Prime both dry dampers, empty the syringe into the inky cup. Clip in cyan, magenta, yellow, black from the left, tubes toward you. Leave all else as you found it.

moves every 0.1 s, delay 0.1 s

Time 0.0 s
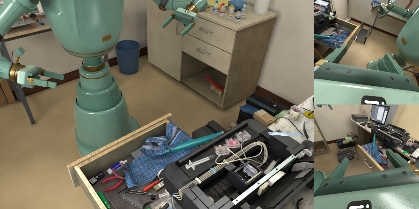C538 R408639454596528505514469406110e318619513 L514627547437540433426495567110e507621641

hold
B501500500
B503501499
B506501497
B510501496
B513502495
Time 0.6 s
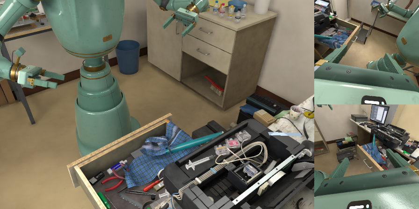C538 R409639453596528504513469406110e320619512 L516627546437540434426495567110e509621639

B516503494
B519503493
B522504492
B524504490
B527504489
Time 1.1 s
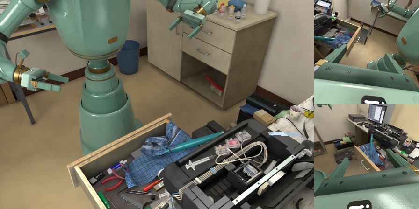C538 R415639447596528502511469406110e327619509 L524627537435540435428495569110e520621631

B529505489
B531505489
B533505487
B535505486
B536506486
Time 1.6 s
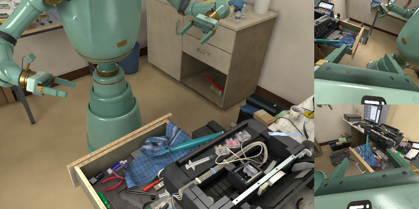C538 R423639438596528497506469405110e339619504 L537627523432540438431495573110e537621617

B537506486
B537506486
B537506486
B538506486
B537506486
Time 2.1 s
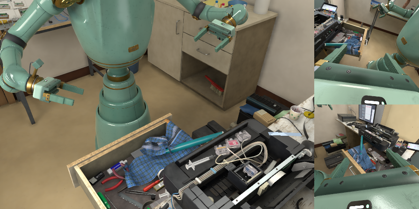C538 R433639427596528492501469405110e352619497 L551627506429540442435495576110e556621599

L500500500 B537505486
B536505486
B535506487
B533506487
R500499501 B531505488
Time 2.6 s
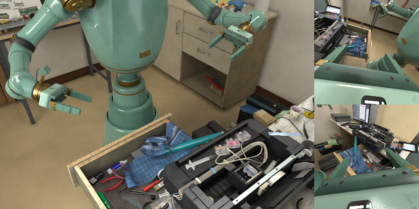C538 R442639416595528487497469405110e365619490 L564627489426540446439495579110e574621582

B529504489
B528504489
B525504490
B522504491
B520503493
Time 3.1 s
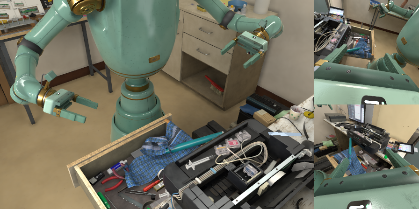C538 R448639408595528484493469405110e372619486 L572627476424540448442495581110e584621570

B517503494
B513502495
B511502496
B508501497
hold
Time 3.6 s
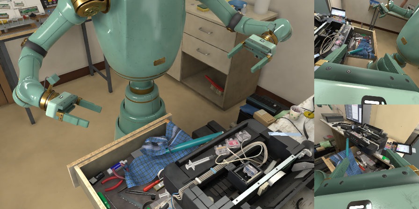C538 R451639403594528482491469405110e378619482 L577627469423540450444495583110e592621561

hold
hold
hold
hold
hold
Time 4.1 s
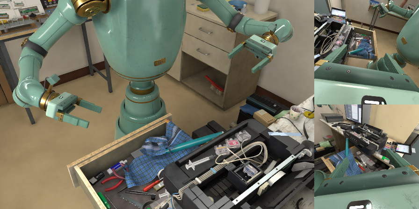C538 R451639403594528482491469405110e378619482 L577627469423540450444495583110e592621561

hold
hold
Le507490505
Le515480509
Le517475510
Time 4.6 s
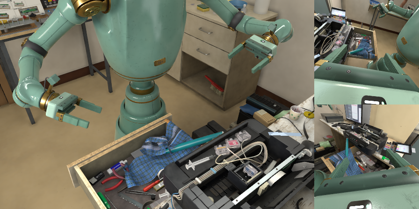C538 R451639403594528482491469405110e378619482 L577627469423540450444495583110e595617563

Le516475509
Le515474507
Le514475506
Le513475504
R503498500500499500460 L501499499498499500460e509482502
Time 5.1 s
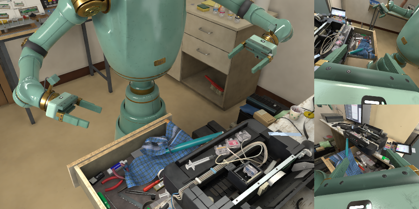C538 R451639403594528482491469405110e378619482 L576627469423540450444495583110e601606566

R509496499500498499460 L501497496496497501460
R519492497500496498460 L499494490492494502460
R531488495500494498460 L498491484487490504471
R540486494500491498465 L497489479484485506500
R545485494500488500500 L498488476484482509500
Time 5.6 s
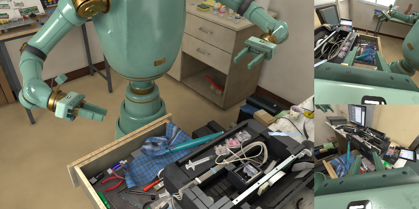C538 R462635402596525489497469405030e379620475 L576625463428529437435505576051e602604569

R548485494500487502500 L498487475485479512500
R549487494500486504500 L500488475488476514500
R549491494500487506500 L501490476493474516500
R549494493501488508500e525493441 L502493477496473518500
R549498492502489510500e532494445 L502496477500474518500
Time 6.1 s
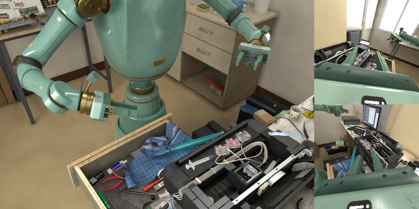C538 R488629399594531513523471407030e385619447 L576619450458500409409499542051e592617572

R549501492503491511500 L501498477504475518500
R548504491503493512500 L501499478507476517500e530471480
R548508491504494513500 L503504480511477515500e531470471
R548511491504496514500 L504511481517480511500
R548514491503498516500 L501514482520483507500
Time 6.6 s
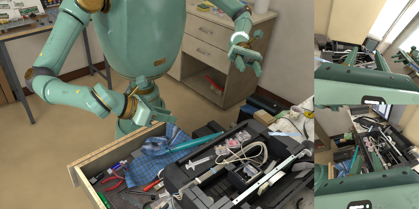C538 R516632395581551530543485411030e413616418 L578620437503508400406467494051e600610560

R546514491502499517500 L499516482523486503500
R542514492502500516500 L498518483527488500500
R534513493501501514500 L498519483530491496500
R523509495500502510500 L497521484533493494500
R512505498499501506500 L496521484532495493500
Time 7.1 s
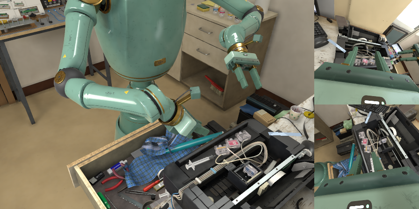C538 R536639391565569532545499411030e438610409 L577630427524553418410480461051e603604534

R504502500 L495520484528497494500
R501500500500500501500 L496518485521497496500
L497513488512498498500
L498507493506499499500
L499503498
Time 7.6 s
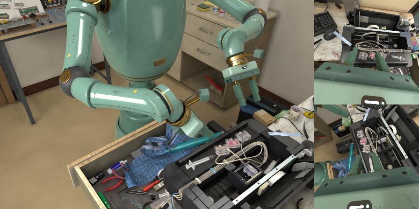C538 R537640391563571532545500411030e440610409 L576638420531574440411500455051e597601515

hold
hold
hold
R500502501 L500502500
R500508501e497504496 L500508500e501510500
R500517500e494508491 L500517500500500501500e503518498
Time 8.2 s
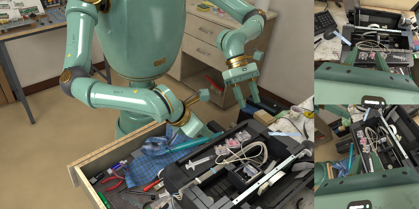C538 R537641391563571532545500411030e440610409 L576639420531574441411501455051e597602514

R500524499e493513490 L500524500e504524498
R500527499e495515492 L500527500e503525498
R500524501e496516493 L500524501e503523498
R500520501e496516493 L500521501e504522497
R500519500e497517493 L500520500e504522496
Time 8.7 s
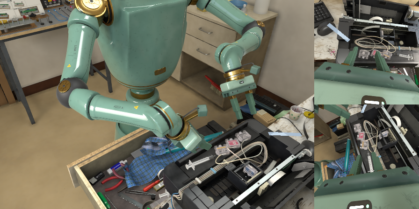C538 R537654391563571532545500411030e437616405 L576652420530575441411500454051e599613514

R499520500e496518493 L500520500e504522496
R500519500e496517493 L500519500e505522496
R500515501e496515492 L499515501e505521495
Re496509492 L499508501e505514496
hold
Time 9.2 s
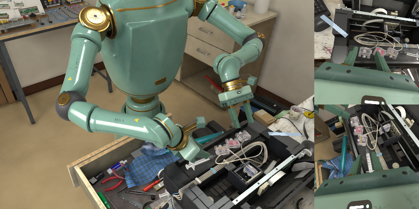C538 R537664391563571532545500411030e435626400 L576662420530575441411500455051e602626511

hold
hold
hold
L500500500
R500502500500500500497 L500502500
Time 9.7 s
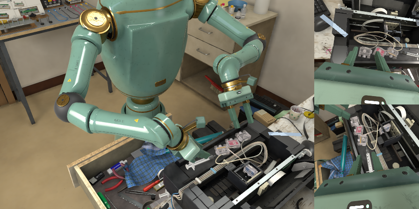C538 R537663391563571532545500411030e435626400 L576662420530575441411500454051e602626511

R500504501 L501505500
R501509501 L501511499500500499500
R503513500 L502516499
R503515500 L502517499
R501513501 L501514499499501500500
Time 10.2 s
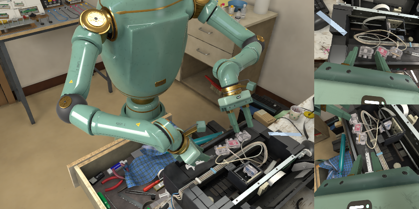C538 R538669391563571532545500411027e436628400 L577668419531574441411501454051e601629512

R500511501 L500510500
R500507501 L501505502
R500504500 L503503502
L504503502
L504504502
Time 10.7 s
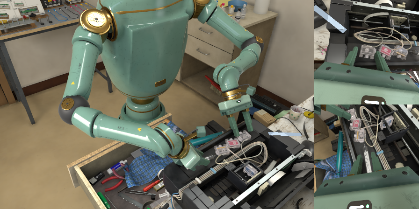C538 R538672391563571532545500411027e437630401 L578671420530574440411500455051e601630514

L502504502
L501503501
hold
hold
L500500501500500500460
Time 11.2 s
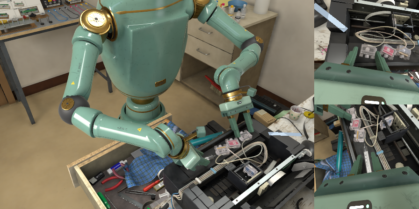C538 R538672391563571532545500411027e437630401 L578673420530574440411500455051e601630514

L500500501500500500460
L500500500500500500460
L499500500500500500490
L499500500500500500490
L499500500500500500490
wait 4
R499501501
R499503501
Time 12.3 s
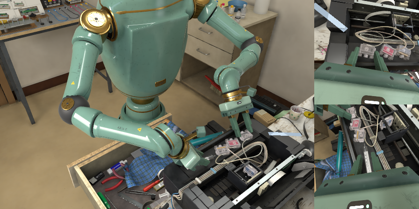C538 R538672391563571532545500411027e437630401 L578673420530574440411500455043e601630514

R500504500
R500505500
R500505500
R500499500
hold
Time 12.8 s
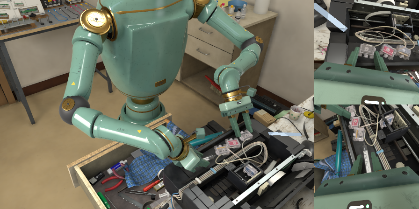C538 R538674391563570532545500411027e437630402 L578673420530574440411500455043e601630514

hold
R500500501
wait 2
R499500500500500500473
R499499500
R500499500
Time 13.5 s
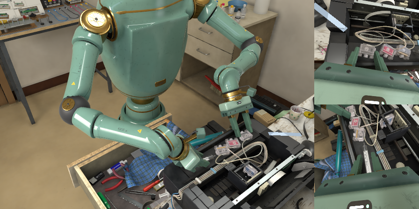C538 R538674391563571532545500411018e437630401 L578673420530574440411500455043e601630514

hold
hold
hold
R500495500 L500496500
R500491501 L500491500
R500484501 L500484500499499501500
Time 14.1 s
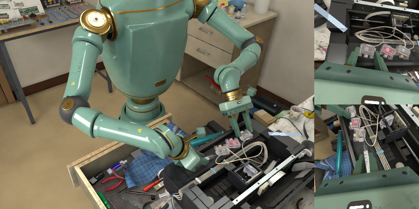C538 R538672391563571532545500411015e437630401 L578671420530574440411500455043e602630514

R500479502501501500500 L499480500499498502500
R501478504504503500500 L499480498497496505500
R502481506508505501500 L498483496496494508500
R503485508511508502500 L498488496494492510500
R504489510513510502500 L498490495493490512500
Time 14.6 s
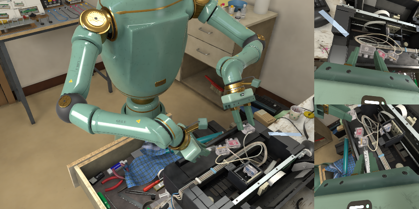C538 R539662393564569534538510408015e436627400 L578662419528573438416487448043e602628513

R504492512514511502500 L498492495493490513500
R504492512514511502500 L498492494492490513500
R504491512515511501500 L498492494492489513500
R504492512515511501500 L498492495492489513500
R504492511514510502500 L498492495493490512500
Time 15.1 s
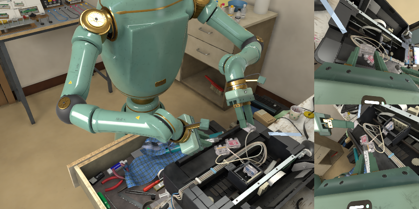C538 R541658399569562538518536408015e435630401 L577658415523570433434461436043e601631514

R504492511514510502500 L498492495493490512500
R504492511514511502500 L499493494492489513500
R504491512514511502500 L498492494492489513500
R504492512515511502500 L498492495493490513500
R505492511515511502500 L499491495492490513500
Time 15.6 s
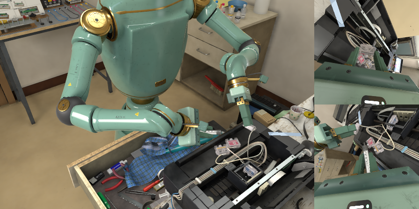C538 R543654405573556539500557418015e434632403 L576655413521566428456440433043e599634515

R505492511514511502500 L499492494492490513500
R504491510514511502500 L498492495493490512500
R504491510514511502500 L498492495493490512500
R504492511515511502500 L499493496494491511500
R504492511514511502500 L500495497495493508500
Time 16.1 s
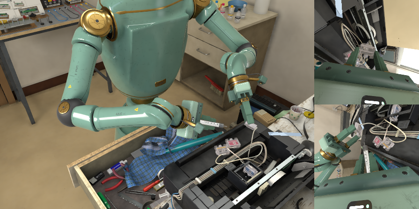C538 R546650410579549537482576438015e433635405 L576651410520561423484424436043e596638514

R504492511514511502500 L499496498497496505500
R504492510514511502500
R504492510515511502500
R505492510514510501500
R506494510513509501500
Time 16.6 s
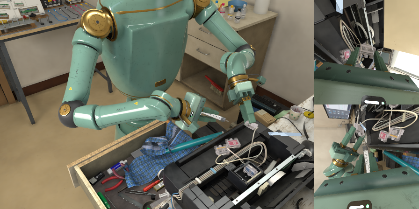C538 R548645416584543533467589468015e433640408 L576650409520559422492421439043e595639514

R510496507510508501500
R514498505506506502500
R518500504503503501500
R520502502
R519503501
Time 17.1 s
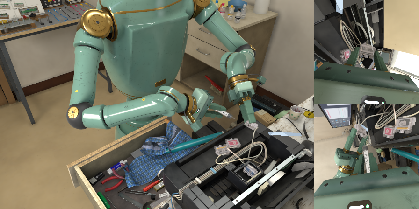C538 R556645419586542530463591481015e440642409 L576650409520559422492421439043e595639514

R517503500
R513502501
R508500501
R503500500
hold
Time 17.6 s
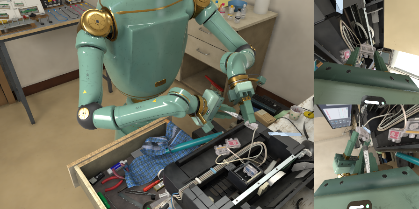C538 R562646419586542530463591480015e446643410 L576650409520559422492421439043e595639514

hold
R500499501
R500499500
R500500498
R500501495
hold
R500500499
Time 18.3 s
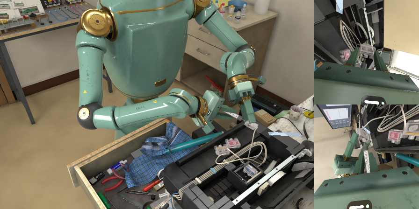C538 R562646418586542530463591480015e446643410 L576650409520559422492421439043e595639514

hold
hold
hold
hold
R500499501
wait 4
R500499499
R501499499
R501500499
hold
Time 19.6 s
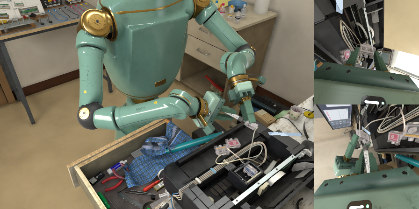C538 R563646417586542530463591481015e446642410 L576650409520559422492421439043e595639514

R500500500
hold
R501500501
R501499501
hold
R499498499
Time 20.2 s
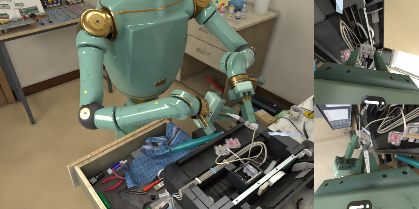C538 R563646417586542530463591480015e447642410 L576650409520559422492421439043e595639514

R499499499
R501500499
hold
R501500500
hold
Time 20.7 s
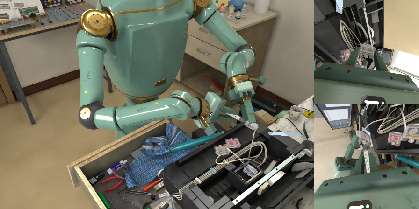C538 R564647417586542530463591480015e447642410 L576650409520559422492421439043e595639514

hold
R501500500
R503500499
R504500498
R505501497
R506502496
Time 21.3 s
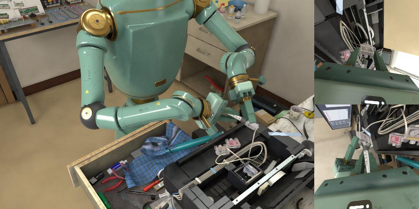C538 R565647416586542530463591480015e448642410 L576650409521559422492421439043e595639514

R507502495500501500500
R507502495
R507502495
R505501496
R503500497
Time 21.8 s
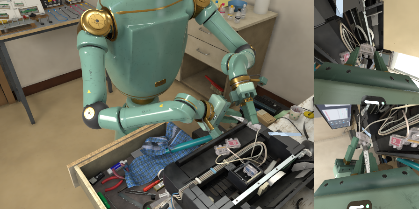C538 R567647415585542532463591481015e450642410 L578650408522559422493422438043e595639514

R500500499
R498499501 L492498503
R497499502
R496498502
R497498502 L497499501500500501500
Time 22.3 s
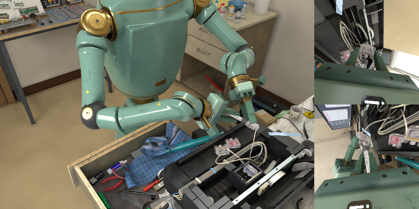C538 R565647416586542530462591481015e448642410 L576650409520559422492421439043e595639514

R498499501
R498499501
hold
hold
hold
R502500500
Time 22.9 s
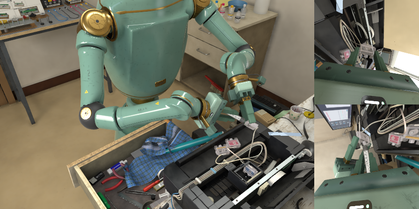C538 R564647416586542530463591481015e448642410 L576650409520559422493421439043e595639514

R503500499
R504501498
R506501496
R507502495
R508502495
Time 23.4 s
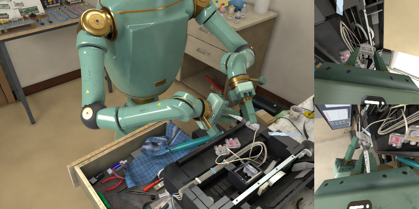C538 R566647416585542531463591481015e450642409 L577650408522559422493421438043e595639514

R508502495
R508502495
R506502496
R503501497
R500500499
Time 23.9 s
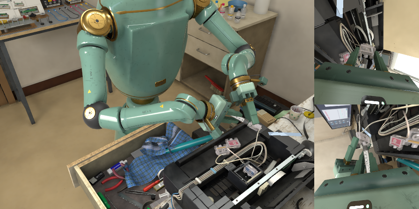C538 R567647415585542532463591481015e450642410 L578650408523559423493422438043e595639514

R498499501
R496498502 L493498503
R496498502
R497499502
R498499502
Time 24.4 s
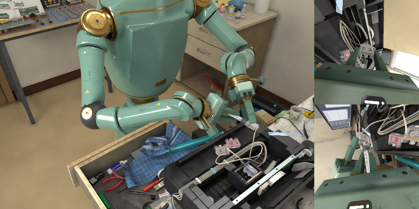C538 R565647416586542530462591481015e448642410 L576650409520559422493421439043e595639514

hold
hold
hold
L501500500500499499515
hold
L500500500500500500500
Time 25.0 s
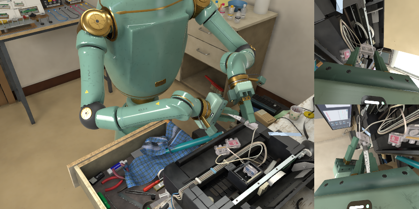C538 R564647416586542530463591481015e448642410 L576650409520559422492421439058e595639514

R499499500
hold
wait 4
L499499501
hold
hold
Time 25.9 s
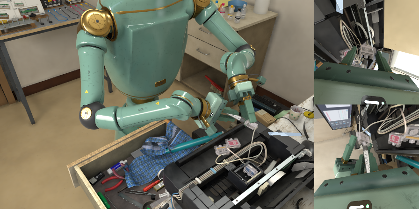C538 R564647416586542530463591481015e448642410 L575650409520559422493421439058e595639514

hold
R500500500 L501497503
L502494506
L502491511499499500500
L500489515497499501469
L491490518494498503500
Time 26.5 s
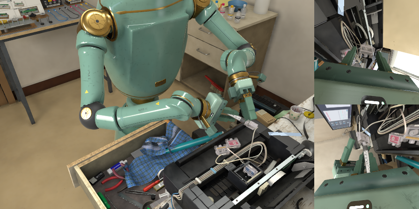C538 R564647416586542530463591481015e448642410 L576647412520558421493421440058e597639517

L480491519491497505500
L470492520487496507500
L464493520485496508500
L463495519485496508500
L464495516486496508500
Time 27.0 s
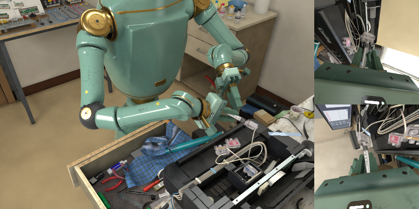C538 R564647416586542530463591481015e448642410 L563643422520543412506410458027e589650525

L470497508489497506500
L477499500492498504500
L485502492496499502500
L491503488
L495502489
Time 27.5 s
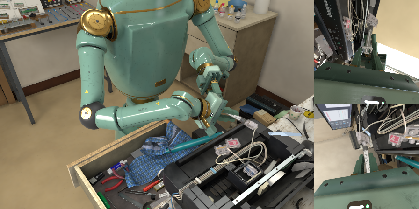C538 R564647416586542530462591481015e448642410 L551642423521531407515405472027e579657524

L497501493
hold
hold
hold
L500500500500500500473
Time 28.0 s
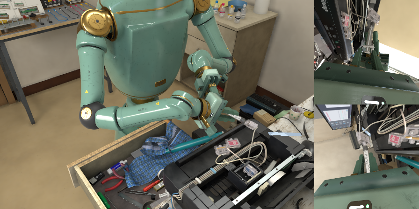C538 R564647416586542530463591481015e448642410 L550643420521531407515405472027e579657523

hold
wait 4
L499499501
L498499501
L497499502
L496499503
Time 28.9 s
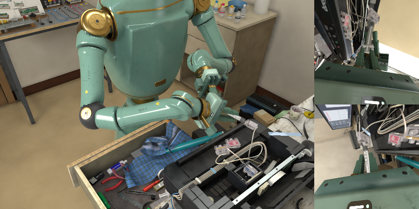C538 R564647416586542530463591481015e448642410 L549642420521531407515405472015e578657523

L495499503
L494498503
L494498503
L494499503
L495499503
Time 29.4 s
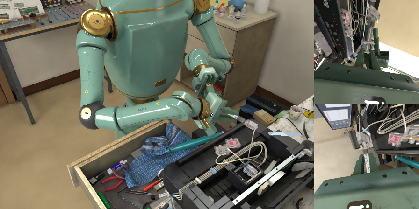C538 R564647416586542530463591481015e448642410 L547642422521531407515405472015e577658522

L494499504
L494498503
L495499503
L497499502
L498499502
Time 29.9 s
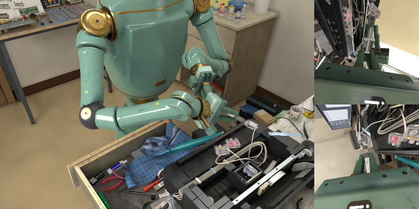C538 R564647416586542530463591481015e448642410 L545641423521531407515405472015e574659522

L498499501
hold
hold
hold
L500500501500500500512
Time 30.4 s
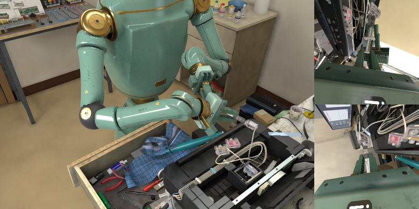C538 R564647416586542530463591481015e448642410 L544641423521531407515405472015e574659522

hold
hold
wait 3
L502499503
L505499506
L510498509
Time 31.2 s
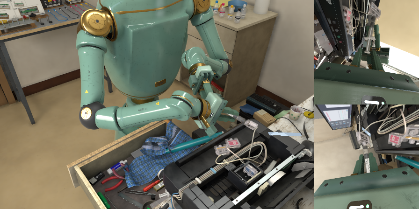C538 R564647416586542530463591481015e448642410 L545641424521531407515405472027e574659523

L516498509502501499531
L525500504506502497500
L532502496509502495500
L538504487512503493500
L541505481515504492500
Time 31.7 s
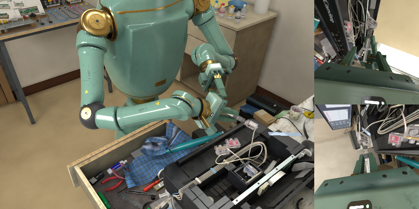C538 R564647416586542530463591481015e448642410 L555641426520537409511407464058e583655526

L541505479516505492500
L537506480514505492500
L528507481511503494500
L517508482508502496500
L506509485
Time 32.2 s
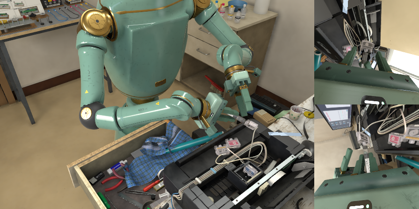C538 R564647416586542530462591481015e448642410 L576646414520557421494420440058e595641517

L499509488501500499500
L496507491
L496504494
L498502498
hold
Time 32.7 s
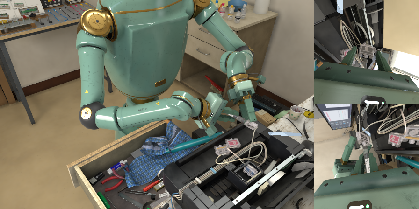C538 R564647416586542530463591481015e448642410 L575649409520559422493421439058e593641514

hold
L500499500500500500460
L500499500500500500460
L500499501500500500460
L499499501500500500490
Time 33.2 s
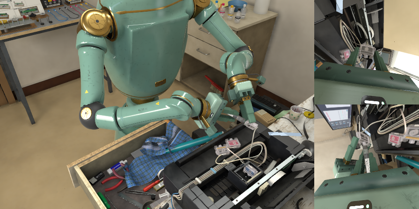C538 R564647416586542530463591481015e448642410 L575650409520559422493421439043e593641514

L499499501500500500490
L499499500500500500490
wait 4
R499499501
R498499502
R496498503 L500500501
R493497505 L501500501500500500500
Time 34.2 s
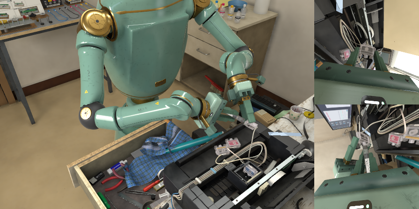C538 R564647416586542529462591481015e447642410 L575649409520559422493421439043e593641514

R491497506
R491497504
R488497501
R483496497
R475496489 L500500501501501498500
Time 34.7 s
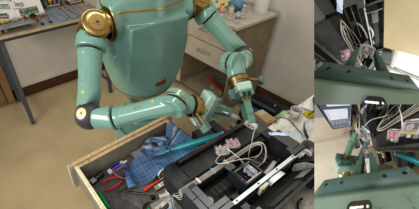C538 R558645418586542530462591481015e441642409 L576650409520559422493421439043e593641514

R468496481 L501502503502503496500
R462496475 L502504505504506493500
R460495473 L503505507505508490500
R462496474 L504506508507509488500
R466496476 L504507508507510488500
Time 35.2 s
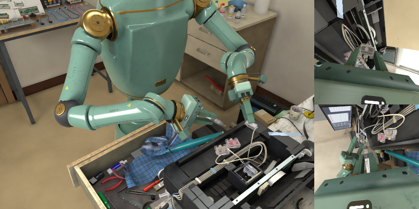C538 R540643406586542529463591481015e424637408 L577651411520562424477427435043e596638516

R474497482 L504507509507510487500
R484498489 L504507509507510487500
R493499495 L505507509508510487500
L505507509508510488500
L505506509508510487500
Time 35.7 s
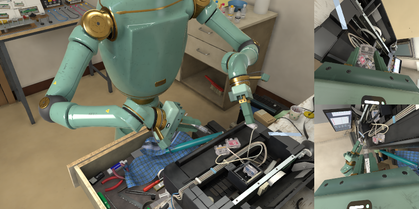C538 R531642399586542530463591481015e418634408 L578655415522567428452443433043e600635517

L504507509507510487500
L504507508507510487500
L505507508507510487500
L505507509508510487500
L505506509508510488500
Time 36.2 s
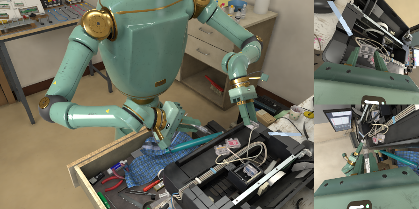C538 R531642398586542530463591481015e418634408 L581660420526571434427470439043e603630519

L505506509508510488500
L505507509507510487500
L504509507506509488500
L503511506505508491500
L502515504504505494500
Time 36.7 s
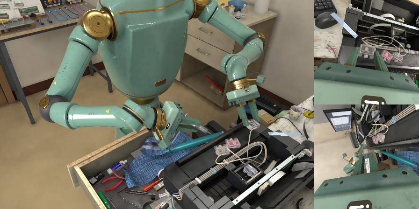C538 R531642398586542530463591481015e418634408 L584664424530573439413495451043e605628520

L501517503502503497500
L501516502
L500512501
L500508501
L500504500500500499500
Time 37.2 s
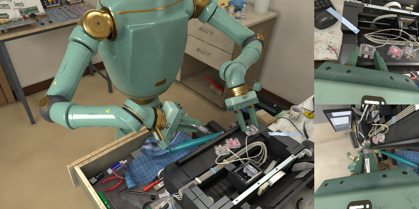C538 R531642398586542530463591481015e418634408 L584672425531574440411500454043e604631521

hold
hold
hold
L499499501500500500510
L499499501500500500508
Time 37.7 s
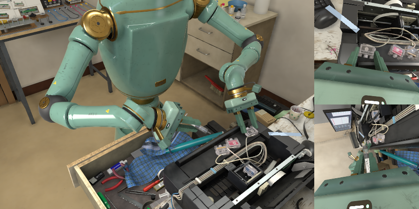C538 R531642398586542530463591481015e418634408 L584672425531573440411501454053e604631521

hold
L500500500
hold
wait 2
L500495500
L499491500
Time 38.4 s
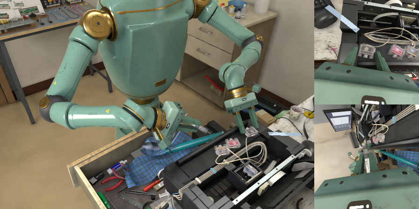C538 R531642398586542530463591481015e418634408 L584672425531573440411501454051e604631521

L497485500
L493482499
L483483496
L472487491500502500460
R499500500 L463492486500504500460
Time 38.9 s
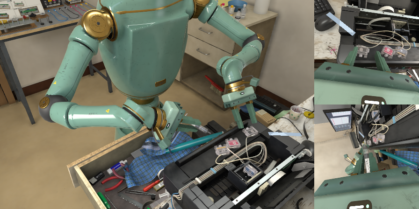C538 R531642398586542530463591481015e418634408 L577664423531573439411500455039e602629516

L457497482501507500468
L456499478501509500500
L458499476500511501500
L465499480500510501500
L473500485500508500500
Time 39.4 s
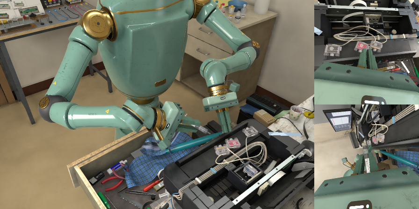C538 R531642398586542530463591481015e418634408 L558663412521574436405500468005e595631503

L484500491
L493499496499502500500
hold
hold
hold
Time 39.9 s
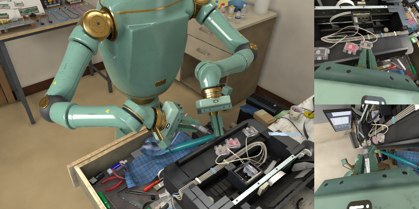C538 R531642398586542530463591481015e418634408 L552663409518574435403500474005e591630498

hold
L500500496500500500505
L500501489500500500505
L501502480
L501503475500500500497
L501505477
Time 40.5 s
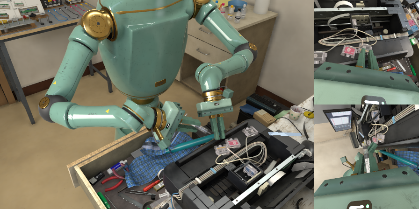C538 R531642398586542530463591481015e418634408 L552664403518574435403501474005e588629494

L501508483500500501540
L502508492499500501540
L502507498499501500540
L503505501500500500515
L503502502500500500500
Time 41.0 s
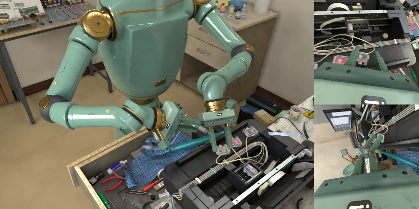C538 R531642398586542530463591481015e418634408 L553668396517574435403500474045e586629492

L503500502
L503499501
L503500501
L503503501
L501507501
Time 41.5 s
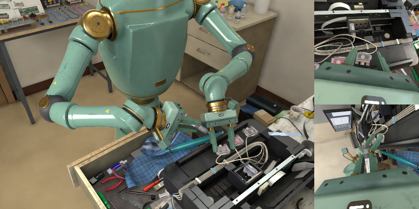C538 R531642398586542530463591481015e418634408 L555669397517574435403500474051e587630493

L500509501
L500508501
L500505500
L500502500
hold
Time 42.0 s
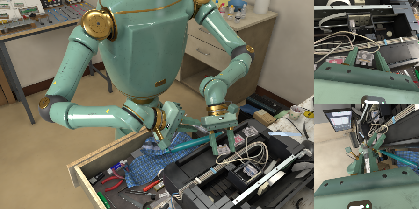C538 R531642398586542530463591481015e418634408 L555673397517574435403500474051e586631494

hold
L500500501500500500460
L500500500500500500460
L500500500500500500490
L500500500500500500490
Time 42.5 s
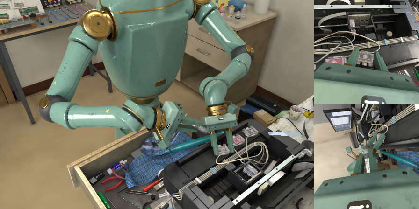C538 R531642398586542530463591481015e418634408 L555673397517574435403500474043e586631494

L500500500500500500490
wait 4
L500496500
L500491500
L500484501499499501500
L501480501499498502500
L504481502498496504500
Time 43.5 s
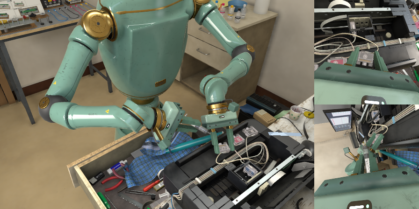C538 R531642398586542530463591481015e418634408 L555669397517574435403499474043e587630493

L507484503497493507500
L509488504496490510500
L510492504495489512500
L511494504494488512500
L511493504494488512500
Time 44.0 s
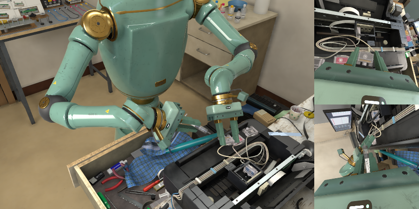C538 R531642398586542530463591481015e418634408 L559662399516572433409484461043e590630496

L511494505494488512500
L512493504494488513500
L512493504495488513500
R501499501 L511493504495489512500
R504500504 L511494505494489512500
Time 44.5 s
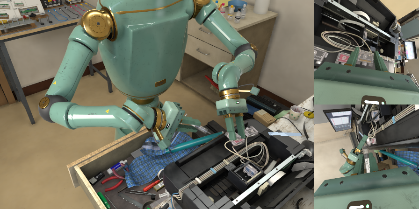C538 R531642398586542530463591481015e418634408 L566658401515568428429457445043e593634504

R509500509 L512494505494488512500
R517500517e513509501 L512493505494488512500
R524501523 L512493504495488512500
R530502528 L512494504495488513500
R532501529 L512493504494488512500
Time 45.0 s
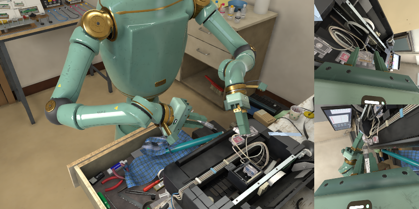C538 R538643405586542530463591481015e423637409 L572655403516564425451439438043e593637508

R532501528 L512493505494488512500
R530502524 L511493505494488512500
R527503516 L511494504495489512500
R523503508 L510495504496490510500
R519503502 L507496503497493507500
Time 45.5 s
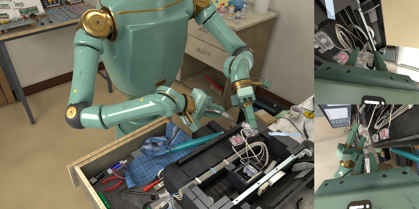C538 R555644418586542530463591481015e440642409 L579652406519559422484423438043e593641514

R515503498 L504497502498496504500
R511502498 L502498501499498502500
R507501499 L500499500499499501500
hold
hold
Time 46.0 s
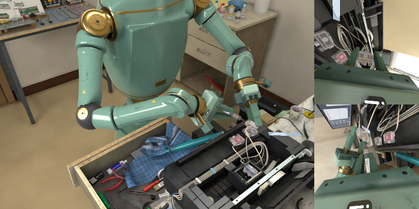C538 R562646418586542530463591481015e445643410 L580651406520558421492421439043e592642514

L499500501
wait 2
R500500500
R501500499
hold
R501500499
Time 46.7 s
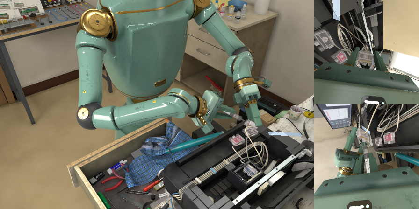C538 R562646418586542530463591481015e446643410 L580651406520558421492421439043e592642514

hold
hold
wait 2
R501500500
R502501499
hold
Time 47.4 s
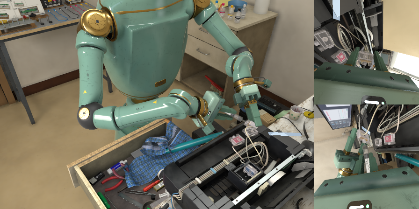C538 R563646417586542530462591481015e446643410 L580651406520558421492421439043e592642514

hold
R500500500
hold
R501500501
R501499501
R500498500
hold
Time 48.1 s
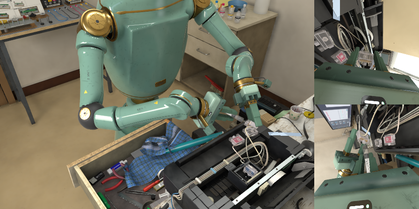C538 R563647417586542530462591481015e447643410 L580651406520558421492421439043e592642514

R499499499
R500500499
R502500500
hold
hold
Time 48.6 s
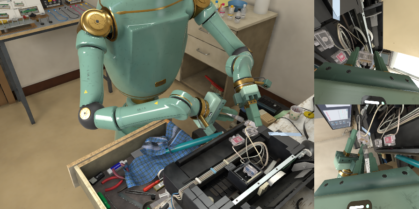C538 R564647417586542530462591481015e447642410 L580651406520558421492421439043e592642514

hold
R501500499
R503501498
R504501498
R505501497
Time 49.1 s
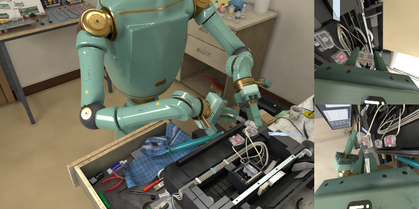C538 R565647416586542530463591481015e448642410 L581651406521558421492421439043e592642514

R507502496
R508502495
R508502495
R508502495
hold
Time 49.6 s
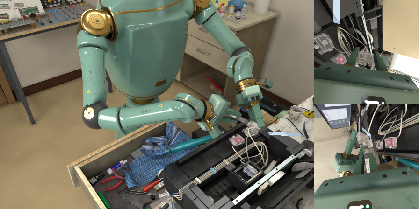C538 R567648415585542532463591481015e450642410 L583652406523558422492421439043e592642514

R504501497
R501500499
R498499501
R496498502
R496498503
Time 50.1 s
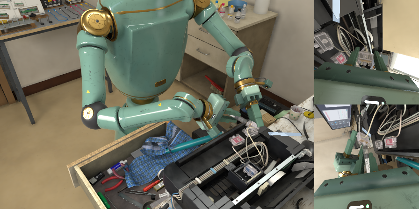C538 R565647416586542530463591481015e449642410 L581651406521558421492421439043e592642514

R497499502
R498499502
hold
R499499501
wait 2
L500499500500500500515
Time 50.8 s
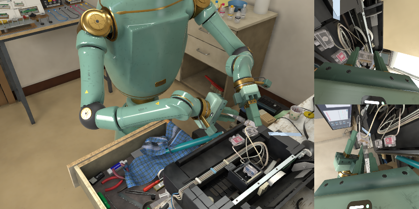C538 R564647416586542530463591481015e448643410 L580651406520558421492421439043e593642515

hold
hold
L500500500
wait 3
R500499500 L501497503
L502495506
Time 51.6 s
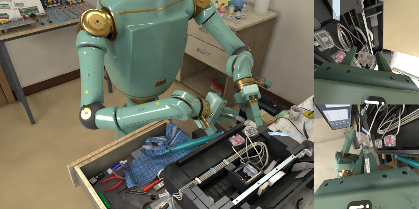C538 R564647416586542530463591481015e448642410 L580651406520558421492421439058e593642515

L502492511499499500500
L500490515498499501469
L491488518496499502500
L480488520494498504500
L468490522491497505500
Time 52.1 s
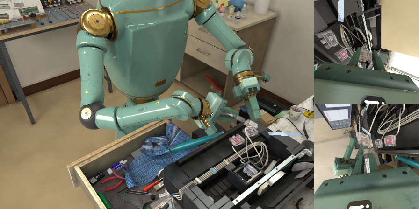C538 R564647416586542530463591481015e448642410 L578646413520555419495418443027e594644520

L461491523488496506500
L456492524487496507500
L456492523487496507500
L458492520488497506500
L462493517489497505500
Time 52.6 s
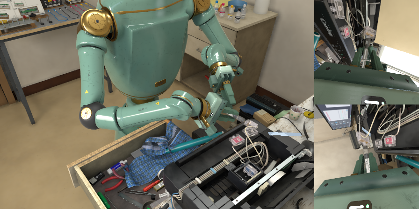C538 R564647416586542530463591481015e448642410 L557642425520539410508408462027e580657527

L470495509492498504500
L478498500495498503500
R500500500 L486501492497499502500
L492503488
L496502490
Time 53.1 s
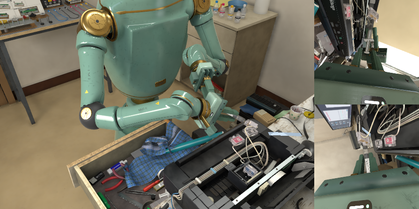C538 R564647416586542530463591481015e448642410 L545640426521530407515405473027e571662526

L497501493
hold
hold
hold
L500500501500500500473
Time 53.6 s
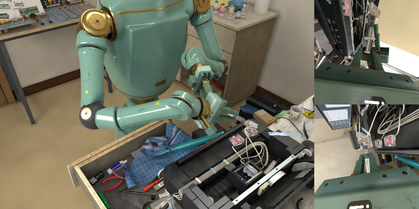C538 R564647416586542530463591481015e448642410 L544641424521530407515405473027e570662524

hold
hold
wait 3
L499500500
L498500501
L497499502
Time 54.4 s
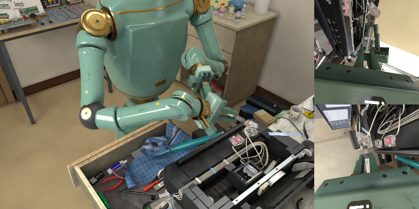C538 R564647416586542530463591481015e448643410 L544641424521530407515405473015e570662524

L495499503
L495498503
L494498503
L494498503
L494499503
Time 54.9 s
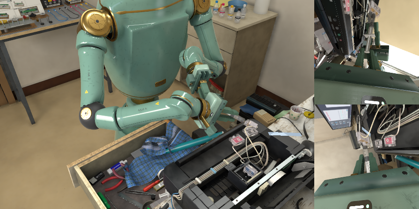C538 R564647416586542530463591481015e448642410 L542640425522530407515405473015e568663524

L495499503
L495499503
L495499503
L495499503
L496499502
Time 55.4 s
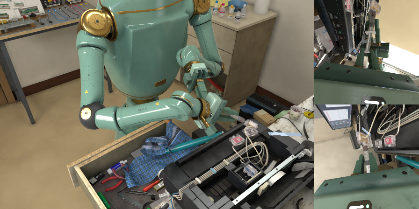C538 R564647416586542530463591480015e448643410 L539640426522530407514405473015e566664524

L497499502
hold
hold
hold
L499500500500500500512
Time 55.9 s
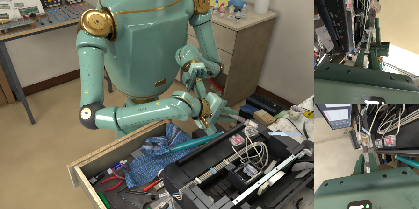C538 R564647416586542530463591481015e448643410 L539639426521530407514405473015e565664524

hold
hold
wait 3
L502499503
L505499506
L511498509501501500500
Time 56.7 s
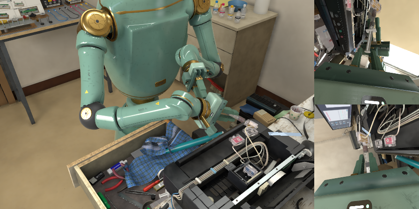C538 R564647416586542530463591481015e448642410 L539639427521530407515405473027e566664525

L517498510502501499531
L525500504504501498500
L532503495507502496500
L538506486510503495500e533480494
L543507480511503494500
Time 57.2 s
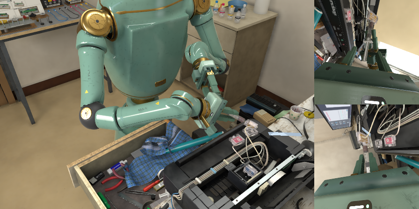C538 R564647416586542530463591481015e448642410 L552640428520536409510407465058e578659527

L545507477512503493500
L545508476512503493500
L543508477512504494500
L539508478511503494500
L528508480508502495500
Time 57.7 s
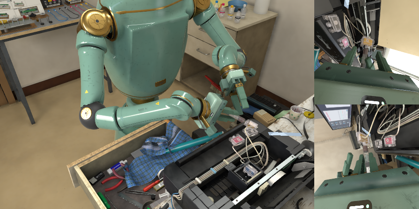C538 R564647416586542530462591481015e448642410 L575645416520553418497416445058e593645520

L516510482506502497500
L505510485
L498509488
L496507491
L496505495
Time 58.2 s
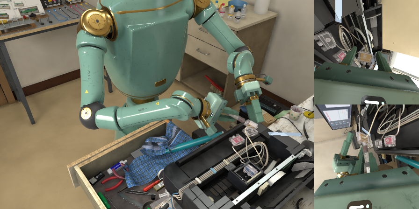C538 R564647416586542530462591481015e448642410 L581650407520558421492421439058e592643515

L498502498
L499500500
hold
L499499500500500499460
L500499500500500499460
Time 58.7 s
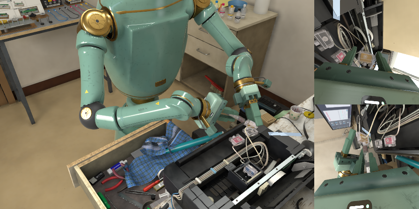C538 R564647416586542530463591481015e448642410 L580651406520558421492421439052e592643514

L500499501500500500460
L500500501500500500490
L500500501500500500490
L500500501500500500490
hold
hold
L500499500
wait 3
R498499501
R497499502
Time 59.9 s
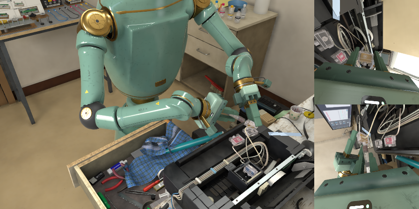C538 R564647416586542530463591481015e448642410 L580651406520558421492421439043e592643514

R495498503
R493497504
R491497505
R491497505
R488497501
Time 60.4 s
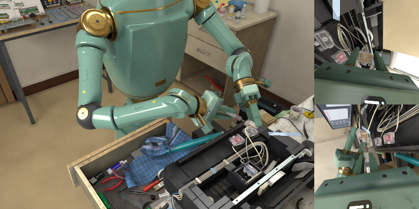C538 R561646418586542529463591481015e445643410 L580651406520558421492421439043e592643514

R483496497 L499500501
R475496489 L497501500501502498500
R468496481 L494502499502505495500
R462496475 L492503497504508491500
R460495472 L489505496505510489500
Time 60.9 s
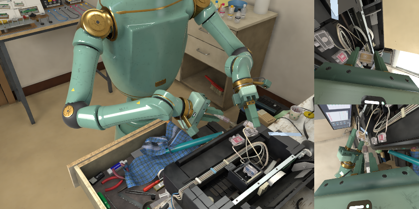C538 R547644410586542529462591481015e431640408 L578652406519559422482424438043e592642513

R462496473 L488506496506511488500
R466496476 L488506496506512487500
R475497482 L487506496506512487500
R484498488 L487506496506512487500
R492500495 L488506496506512487500
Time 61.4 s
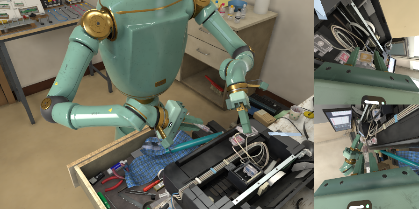C538 R531642399586542530463591481015e418634408 L572656403517564425452439437043e592638508

L488506496506512487500
L488505496506512487500
L487506496506512487500
L488506496506512487500
L488506496506512487500
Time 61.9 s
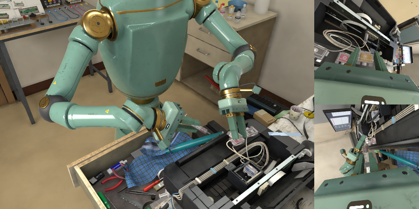C538 R531643398586542530463591481015e418634408 L565659400517568429426461445043e591634502

L488505496506512487500
L488506496506512487500
L488506496507513487500
L489506496506512487500
L489507496505511488500
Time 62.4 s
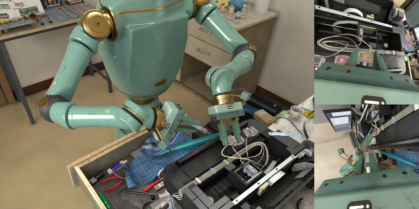C538 R531643398586542530463591481015e418634408 L559663398519572433409487461043e589630495

L491510497505509490500
L493514498504506493500
L496517499502504496500
L498516500
L499513501
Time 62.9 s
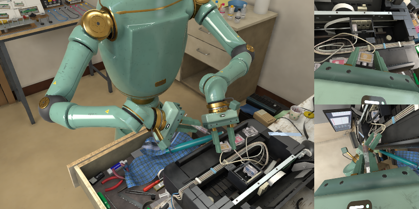C538 R531643398586542530463591481015e418634408 L556670396520574435404500471043e586630493

L500509501
L500504501
L500501501
hold
hold
L500500500500500500510
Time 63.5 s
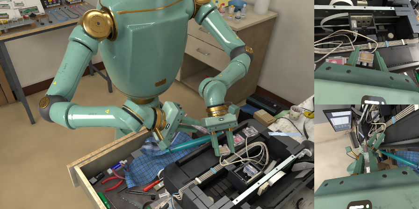C538 R531643398586542530463591481015e418634408 L556673397520574435404500471043e585631493

L500500500500500500508
R500499500
hold
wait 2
L500495501
L500490501
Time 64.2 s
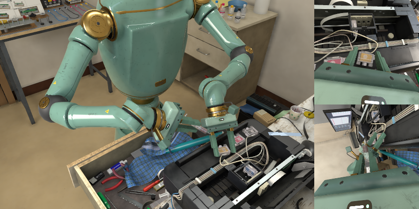C538 R531642398586542530463591481015e418634408 L556673397520574435404500471051e585631493

L500483501
L502478502500499501460
L506475505502498504460
L511475509503496508460
R505499501501501501500 L516477514504494511488
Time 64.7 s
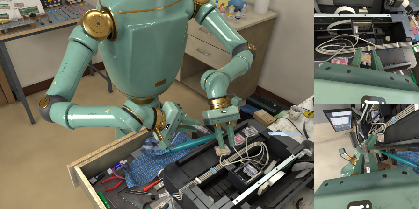C538 R531642398586542530463591481015e418634408 L558663398518575437405497469011e589627494

R511500501503503502500 L519479517506493514500
R520500500505506504500 L521479518506492515500
R527500499507509506500 L522479519506492515500
R533500499509511507500 L522479520507492516500
R536500499510512507500 L522479519507492516500
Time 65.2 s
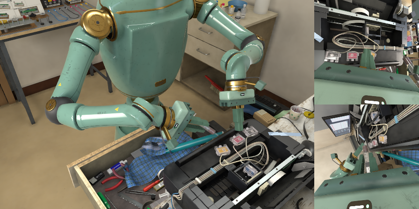C538 R540643398585546525455589493015e428635406 L568652407506584446414477455000e599620501

R538500500511512507500 L522479518506492515500
R538500500511512508500 L521478518506492515500
R537500500510512508500 L520478518506492516500
R537500499510512508500 L519479516507492516500
R537501499511512508500 L516480511507492515500
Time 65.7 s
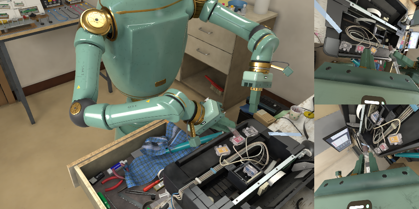C538 R561643398583554517444580520015e449634404 L579640417488588454431460440000e606613509

R537501500511512508500 L512480506506492515500
R537501500510512508500 L507481501506492515500
R537500500510512507500 L504481497506492516500
R537500500510512507500 L503481495506492516500
R536501500510512508500 L503481495506492515500
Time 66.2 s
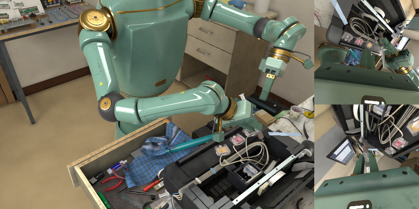C538 R581644398577563511440565547015e472628407 L584631418469587461454450426000e607606507

R534500501510511508500 L503481495506492515500
R530500501509510507500 L503481495506492515500
R522500500506508504500 L503481495505492515500
R514500500504506502500 L503481495505493515500
R506500500502503501500 L503481495505493514500
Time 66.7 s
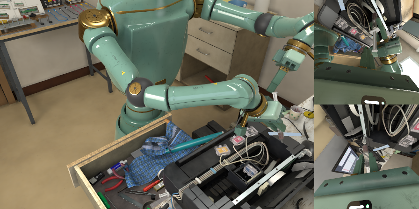C538 R596645399571570508443550566015e489619413 L586621416451579464480449416000e606601503

R501499500 L503484495505493512500
L502488497504495509500
L500492498502497506500
L500496500
hold
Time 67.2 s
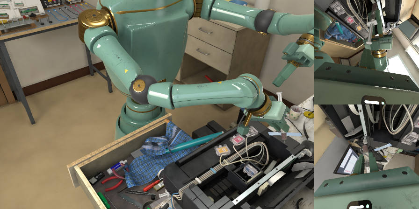C538 R597645398571570508444548567015e490619413 L587614413440572464496453412000e604598500

hold
hold
B500500503
B500500513
B500500528
B500500542
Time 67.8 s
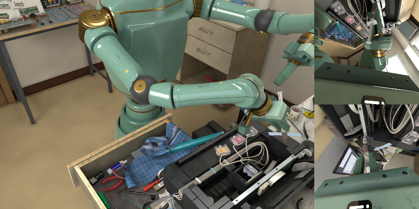C538 R600645401570570510442548566015e494619414 L590614416442572463499453412000e605598506

L501499501 B500500553
B500500563
B500500570
B500500575
B500500574
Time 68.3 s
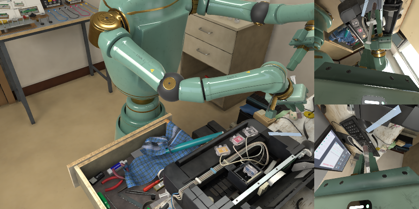C538 R624645431566570525429548551015e519619421 L611614443451572451518453414000e606598536

B500500572
B500500565
B500500556
B500500545
B500500532
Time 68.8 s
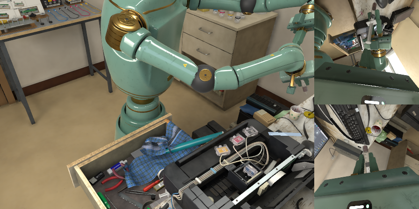C538 R642645469558571540419548533015e541619432 L626614477464572440538453420000e600598564

B500500517
hold
hold
hold
hold
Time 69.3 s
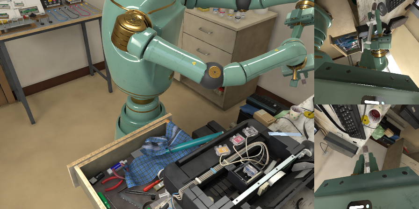C538 R644645476557570543418548529015e544619434 L628614484467572439542453422000e598598567

R499504499 L499504500
R499510498 L499511498
R499520495500501500500 L499521496500501500500
R498528494 L499528494
R498532493500501500500 L499531494500501501500
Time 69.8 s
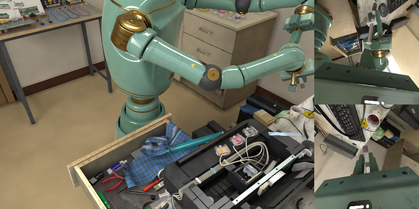C538 R643651474557571542418548530015e543621434 L628621483466572439541453422000e598600567

R498530493500501500500 L499530494
R498523495500501500500 L499524496500501500500
R498515497500501500500 L499515498
R499506499 L499506499
hold
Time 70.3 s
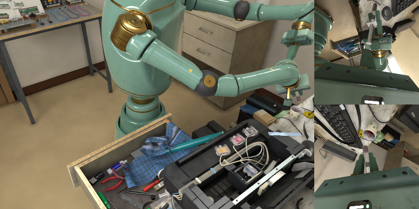C538 R643663472558570542418548531015e540627435 L628633480465572440540453421000e597608564

hold
hold
R500502501 L500502501
R500505501 L500506501
R500510502 L500511502
R500513503 L500514503
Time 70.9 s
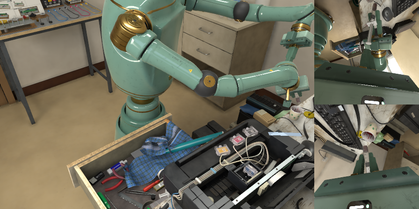C538 R643665472557570542418548531015e540628436 L628635480465572440540453421000e597609564

R500515504 L501516504
R500515503 L500516504
R500511503 L500512503
R500507502 L500507502
L500503501
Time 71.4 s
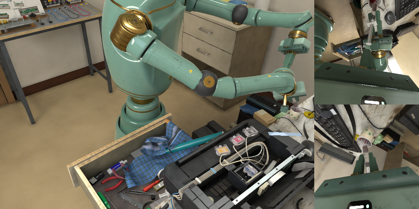C538 R643673474558570542418548531015e540630440 L628643482465572440540453421000e596613566

hold
R499499500
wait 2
L500500500
L500501499
L501503498
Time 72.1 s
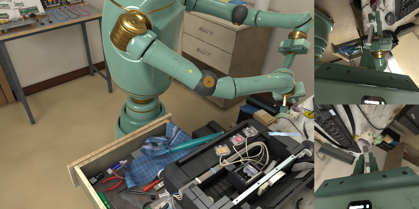C538 R643673474558570542418548531015e540630440 L628644482465572440540453421000e596613565

L502505498
L502506498
L502506498
L503506498
L503507498
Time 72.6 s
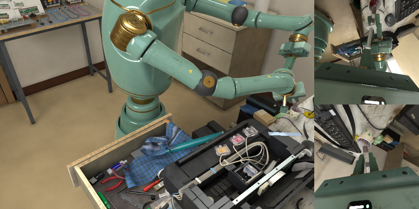C538 R643673474558570542418548531015e540630440 L629647481465571440540453421000e595614562

L503507497
L503507497
L503507497
L503507497
L503507498
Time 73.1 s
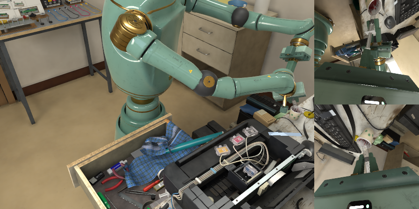C538 R643673474558570541418548531015e540630440 L631651479464571440540453421000e595614558

L503507498
L502507497
L503507497
L503507497
L503507497
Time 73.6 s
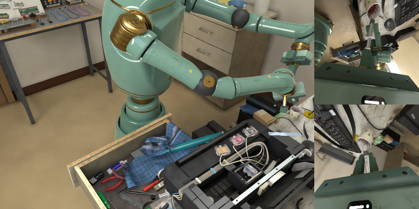C538 R643673474558570542418548531015e540630440 L633655478464571440540453421000e594614553

L503507498
L502506498
L501504499
L501502499
hold
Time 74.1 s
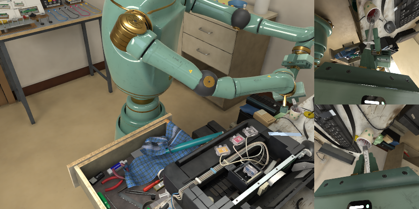C538 R643673474558571541418548531015e540630440 L634658477464571440540453421000e593613549

hold
hold
L500501500
L500502499
L500502499
L500503499
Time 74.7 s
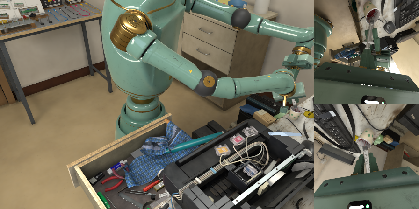C538 R643673473557571541418548531015e540630440 L635658477464571440540453421000e593612548

L500503499
L500503499
hold
hold
L500497501
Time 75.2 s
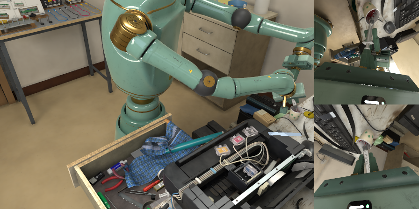C538 R643674473557571541418548531015e540630440 L635658477464571440540453421000e593611547

R499493502 L500490502
R499488501 L499479504
R499483500 L498468505
R499474500 L498461507e508488520
R499468500 L498457508
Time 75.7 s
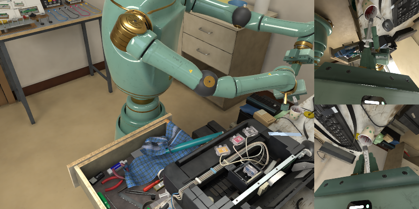C538 R643668474558570542418548531015e540628437 L635648478465572440540453421000e595609554

R500464500 L498456508
R499464500 L498457508
R499466500 L498460507
R500469500 L498463507
R500477500 L498473505
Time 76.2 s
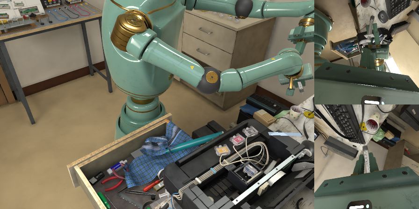C538 R643650474558570541418548531015e542621433 L634626482465572440540453421000e598600560

R499485500 L499483503
L499492501
R500497500 L499497500
hold
hold
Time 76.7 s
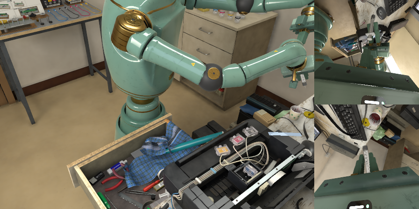C538 R643644474557570542418548531015e543619432 L634620483465572440540454421000e598598560

hold
B500500493
B500500480
B501501466
B501501453
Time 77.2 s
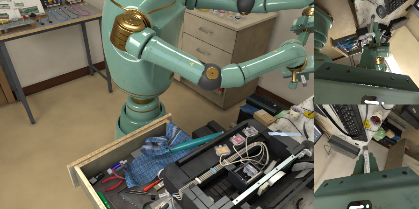C538 R642644468559571539419548534015e538619429 L633620478463572441537453420000e600598553

R499500500 B501501441
L499499500 B501502433
B501502427
B501501425
B501501426
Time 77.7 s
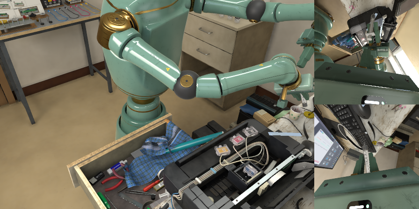C538 R625645431567571524430548552015e514619418 L619620443450572452517453413000e604598523

B501502430
B501502437
B501501446
B501500458
B500500472
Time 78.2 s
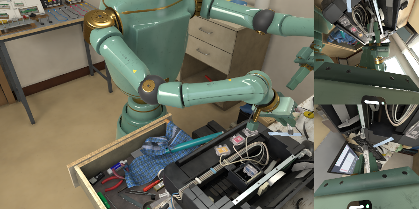C538 R600645400570570509444548567015e491619413 L597620413440572465497454412000e602598496

B500501487
hold
hold
hold
hold
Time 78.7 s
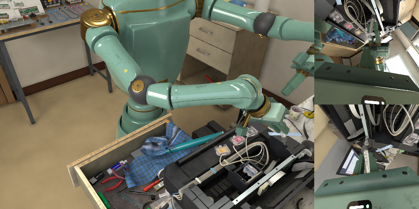C538 R596645396571571506446548569015e489619413 L594620409439572467493453412000e602598493

hold
hold
R497500500497497499500
R493501500494493498500
R487503499489488497500 L499500501500500499500
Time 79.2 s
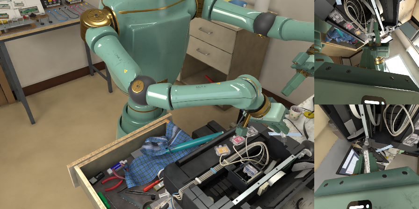C538 R596645396571570506445551566015e487620412 L593620409439572467494453412000e602598493

R482505499485483496500 L499501502499501498540
R478506499482479496500 L499506505498503494540
R476506498480477495500 L498511507497504489540
R476506498479477495500 L497517511495506483516
R476506498479477495500 L497520513493508479500
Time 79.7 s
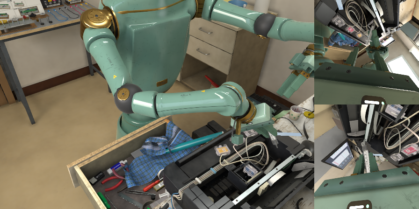C538 R585648395574566510434570525015e474625406 L593624411446578467484452414053e605602498

R476507499479476495500 L497522514493509477500
R476507499480476494500 L498522514493510477500
R475507499480476494500 L498522514493510477500
R475507499479476495500 L497521514493509477500
R475507499479477495500 L497521514493509476500
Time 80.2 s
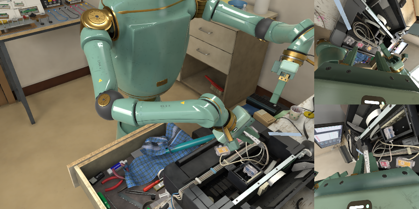C538 R572652394575563518444576469015e460627403 L592635418477590462450456426053e610610509

R475507498479477495500 L498521514493509476500
R475507498479476495500 L498521514493509477500
R475508499479476495500 L498520513493510477500
R475508499479476495500 L497520513493510477500
R475507498479476495500 L497519512493509477500
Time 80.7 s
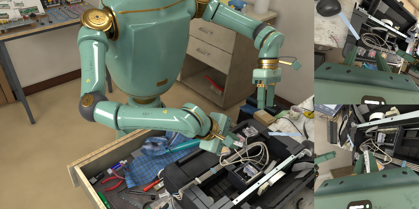C538 R559656393572564526475559423015e449626400 L591646425509587452422475442053e611619518

R475507498479476495500 L496520509493508478500
R475508499479476495500 L495521503494507481500
R475508498479476494500 L493522495496506486500
R475508497479477494500 L492522487497504491500
R476507498481478495500 L493517486
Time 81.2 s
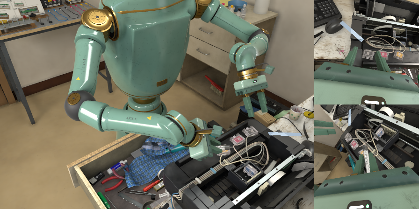C538 R546660391567567531519525405015e440624399 L588658426529575441411498455053e608628520

R479506499482480496500 L495512489
R485504499487485497500 L498505494
R490503499492491499500 L499501498
R496501500496496499500
hold
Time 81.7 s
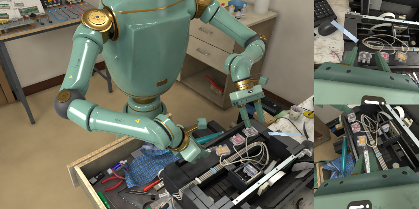C538 R538663390563570533544502410015e436623399 L586662422530574440411500455053e606629518

R499500501500500500500
hold
R500499500
R500499500
R500501500
R500504500
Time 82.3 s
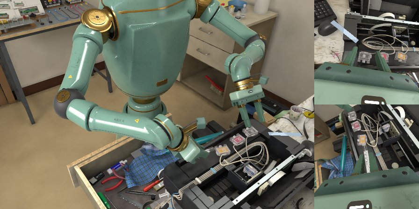C538 R537663390563571532545500411015e435623399 L586662422530574440411500455053e606629518

R500507501
R500512501
R500514500
R500514500
R500512501
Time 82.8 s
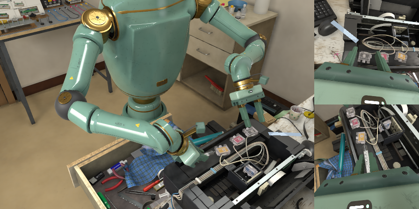C538 R537669390563570532545501411015e436625400 L586662422530574440411500455053e606629518

R500511501
R500508500
R500505500
hold
hold
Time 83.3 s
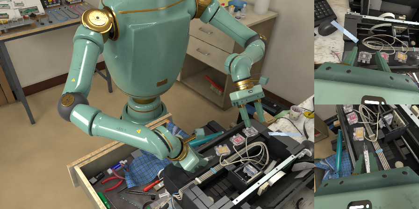C538 R538673390563570532545501411015e437627401 L586662422530574440411500455053e606629518

hold
R499500500500500500512
hold
hold
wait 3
R500495501
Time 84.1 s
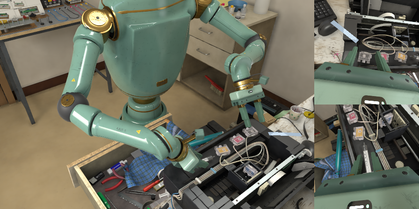C538 R537674390563571532545501411027e437627401 L586662422530574440411500455053e606629518

R500490501
R501483500500500499500
R501479500500500497500
R501484501e496489496
Re498483493
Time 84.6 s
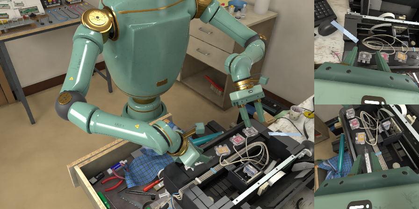C538 R538666390565569532545499411027e435623400 L586662422530574440411500455053e606629518

Re499479492
Re500479492
R500499500e501479493
Re501480494
R503493500500502495500
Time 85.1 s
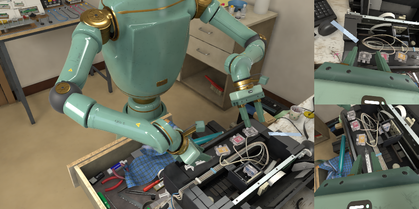C538 R538666390565569532545499411027e435613396 L586662422530574440411500455053e606629518

R508484500501504488500e490501502
R513480501502508481500 L499500500500500499500
R516481500504512475500
R518484499505516474500 L500500501
R517485497506519475500
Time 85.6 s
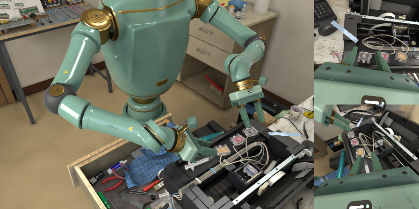C538 R544658390586545524530492405027e430617398 L586662422530574440411500455053e605629518

R517486497508523478500
R516489496510525481500
R516490496511526484500
R516493495512528488500e514500496
R515496495513529494500e523494492
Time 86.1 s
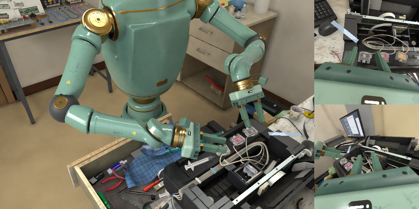C538 R554652388598511482481508402027e430630404 L586662422530574440411500455053e606629518

R514503496514528501500
R513506497514526507500
R513510498514525512500
R513512499512522518500
R512514500511518524500
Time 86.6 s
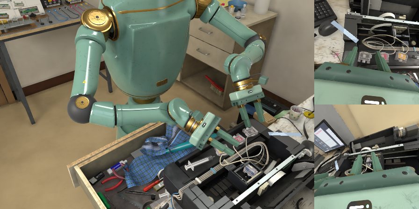C538 R561656385577533445437521425027e448628402 L586662422530574440411500455053e606629518

R511513502511514526500
R509512503510510525500
R506508503508507521500
R504505503505504515500
R502502502503502509500
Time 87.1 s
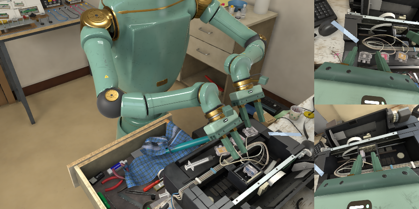C538 R565662386547566442421502439027e468623403 L586662422530574440411500455053e606629518

hold
hold
hold
R501502498
R503504496
R505507493
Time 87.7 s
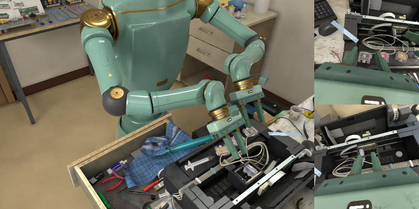C538 R565662386544568442421500439027e470623404 L586662422530574440411500455053e606629518

R506509491
R504510493
R502509497
R500507500
R500504500
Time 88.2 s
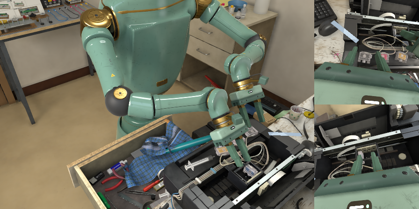C538 R568668382544568442421500439027e472624405 L586662422530574440411500455053e606629518

hold
hold
R500499501500500500496
hold
R500500500500500500496
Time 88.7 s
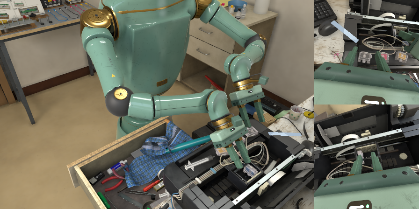C538 R568668382544568442421500439023e472624405 L586662422530574440411500455053e606629518

R499500500
R499499500500500500496
hold
R500499501500500500496
hold
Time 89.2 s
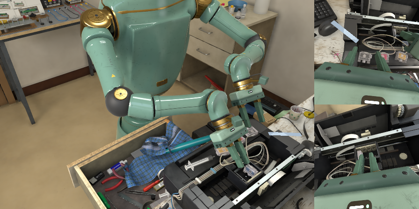C538 R568669382544568442421500439016e472624405 L586662422530574440411500455053e606629518

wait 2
R500497500
R500495500
R501491499501500501500
R502486497502500501500
R504483495502500501500
R505486493503500502500
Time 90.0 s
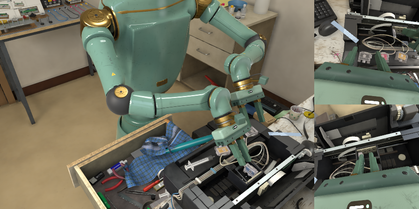C538 R569664381543571444421500439016e473621405 L586662422530574440411500455053e606629518

R507485490504500503500
R508487489504500503500
R510489487504500503500
R510492486504500503500
R510495485504500503500
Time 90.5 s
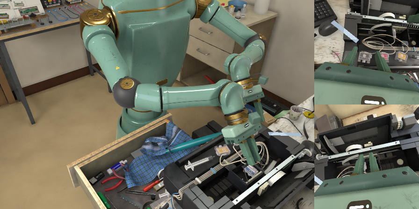C538 R574658375538578450421500439016e480615406 L586662422530574440411500455053e606629518

R510497486504500502500
R508499488502500502500
R505500492501500501512
R503500496
hold
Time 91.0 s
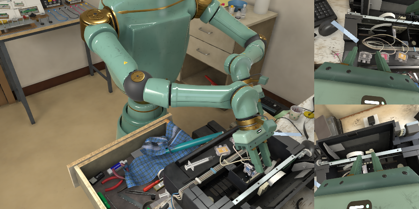C538 R578658370535581454421500439028e487612408 L586662422530574440411500455053e606629518

hold
hold
hold
R499496501 L500504500
R499492502 L499509501
R499487505502498500500 L499515501
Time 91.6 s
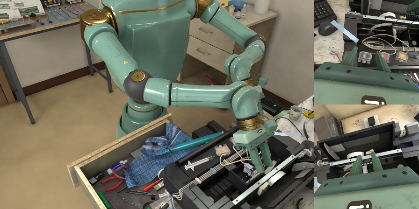C538 R578656370536581453421500439028e487612408 L586663422530574440411500455053e605630518

R498486508504496499497 L500518501
R497488511507493499500 L500516501
R497491515510490498500 L499513501
R498493518511488498500 L499510501
R497496519512487498500 L500506501500501500460
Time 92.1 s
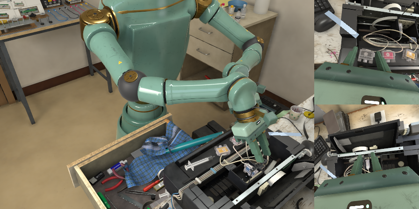C538 R576650376543585470430511429025e482610405 L586672422530574440411500455053e604633519

R497496519512487498500 L500503500500501500460
R497495519512487498500 L500501500500500500460
R497494519512487498500 L500500500500499500490
R496495519512487498500 L500500500500500500490
R496495519512487498500 L500500500500500500490
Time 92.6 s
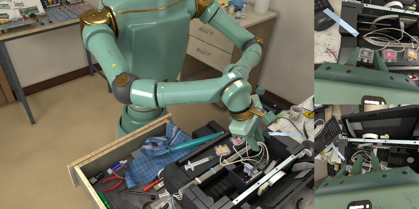C538 R575648386549587500449529419025e478612403 L586673422530574440410500456043e604633520

R496494520513487497500
R496494520513487498500
R496494519512487498500
R496494520512487498500
R495494519512487498500
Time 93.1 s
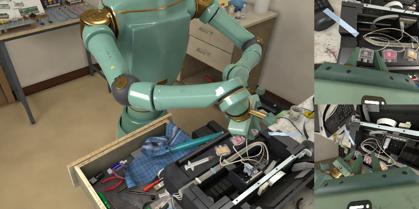C538 R572645397549581532470550418025e478613404 L586673422530574440410500455043e604633520

R495494519512487498500
R495493519512488498500
R495494518511488498500
R496494515510489498500
R497496512507492499500
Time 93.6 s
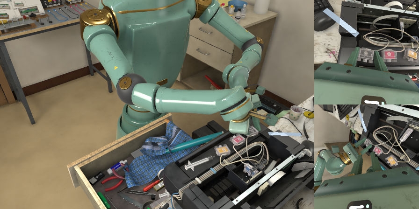C538 R570642405542572556488565425025e481613406 L586673422530574440411500455043e604633520

R498497508505495500500
R498498504
hold
hold
R500500500
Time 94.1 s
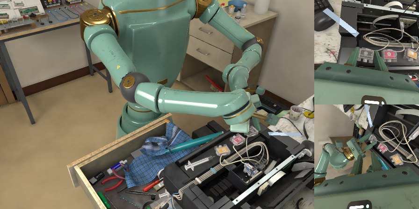C538 R569641408539568562493570429025e484613407 L586673422530574440411500455043e604633520

hold
hold
L499496500
L499490501
L499482500499500500500
L498477501497501500500
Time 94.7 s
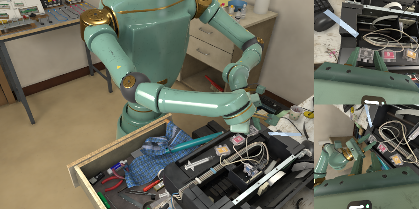C538 R569641408539568562493570429025e484613407 L586671422530574440411500455043e604633519

L496476501493502500500
L494479501489503500500
L491484501485503500500
L490488502483504500500
L489489503482504500500
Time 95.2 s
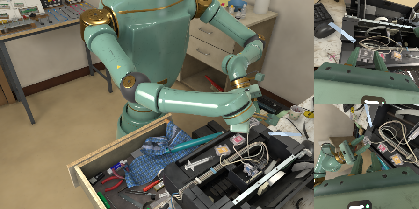C538 R569641408539568562493570429025e484613407 L583660423527562426409492460043e606633526

R500499501500500499511 L489489503481504500500
R503500505 L489488503481505500500
R507500509500500500500 L488488504482505500500
R514501517e509498505 L488488504482505500500
R518502522e511499507 L489488504481504500500
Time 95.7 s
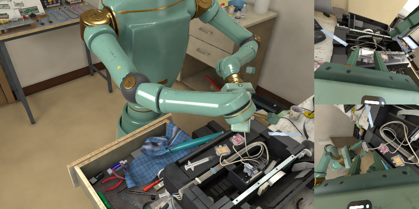C538 R570641410539567562493570429036e485613408 L578654424522537410406482470043e605637535

R518503525e510503507 L490489504482504500500
R514505523 L490491504485504500500
R507507519 L492493503489503500500
R501507513 L495495502492502500500
R498506508
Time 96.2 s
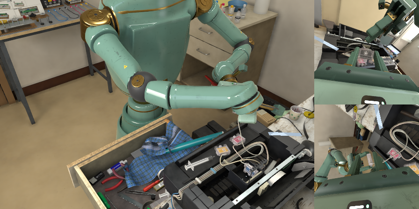C538 R578644422539568562493570429036e488616411 L573649426515509402404476483043e601644543

R498504505 L499499501
R499502503
hold
hold
R499500501500500500495
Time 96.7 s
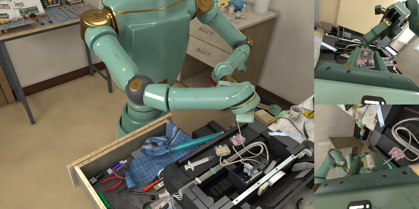C538 R577646424539568562493570429036e487617411 L572648426514507401404475484043e600644544

R498502502
R497503502500500500495
R497504503500500500495
R497504503500500500495
R498503502500500500495
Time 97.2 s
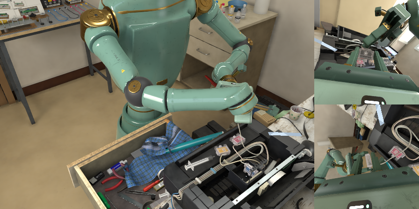C538 R576648425539568562493570429024e486619410 L572648426514507401404475484043e600644544

R499501501500500499495
hold
R499499500500500500500
R499499500500500500495
hold
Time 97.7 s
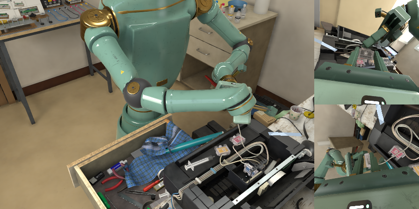C538 R576648425540567563493570429014e485620410 L572648426514507401404475484043e600644544

R500499500500500500496
hold
R500499501500500500497
hold
hold
hold
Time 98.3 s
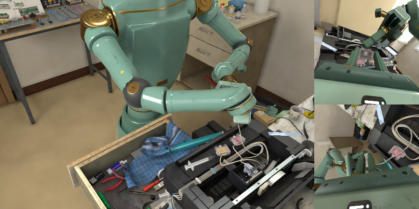C538 R576648425540567563493570429009e485620410 L572648426514507401404475484043e600644544

L500500500500500500513
hold
hold
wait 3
L499498504
L499497509
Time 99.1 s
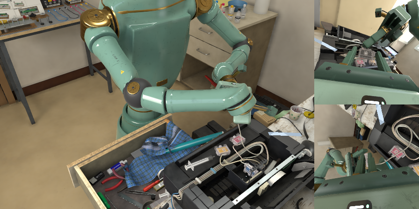C538 R576648425540567563493570429009e485620410 L572648427514507401404475484056e601644544

R500500500 L501496516
R500500499499501500500 L505495522
R501500497497504498500 L513495527
R502500496495508496500 L521496528
R503500493493511495500 L523499523501500500500
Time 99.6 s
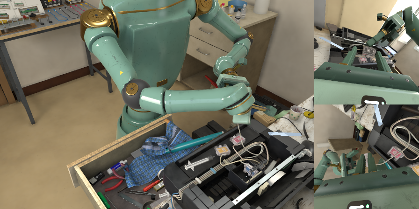C538 R577648424543568559492568427009e484620410 L576646437514507401404475484056e603640553

R504501491491514494500 L521500515503500500500
R505500490491515493500 L513503504505500499500
R504500490491515493500 L505504496506500499500
R504500489491515493500 L500506492508500499500
R504500489490515493500 L499506490508500498500
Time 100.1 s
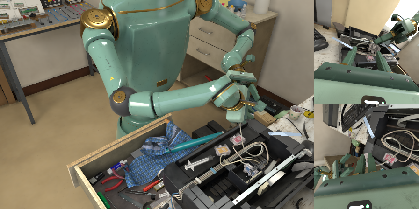C538 R579648419563569534479558421009e475626407 L583648441514515402404477483056e607631560

R503500490490515493500 L498506490508501498500
R503500490490515493500 L498506490508501499500
R503499489490515493500 L498506490508500499500
R503499489491515493500 L498506491508500499500
R502499489491515493500 L498505491508500499500
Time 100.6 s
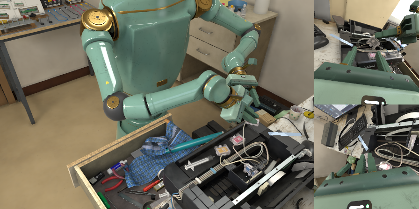C538 R581648413578562500462547420009e468632408 L582652435514530406403483480056e610630550

R502499489490515493500 L498506491509500499500
R502499489490515493500 L498505490508501499500
R502499489490515494500 L498506490508501499500
R503500487489515496500 L498506490508500499500
R504502484488514498500 L498505491508500498500
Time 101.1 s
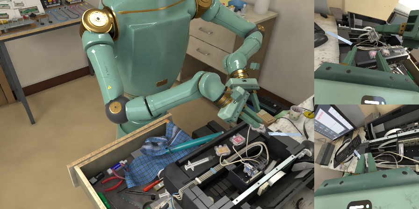C538 R583648407580550468446538425009e470640414 L582655429514544411403487479056e611628541

R506504481487512502500 L498505491508500498500
R505506477487510506500 L498505491508501499500
R499507474488509509500 L498506491508501499500
R491508471490509510500 L498505491508500499500
R478508468494508510500 L498505491509500499500
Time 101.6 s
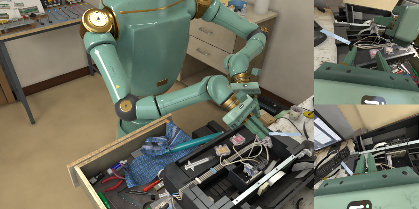C538 R584652394567548443430515430009e476640417 L581658424514556418403493478056e611626531

R469508466497508510500 L498505491508501499500
R465508467500507511500 L498505490508500499500
R468509471502506511500 L498505491508500499500
R477509478506504511500 L498505492508500498500
R486511485510503511500 L498504493507500499500
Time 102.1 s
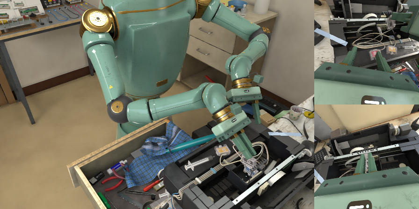C538 R569656378551558437422502438009e470638413 L580661420515566426402497478056e610624523

R494512492511501511500 L499503495505501499500
R498513496510501510500 L499501497
R498514498507501509500 L499500499501500500500
R498514499503500506500
R498513500501500504500
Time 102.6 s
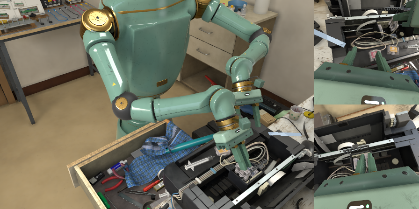C538 R567664374537576446421496439009e475634412 L580663418515571431402500479056e609622518

R499512500500500502500
R500508500
R500505500
hold
R499500501
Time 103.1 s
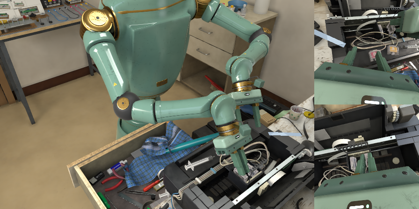C538 R566668374536576446421495439009e475635413 L580663417515571431402500479056e609622518

hold
hold
R500499500
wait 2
R501501500
R501502500
R501503500
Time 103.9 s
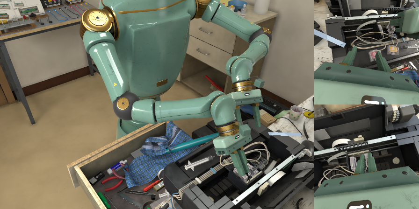C538 R567669374536576446421495439009e476635413 L580663418515571431402500479056e609622518

R500503501
R500503501
hold
hold
hold
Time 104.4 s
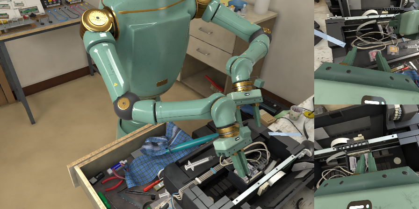C538 R567670374536576446421495439009e476635414 L580663417515571431402500479056e609622518

R500500500500500500504
hold
hold
hold
hold
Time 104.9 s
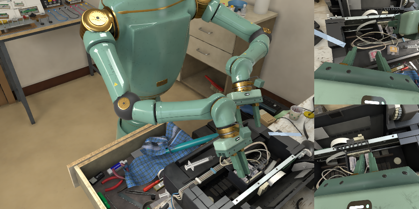C538 R567671374536576446421495439013e476635414 L580663417515571431402500479056e609622518

R499499501
hold
hold
hold
hold
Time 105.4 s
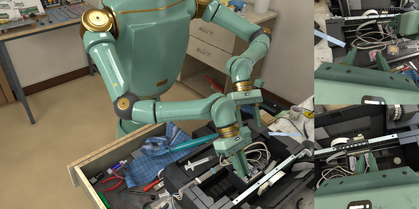C538 R567670374536576446421495439013e476635414 L580663417515571431402500479056e609622518

R498496501502500498500
R497494501503500496487
R497495500
R499498500501500499500
hold
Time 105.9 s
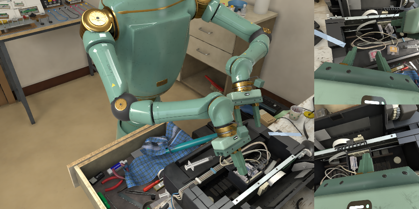C538 R566669374539576448420499439000e474636413 L580663417515571431402500479056e609622518

hold
hold
R499502501
R500505501
R500507500
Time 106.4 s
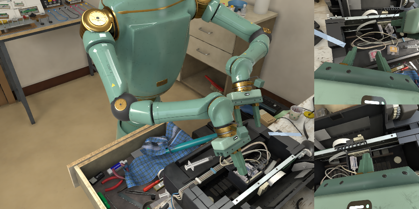C538 R566670375539577449421500439000e474636413 L580663418515571431402500479056e609622518

R500508500
R499509500
R499511500
hold
R499509500
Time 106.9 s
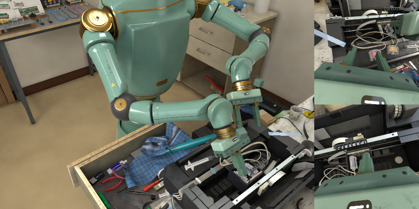C538 R566671375540576448421500439000e473636413 L579662418515571431402500479056e609622518

R499504500
R499498500
R499494500
R499491500
R499493500 L500499501
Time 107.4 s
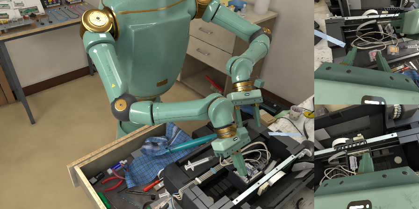C538 R566669375539577449421500439000e474636413 L580663417515571431402500479056e609622518

R500497500
hold
R500499501
hold
R499495501
R499491500
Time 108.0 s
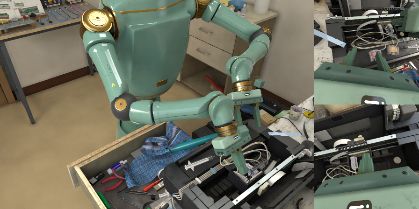C538 R566668375539577449421500439000e474635413 L580663418515571431402500479056e609622518

R497485500502498499500
R494482500505496498526
R490483499508494498500 L496500498
R487486499510492498500 L492500495501499500497
R485488499512490497500 L485501489501498500500
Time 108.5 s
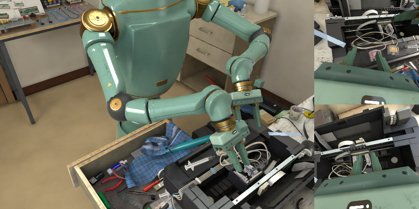C538 R563660374544580458425507434026e469633408 L579663417515571431402500479056e608623516

R483489499514489497500 L477501483501498500500
R482489499514489497500 L469502477502497500500
R482489500514489497500 L464502474502496500500
R483489500514489497500 L464502475502496501500
R482489500514489497500 L468502478502497501500
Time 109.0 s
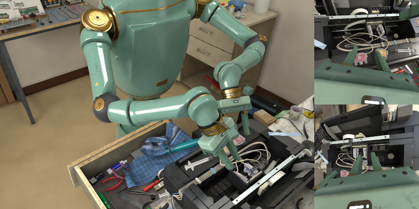C538 R554655374553584488440527425026e459629404 L564664406518573434404500473053e597625498

R482488500513489497500 L477501484501498500500
R482488500513489497500 L485501490
R482488500514489497500 L493500496500499500500
R482488500514489497500
R482487500513489497500 L500499500
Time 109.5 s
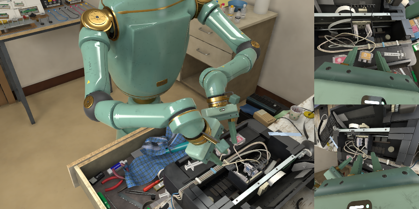C538 R545649373557580520457549424026e456625401 L556665399520574436405500470053e590626491

R482488500513489497500
R483487500513489497500
R484488500511491497500
R488491500508493498500
R492495500505495499500
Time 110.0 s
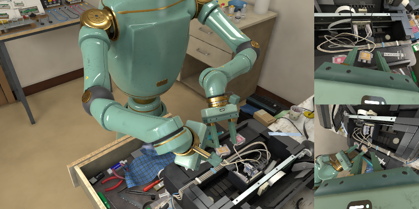C538 R537643373555570545472566430026e457619399 L556665399520574436405500470053e590626491

R497498501503498500500
hold
hold
L499503500
L499507500
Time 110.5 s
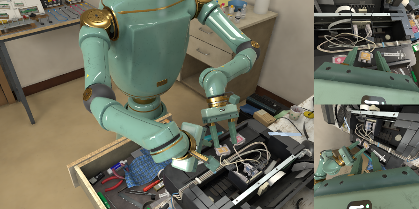C538 R534642372553568551476570433026e458617398 L556665399520574436405500470053e590626491

L500510500500501500500
L500511500
L500512501
L500510501
L500508501
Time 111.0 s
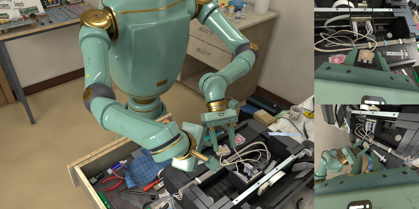C538 R535642372553568551475570433026e458617398 L556671399520574436404500471052e589628492

L500505500
hold
hold
L499500501500500500460
L500500501500500500460
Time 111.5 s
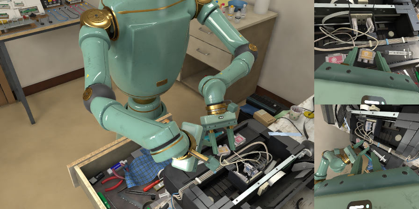C538 R535642372553568551475570433026e458617398 L556673399520574436404500471053e589629492

L499499500500500500460
L500499500500500500490
L500500500500500500490
L500500501500500500490
hold
hold
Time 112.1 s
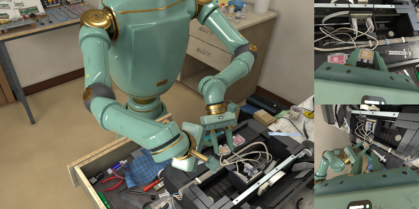C538 R535642372553568551475570433026e458617398 L556673399520574436404501471042e589629492

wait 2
L500495500
L500489500
L499481500499500501500
L497477500497501501500
L495477498493502501500
L493480496489503502500
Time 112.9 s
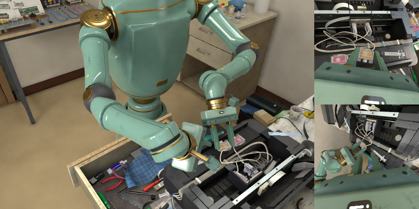C538 R535642372553568551475570433026e458617398 L555665399518572434404499472042e591626492

L490484496486505503500
L489487495483506504500
L488489495482506504500
R500499501500500500510 L487489496482506504500
R503500504 L488489496482506504500
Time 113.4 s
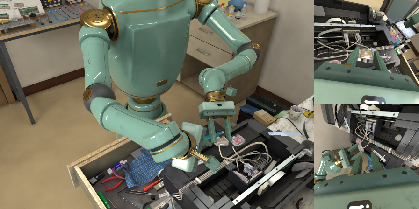C538 R535642372553568551475570433026e458617398 L550657396508552415402487483042e593631498

R507500509 L488488496482506504500
R514501517 L488488497482506504500
R519502523 L488489497482506504500
R519503525 L489489497483506503500
R515504523 L490490498485505503500
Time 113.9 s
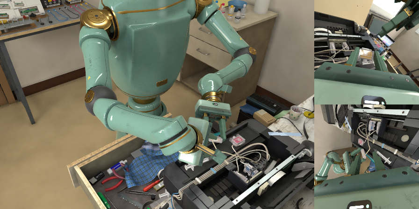C538 R541642380553568551475570433036e459622400 L543651393496523403403477499042e591639504

R509507519 L492492499488504503500
R504508515 L495496500492502502500
R500507510 L498498500
R499504506
hold
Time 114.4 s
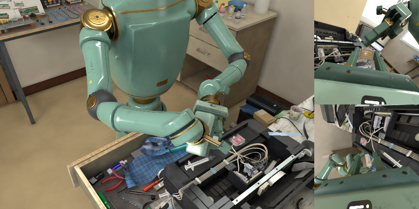C538 R544646388553568551475570433036e458626402 L541648393491507401404475507042e588644507

hold
hold
R500500501500500500495
R500501503500499500500
R500502504500499501495
R500503505500499501500
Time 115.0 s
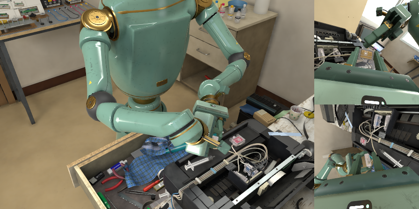C538 R544647389553568551476570433031e458627402 L541648393491507401404475507042e588644507

R500503505500499500495
R500502504
hold
hold
R500500500500500500495
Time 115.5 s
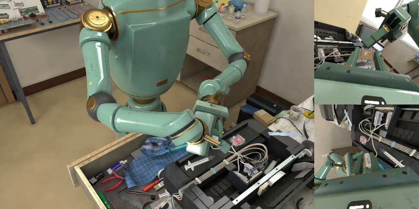C538 R544648391552568552476570433021e458628402 L541648393491507401404475507042e588644507

hold
R500499500500500500495
hold
R500499501500500500497
R500500501
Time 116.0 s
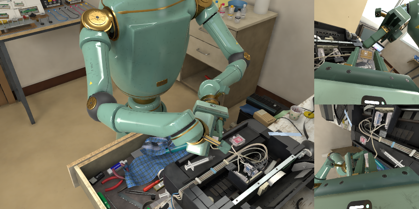C538 R544648391552568552476570433009e458628402 L541648393491507401404475507042e588644507

hold
hold
R500500501500500500497 L499499500500501500513
hold
hold
R499499500
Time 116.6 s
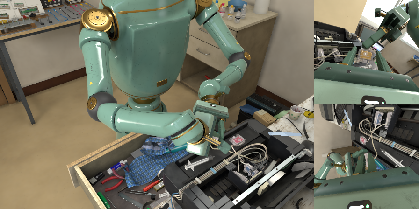C538 R545648391552568552476570433009e458628403 L541648393490508401404475508055e588644507

hold
hold
hold
L501498505
L502497509
L504496517
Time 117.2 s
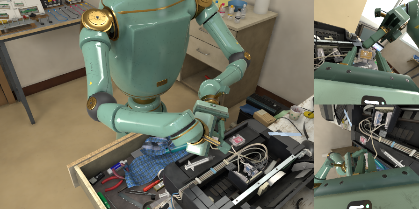C538 R544648391552568552476570433009e458628402 L541648394490508401404475508055e589644508

R500500501499501500500 L508495523
R500501501497504499500 L516496528
R500503500495507497500 L523497530501499499500
R500505500494510495500 L527500526504498498500
R500506501493513494500 L528504520507498498500
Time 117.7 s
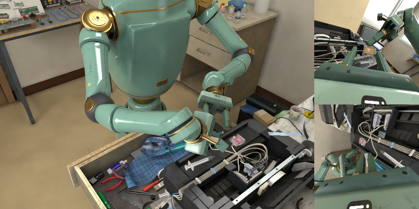C538 R545649391558569544473567431009e453632404 L549646407491509401403475507055e599641521

R500506500491515494500 L527509513512497497500
R500506500491515494500 L525512508515496496500
R500506500491515494500 L523513505517496495500
R499506500491514494500 L523513505517495495500
R499506500491514493500 L523513505517495495500
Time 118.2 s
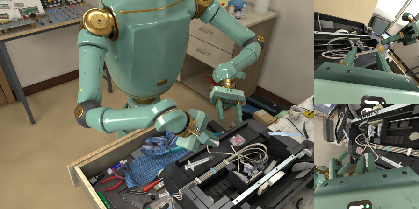C538 R545652391572567519463561430009e444641409 L561652413497530405402480497055e607631523

R499506500491515493500 L523513506518495495500
R499506500491515494500 L523513506518495495500
R499505500490515494500e494523526 L522513506517496495500
R498505500490515493500e497524529 L520512506516496495500
R498505500491515494500e499523531 L518509506515496496500
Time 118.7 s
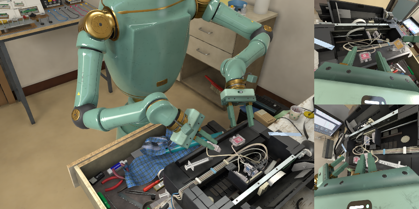C538 R544656391581557485450554432009e437654423 L574660416510560421402494483055e611618518

R499505500491514495500 L513506504511497497500
R501503499492514496500 L509504503507498498500
R507498496494513500500 L504503502
R515492493496511505500 L502500500
R525488489496509510500e550497497
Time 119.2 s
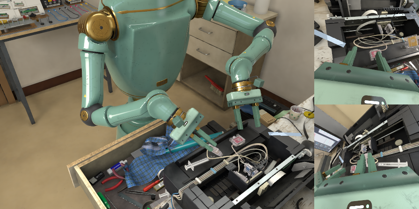C538 R545657390578548460438549439009e441662434 L579663418515570431402500479055e611614516

R532487486496506514500e558488490
R536489484494504515500e555481486
R537493483491502515500e548477486
R532499486489501514500
R526504490488500513500
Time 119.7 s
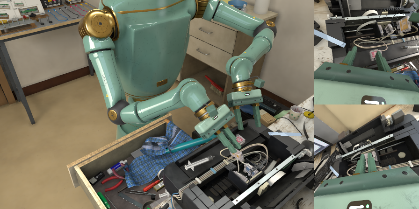C538 R562652382561558446423526441009e468655430 L580663417515570431402500479055e611614516

R517509495490500512500
R510511498494500511500
R505513499500500510500
R502513498506500510500
R500513498509500510500
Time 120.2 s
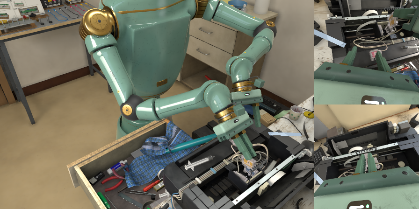C538 R571657379547564439420501440009e480647428 L580663417515570431402500479055e611614516

R499513497509500510500
R499514498506500508500
R498514498503500505500
R498513499501500503500
R499511500
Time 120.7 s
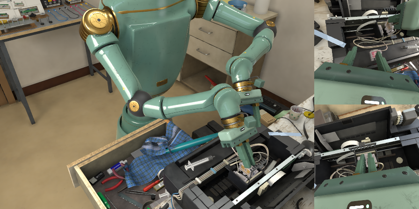C538 R570665377536576446420495440009e484644428 L580663417515570431402500479055e611614516

R499508501
R499505501
hold
R500500500
hold
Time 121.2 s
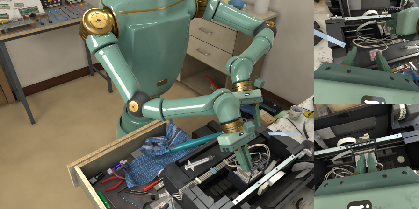C538 R570668377536576446420495440009e484645428 L580663417515570431402500479055e611614516

hold
R500500500
R500501500
R500502500
R500503500
R499503500
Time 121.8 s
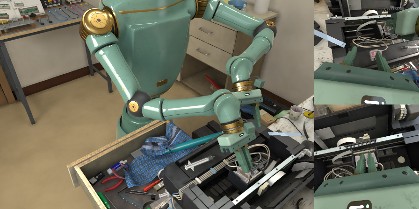C538 R571669377536576446420495440009e484644428 L580663417515570431402500479055e611614516

R499502500
hold
hold
hold
R500499500500500500504
hold
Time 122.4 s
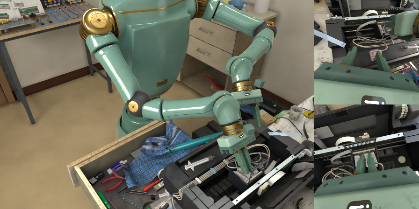C538 R570670377536576446420495440009e483645428 L580663417515570431402500479055e611614516

hold
hold
hold
hold
R498497501501500498500
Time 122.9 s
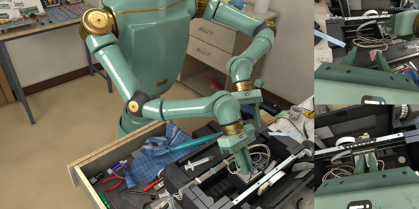C538 R571670377536576446420495440013e483644428 L580663417515570431402500479055e611614516

R497495501503500496487
R497496500503500497500
R499498500
hold
hold
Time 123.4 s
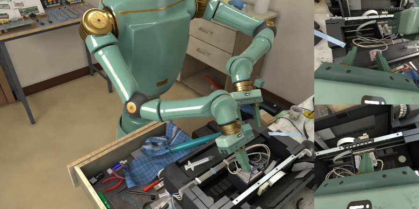C538 R570669377539577449420500440000e482645427 L580663417515570431402500479055e611614516

hold
hold
hold
R500502500
R500505501
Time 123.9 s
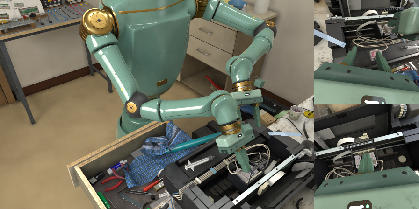C538 R570669377539577449420500440000e482645427 L580663417515570431402500479055e611614516

R499507501
R499507501
R499510500
R499512500
hold
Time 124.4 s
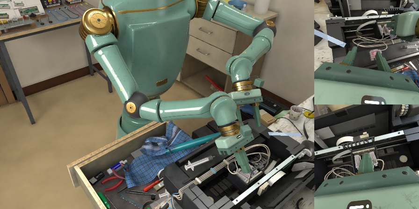C538 R570670377540576448420500440000e481646428 L580662418515570430402500479055e611614516

R499509500
R499504500
R499498500
R499494500
R499491500
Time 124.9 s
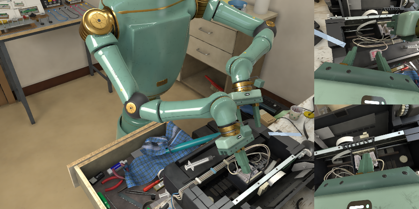C538 R570670377539576449420500440000e482646427 L580663417515570431402500479055e611614516

R500493501
hold
hold
hold
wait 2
R499495501
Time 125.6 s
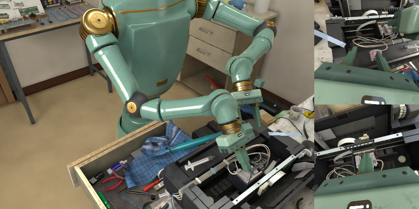C538 R570668377539577449420500440000e482645427 L580663417515570431402500479055e611614516

R499490501501499500500
R499485502502497499500
R499483503505495499526
R497485506509492499500 L499500500501499500500
R497486508511489499500 L498500499501498500497
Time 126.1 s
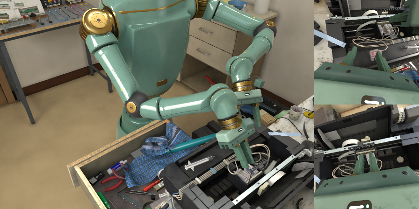C538 R569661379543580458425505434026e482644426 L580663417515571431402500478055e611614516

R496488509512488498500e500496497 L495501497501495500500
R496488509514487498500e501495496 L492501496501491500500
R495489510514487498500 L489502494502487501500
R495489509514487498500 L488503492502485501500
R495489509514486498500 L488502492502485500500
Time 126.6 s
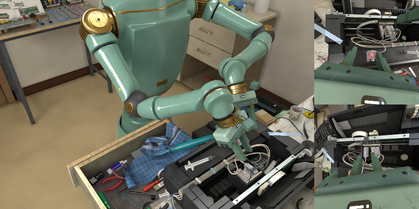C538 R567655383552585489443525422026e483641423 L576664414526573437408499461052e606617506

R494489510514486498500 L488501493502487500500
R494489510514487498500 L491501495501491500500
R494488510514487498500 L495501497501494500500
R494488510514486498500 L498500499
R494488510514486498500 L499499500500499500500
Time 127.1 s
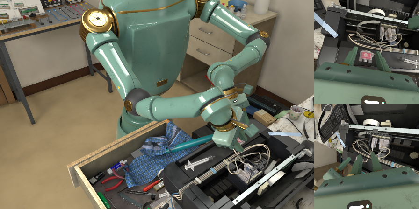C538 R564649388553581524464547419026e484634418 L572665412535574443415500448052e600618498

R493487510513487498500
R493487510513487498500
R493487509513488498500 L499500501
R494489507511489499500
R495492506508492499500
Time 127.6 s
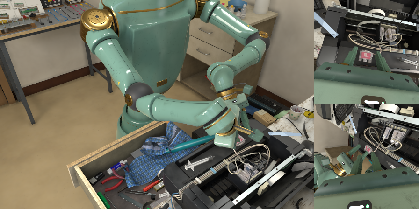C538 R560643393547571553483566427026e486624413 L572665412535574443415500447052e600619498

R497494504505495499500
R498497502503497500500
hold
hold
L500503500500499500500
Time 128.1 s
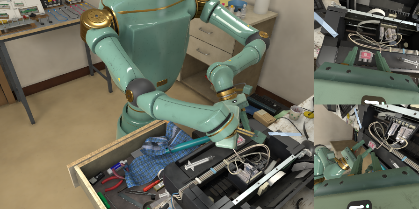C538 R559642393544567559488570430026e487621412 L572665412535574443415500447052e600619498

L500507499500497500500
L500511498500497500500
L499512498500497500500
L499511499
L500510501
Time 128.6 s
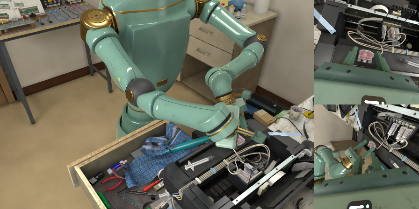C538 R559642393544568559487570430026e487621412 L572670411538574445417500444052e598621497

L500508501
L500505501
hold
L500500500
L500499500500500500460
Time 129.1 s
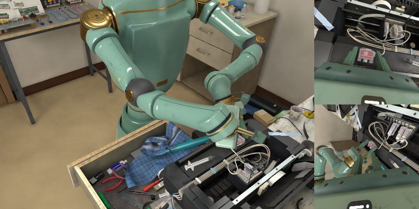C538 R559642393544568559487570430026e487621412 L572673411538574445417500444052e597623497

L500499500500500500460
L500500501500500500460
L500500501500500500490
L499499500500500500490
L499499500500500500490
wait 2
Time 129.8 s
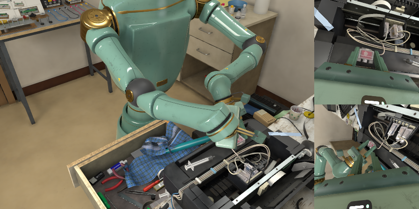C538 R559642393544568559487570430026e487621412 L572673411538574445417500444043e597623497

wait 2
L500495501
L500490501
L500483500499501500500
L499478500498501500500
L498478501495502500500
L496480500491504500500
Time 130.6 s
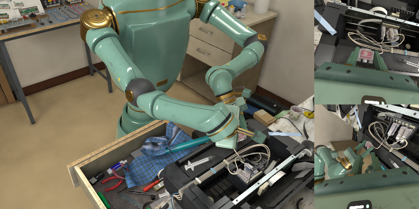C538 R559642393544568559487570430026e487621412 L571665411537573443417499445043e599620498

L496485500488506499500e510498512
L495489501486507499500
L495490501484507500500
L494490501484508500500
L494490502484508500500
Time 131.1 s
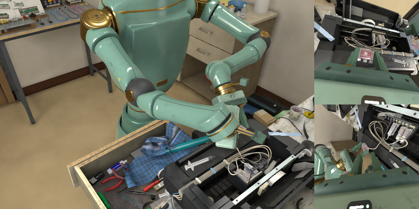C538 R559642393544568559487570430026e487621412 L569658411530557423411487456043e604621506

R500499501500500500510 L494490502484508500500
R503500505 L494490502484508500500
R507500510 L494490502484507500500
R514501516 L494489503483507500500
R518501522 L494489503484508500500
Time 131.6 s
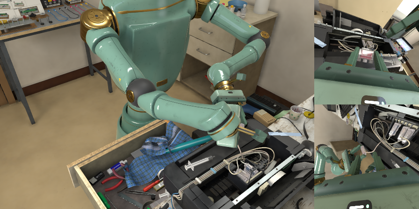C538 R561642396544568559487570430036e488622414 L566653412519532407406478474043e607625515

R518503525 L494490503485508499500
R514505524 L495491503487506499500
R508507519 L496494502490504500500
R502508514 L498496501493503500500
R499506509 L498498501
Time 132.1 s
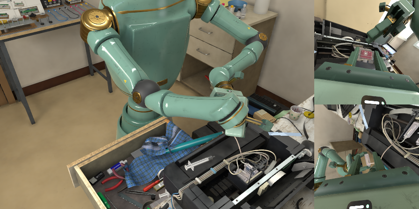C538 R568645408544568559487570429036e491629420 L564649413508509401404474490042e607629521

R499504506
R499502503
hold
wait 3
R499499500
hold
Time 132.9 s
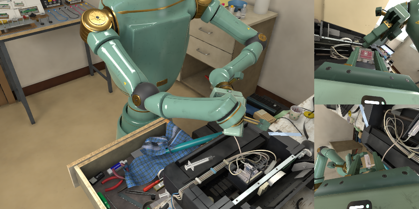C538 R568646410544567559488570430036e490630420 L563648413507508401404474491042e607629521

hold
hold
R499500501500500500495
R499501503
R499502505500499500495
R499503506500499501495
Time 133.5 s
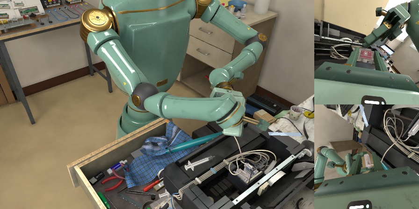C538 R568647410544568559488570430029e490631421 L563648413507508401404474491042e607629521

R499503505500499501495
R499502504500500500495
R499500502500500500495
R499499501
hold
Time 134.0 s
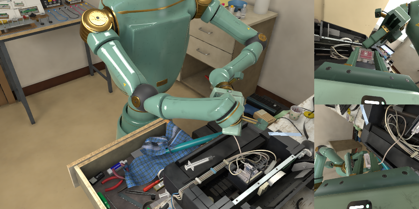C538 R567648412543568560488570429019e489632421 L563648413507508401404474491042e607629521

R499500501500500500495
hold
R500499500500500500496
hold
R500499500500500500496
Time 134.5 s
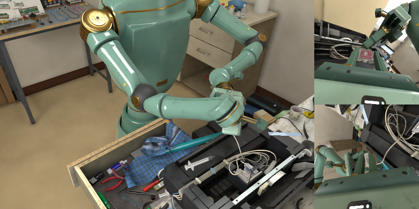C538 R567648412543568560488570430012e489632421 L563648413507508401404474491042e607629521

hold
hold
hold
R500500500500500500510
R500500500500500500507
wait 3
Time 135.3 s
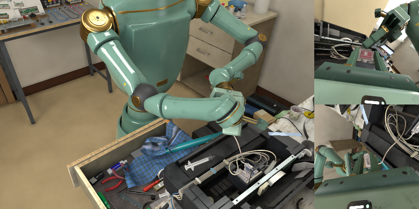C538 R567648412542568560488570430019e490632421 L563648413507508401404474491042e607629521

R499498500
R500498500500500500495
hold
R500500500500500500496
hold
R499499500500500500497
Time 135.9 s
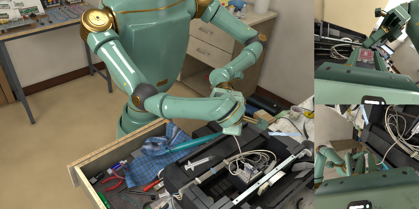C538 R568648412542568560488570430010e490632421 L563648413507508401404474491042e607629521

Re502501503
L500499501
hold
hold
hold
R499500500500500500510
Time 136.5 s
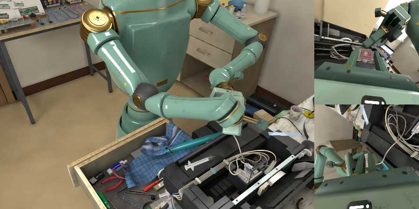C538 R568648412542568560487570430009e490632422 L563648413507508401404474491042e607629521

hold
hold
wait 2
R500500501
R500500501500500500495
hold
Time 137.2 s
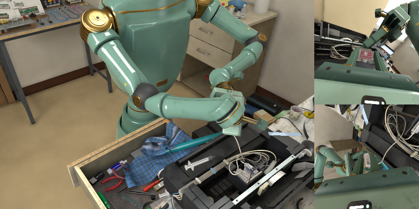C538 R567648412542568560487570430014e490632422 L563648413507508401404474491042e607629521

R499499501500500500496
hold
R499500500500500500497
R500500500
hold
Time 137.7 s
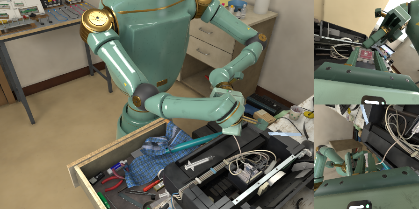C538 R567648412542568560487570430009e490632422 L563648413507508401404474491042e607629521

hold
hold
hold
L500499501499500500513
hold
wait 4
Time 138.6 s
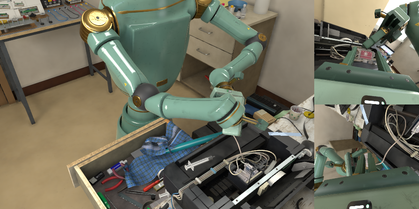C538 R567648412542568560487570430009e490632422 L563648413507507401404474491055e607629521

L499498504
L500497509
R500499501499500499500 L502496516e507494511
R500499500499501499500 L506495522
R500500498497504498500 L514494527
R501501496495507497500 L521496528501500500500
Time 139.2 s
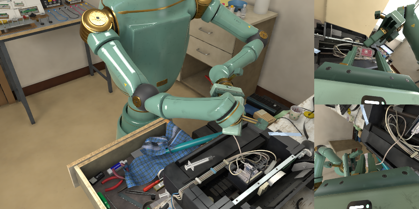C538 R568648412544568559487569429009e489634422 L565646421507507401404474491055e611626530

R502501495493511495500 L523499524502500499500
R503501493491513494500 L521502516504500499500
R502501492490514494500 L514504506506500499500
R502500491490514493500 L507505499507500499500
R502500491490515493500 L503507495508500498500
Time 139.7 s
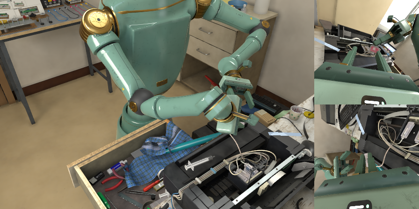C538 R569648408561570537478560423009e485644429 L575647430507514401404476489055e615620539

R502500492490515493500 L502507494509500498500
R502500492489514493500 L502507494510499498500
R502499492489514493500e495516521 L502507494510499498500
R502499491490514493500e495515521 L501507494510500498500
R501499491490515494500 L502507494509500498500
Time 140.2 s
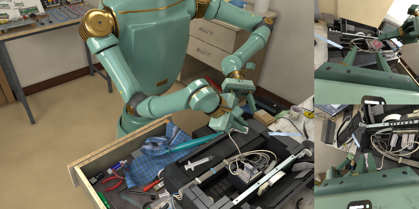C538 R570648403576565505464549421009e481653439 L576652426509531405403481485055e616615533

R501499492490515494500 L502507494509499498500
R501499492490515493500 L501507494510499498500
R501499491489514493500 L502506494510500498500
R501500490489514494500e495509518 L502506495510500498500
R504501488489513497500 L502507495509499498500
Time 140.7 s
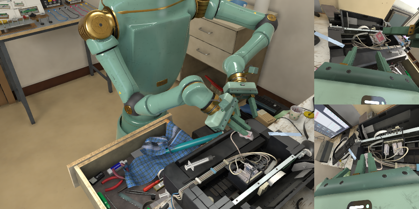C538 R571648398580553473449540424009e477660448 L578656423510546412402488482055e616609525

R507503487488512501500 L501506494509499498500
R510505484487511505500e505496496 L502507494510500498500
R512507481487510507500e506492487 L502506495510500498500
R507509479489510510500 L502506495509499498500
R500510479492510512500 L502506495509499498500
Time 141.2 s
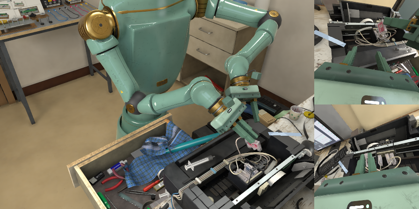C538 R576651390570548447432520429009e480657446 L579659420513560421402495480055e614603517

R493510481497509514500 L501506495509500498500
R490511483501508514500 L501505496508500499500
R492512487506506513500e514487491 L501503497506500499500
R495512491510504513500e514483486 L501502498504500499500e497492492
R498513495512502511500e513482484
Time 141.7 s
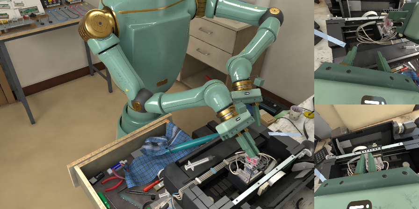C538 R573657381548562439421502439009e488651442 L580662418515570430402500479055e612598511

R500513498511501509500e510484485
R500514499508500506500
R500514500505500504500
R500513500
R500511500
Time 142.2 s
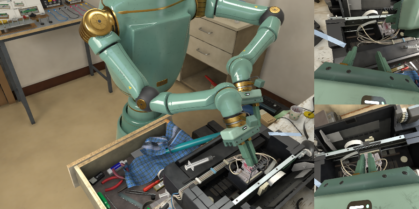C538 R573665379538576448420500440009e491646438 L580663417515571431402500479055e612598510

R499509500
R500505501
R500502501
hold
hold
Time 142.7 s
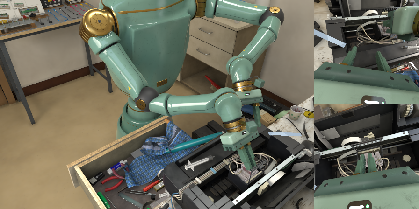C538 R573668379538576448420500440009e490647438 L580663418515571431402500479055e612598510

hold
R500500500
R500501500
R500502500
R500503500
hold
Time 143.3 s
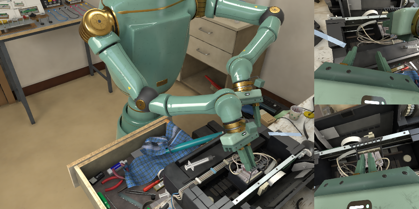C538 R574669379538576448420500440009e490647438 L580663418515571431402500479055e612598510

R499501500
hold
R500500501
hold
hold
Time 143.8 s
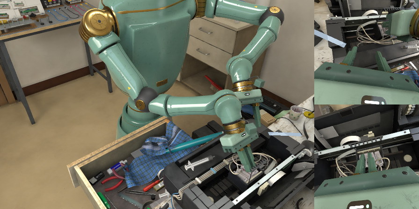C538 R574670379538576448420500440009e489647438 L580663418515571431402500479055e612598510

R499499500500500500504
hold
hold
hold
hold
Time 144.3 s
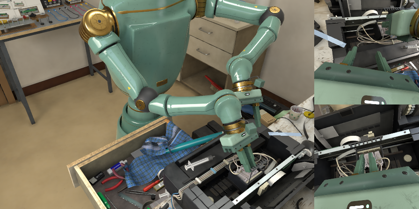C538 R573670379538576448420500440013e489647438 L580663417515571431402500479055e612598510

hold
hold
hold
R499497501
R499495502500499500487
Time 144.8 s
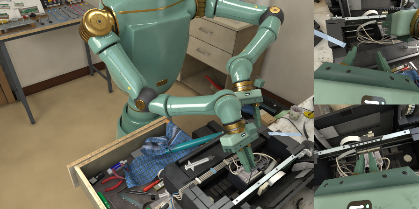C538 R573670379538576448420500440013e489647438 L580663417515571431402500479055e612598510

hold
hold
hold
hold
hold
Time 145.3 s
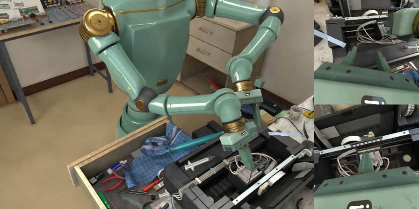C538 R573669380539577449420500439000e489647438 L580663417515571431402500479055e612598510

hold
R499502500
R499504500
R500507501
R500508501
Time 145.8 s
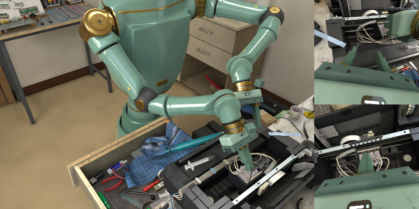C538 R573670380539576448420500439000e489647438 L580663418515571431402500479055e612598510

R499510501
R499512500
hold
R499510500
R499505500
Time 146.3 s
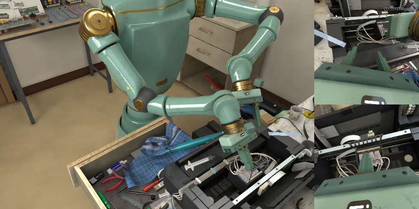C538 R573670380540575447420500439000e488648438 L580663418515570431402500479055e612598510

R499499500
R499495500
R499492500
R500493501
hold
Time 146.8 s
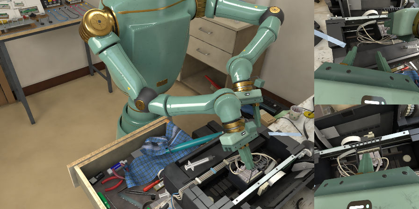C538 R573668380539576449420500439000e489647438 L580663418515571431402500479055e612598510

hold
R499499500
R499497500
R499492499
R500484497499500499500
R501473495
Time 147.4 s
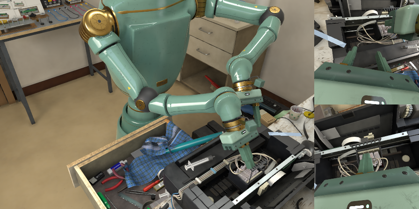C538 R573666379539576448420500439000e490646437 L580663417515571431402500479055e612598510

R501466492499500499500
R506470486498500499500
R511481481499500499500
R514492479
R514500480
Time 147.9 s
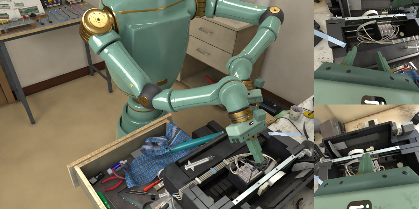C538 R576653373540575447420500439000e494639433 L580663418515571431402500479055e612598510

R509507486
R504510493
R501509498
R500506501
hold
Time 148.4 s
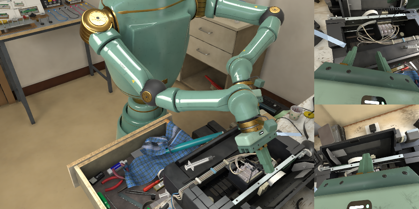C538 R580657367540575447420500440000e496633429 L580663417515571431402500479055e612598510

R499501501
hold
hold
R498498503
R495497506
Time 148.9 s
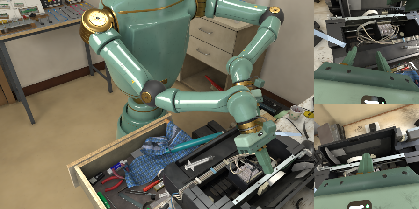C538 R580657367540574447420500439000e496634429 L580663417515571431402500479055e612598510

R491496511
R489497514
R488500516
R488503516
R489506516
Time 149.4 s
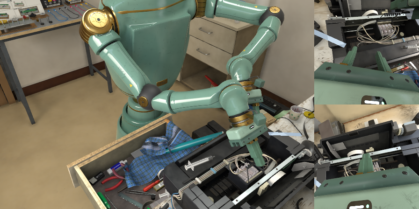C538 R575657375541574447421500439000e492642434 L580663418515571431402500479055e612598510

R489509515e493516515
R490512513
R492514511
R494513508
R496511506
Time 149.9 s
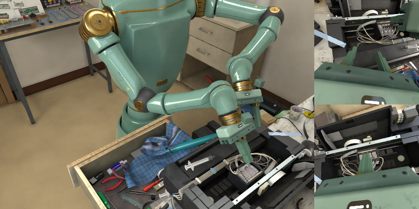C538 R570662381541574447421500439000e488648439 L580663418515571431402500479055e612598510

R497510504
R498508503
R498506502
R499505502
R499504501
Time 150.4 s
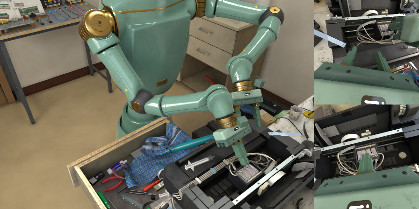C538 R569667382541574447420500439000e485651440 L580663418515571431402500479055e612598510

hold
hold
R499500501 L500496505499500500524
R497495501 L501490511
R492486502500499500500 L503482519497500499500
R485478502499497499540 L504476525496500499500
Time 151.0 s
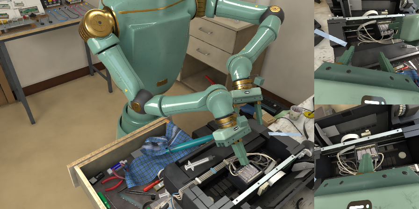C538 R568665382541574447421500439000e485652441 L580660421515570430402500479079e614596515

R474475503498495499540 L504474529496499499500
R465476503497493498540 L503475528496500500500
R459477503497492498540 L502480522497500500500
R457477502497492498540 L502487514
R459479502497493498540e480511504 L501494506
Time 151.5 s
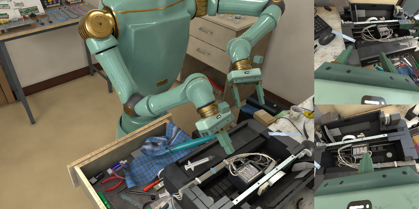C538 R552653384550570449428500431003e474658442 L582648434516564425402500479079e618592529

R463482502498494498540e484509504 L500498502500500500500
R473487502499495499540e489506502
R483491502499496499500
R491495501
hold
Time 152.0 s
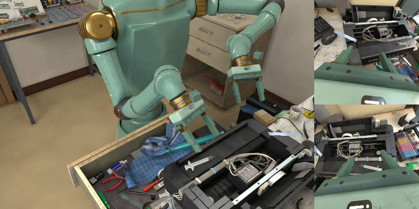C538 R537645384557567452435500424080e468661443 L582647435516564425402500479079e618592530

hold
hold
hold
hold
hold
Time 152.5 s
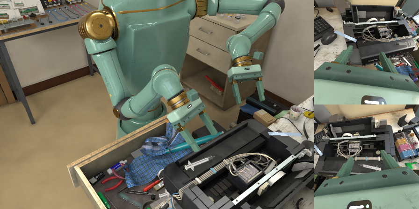C538 R537645384557567452435500424080e468661443 L582647435516564425402500479079e618592530

hold
hold
hold
hold
hold
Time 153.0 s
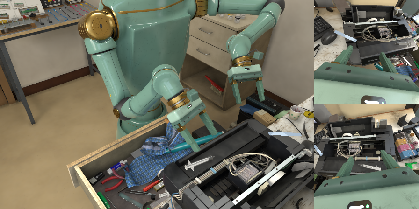C538 R537645384557567452435500424080e468661442 L582647435516564425402500479079e618592530

done
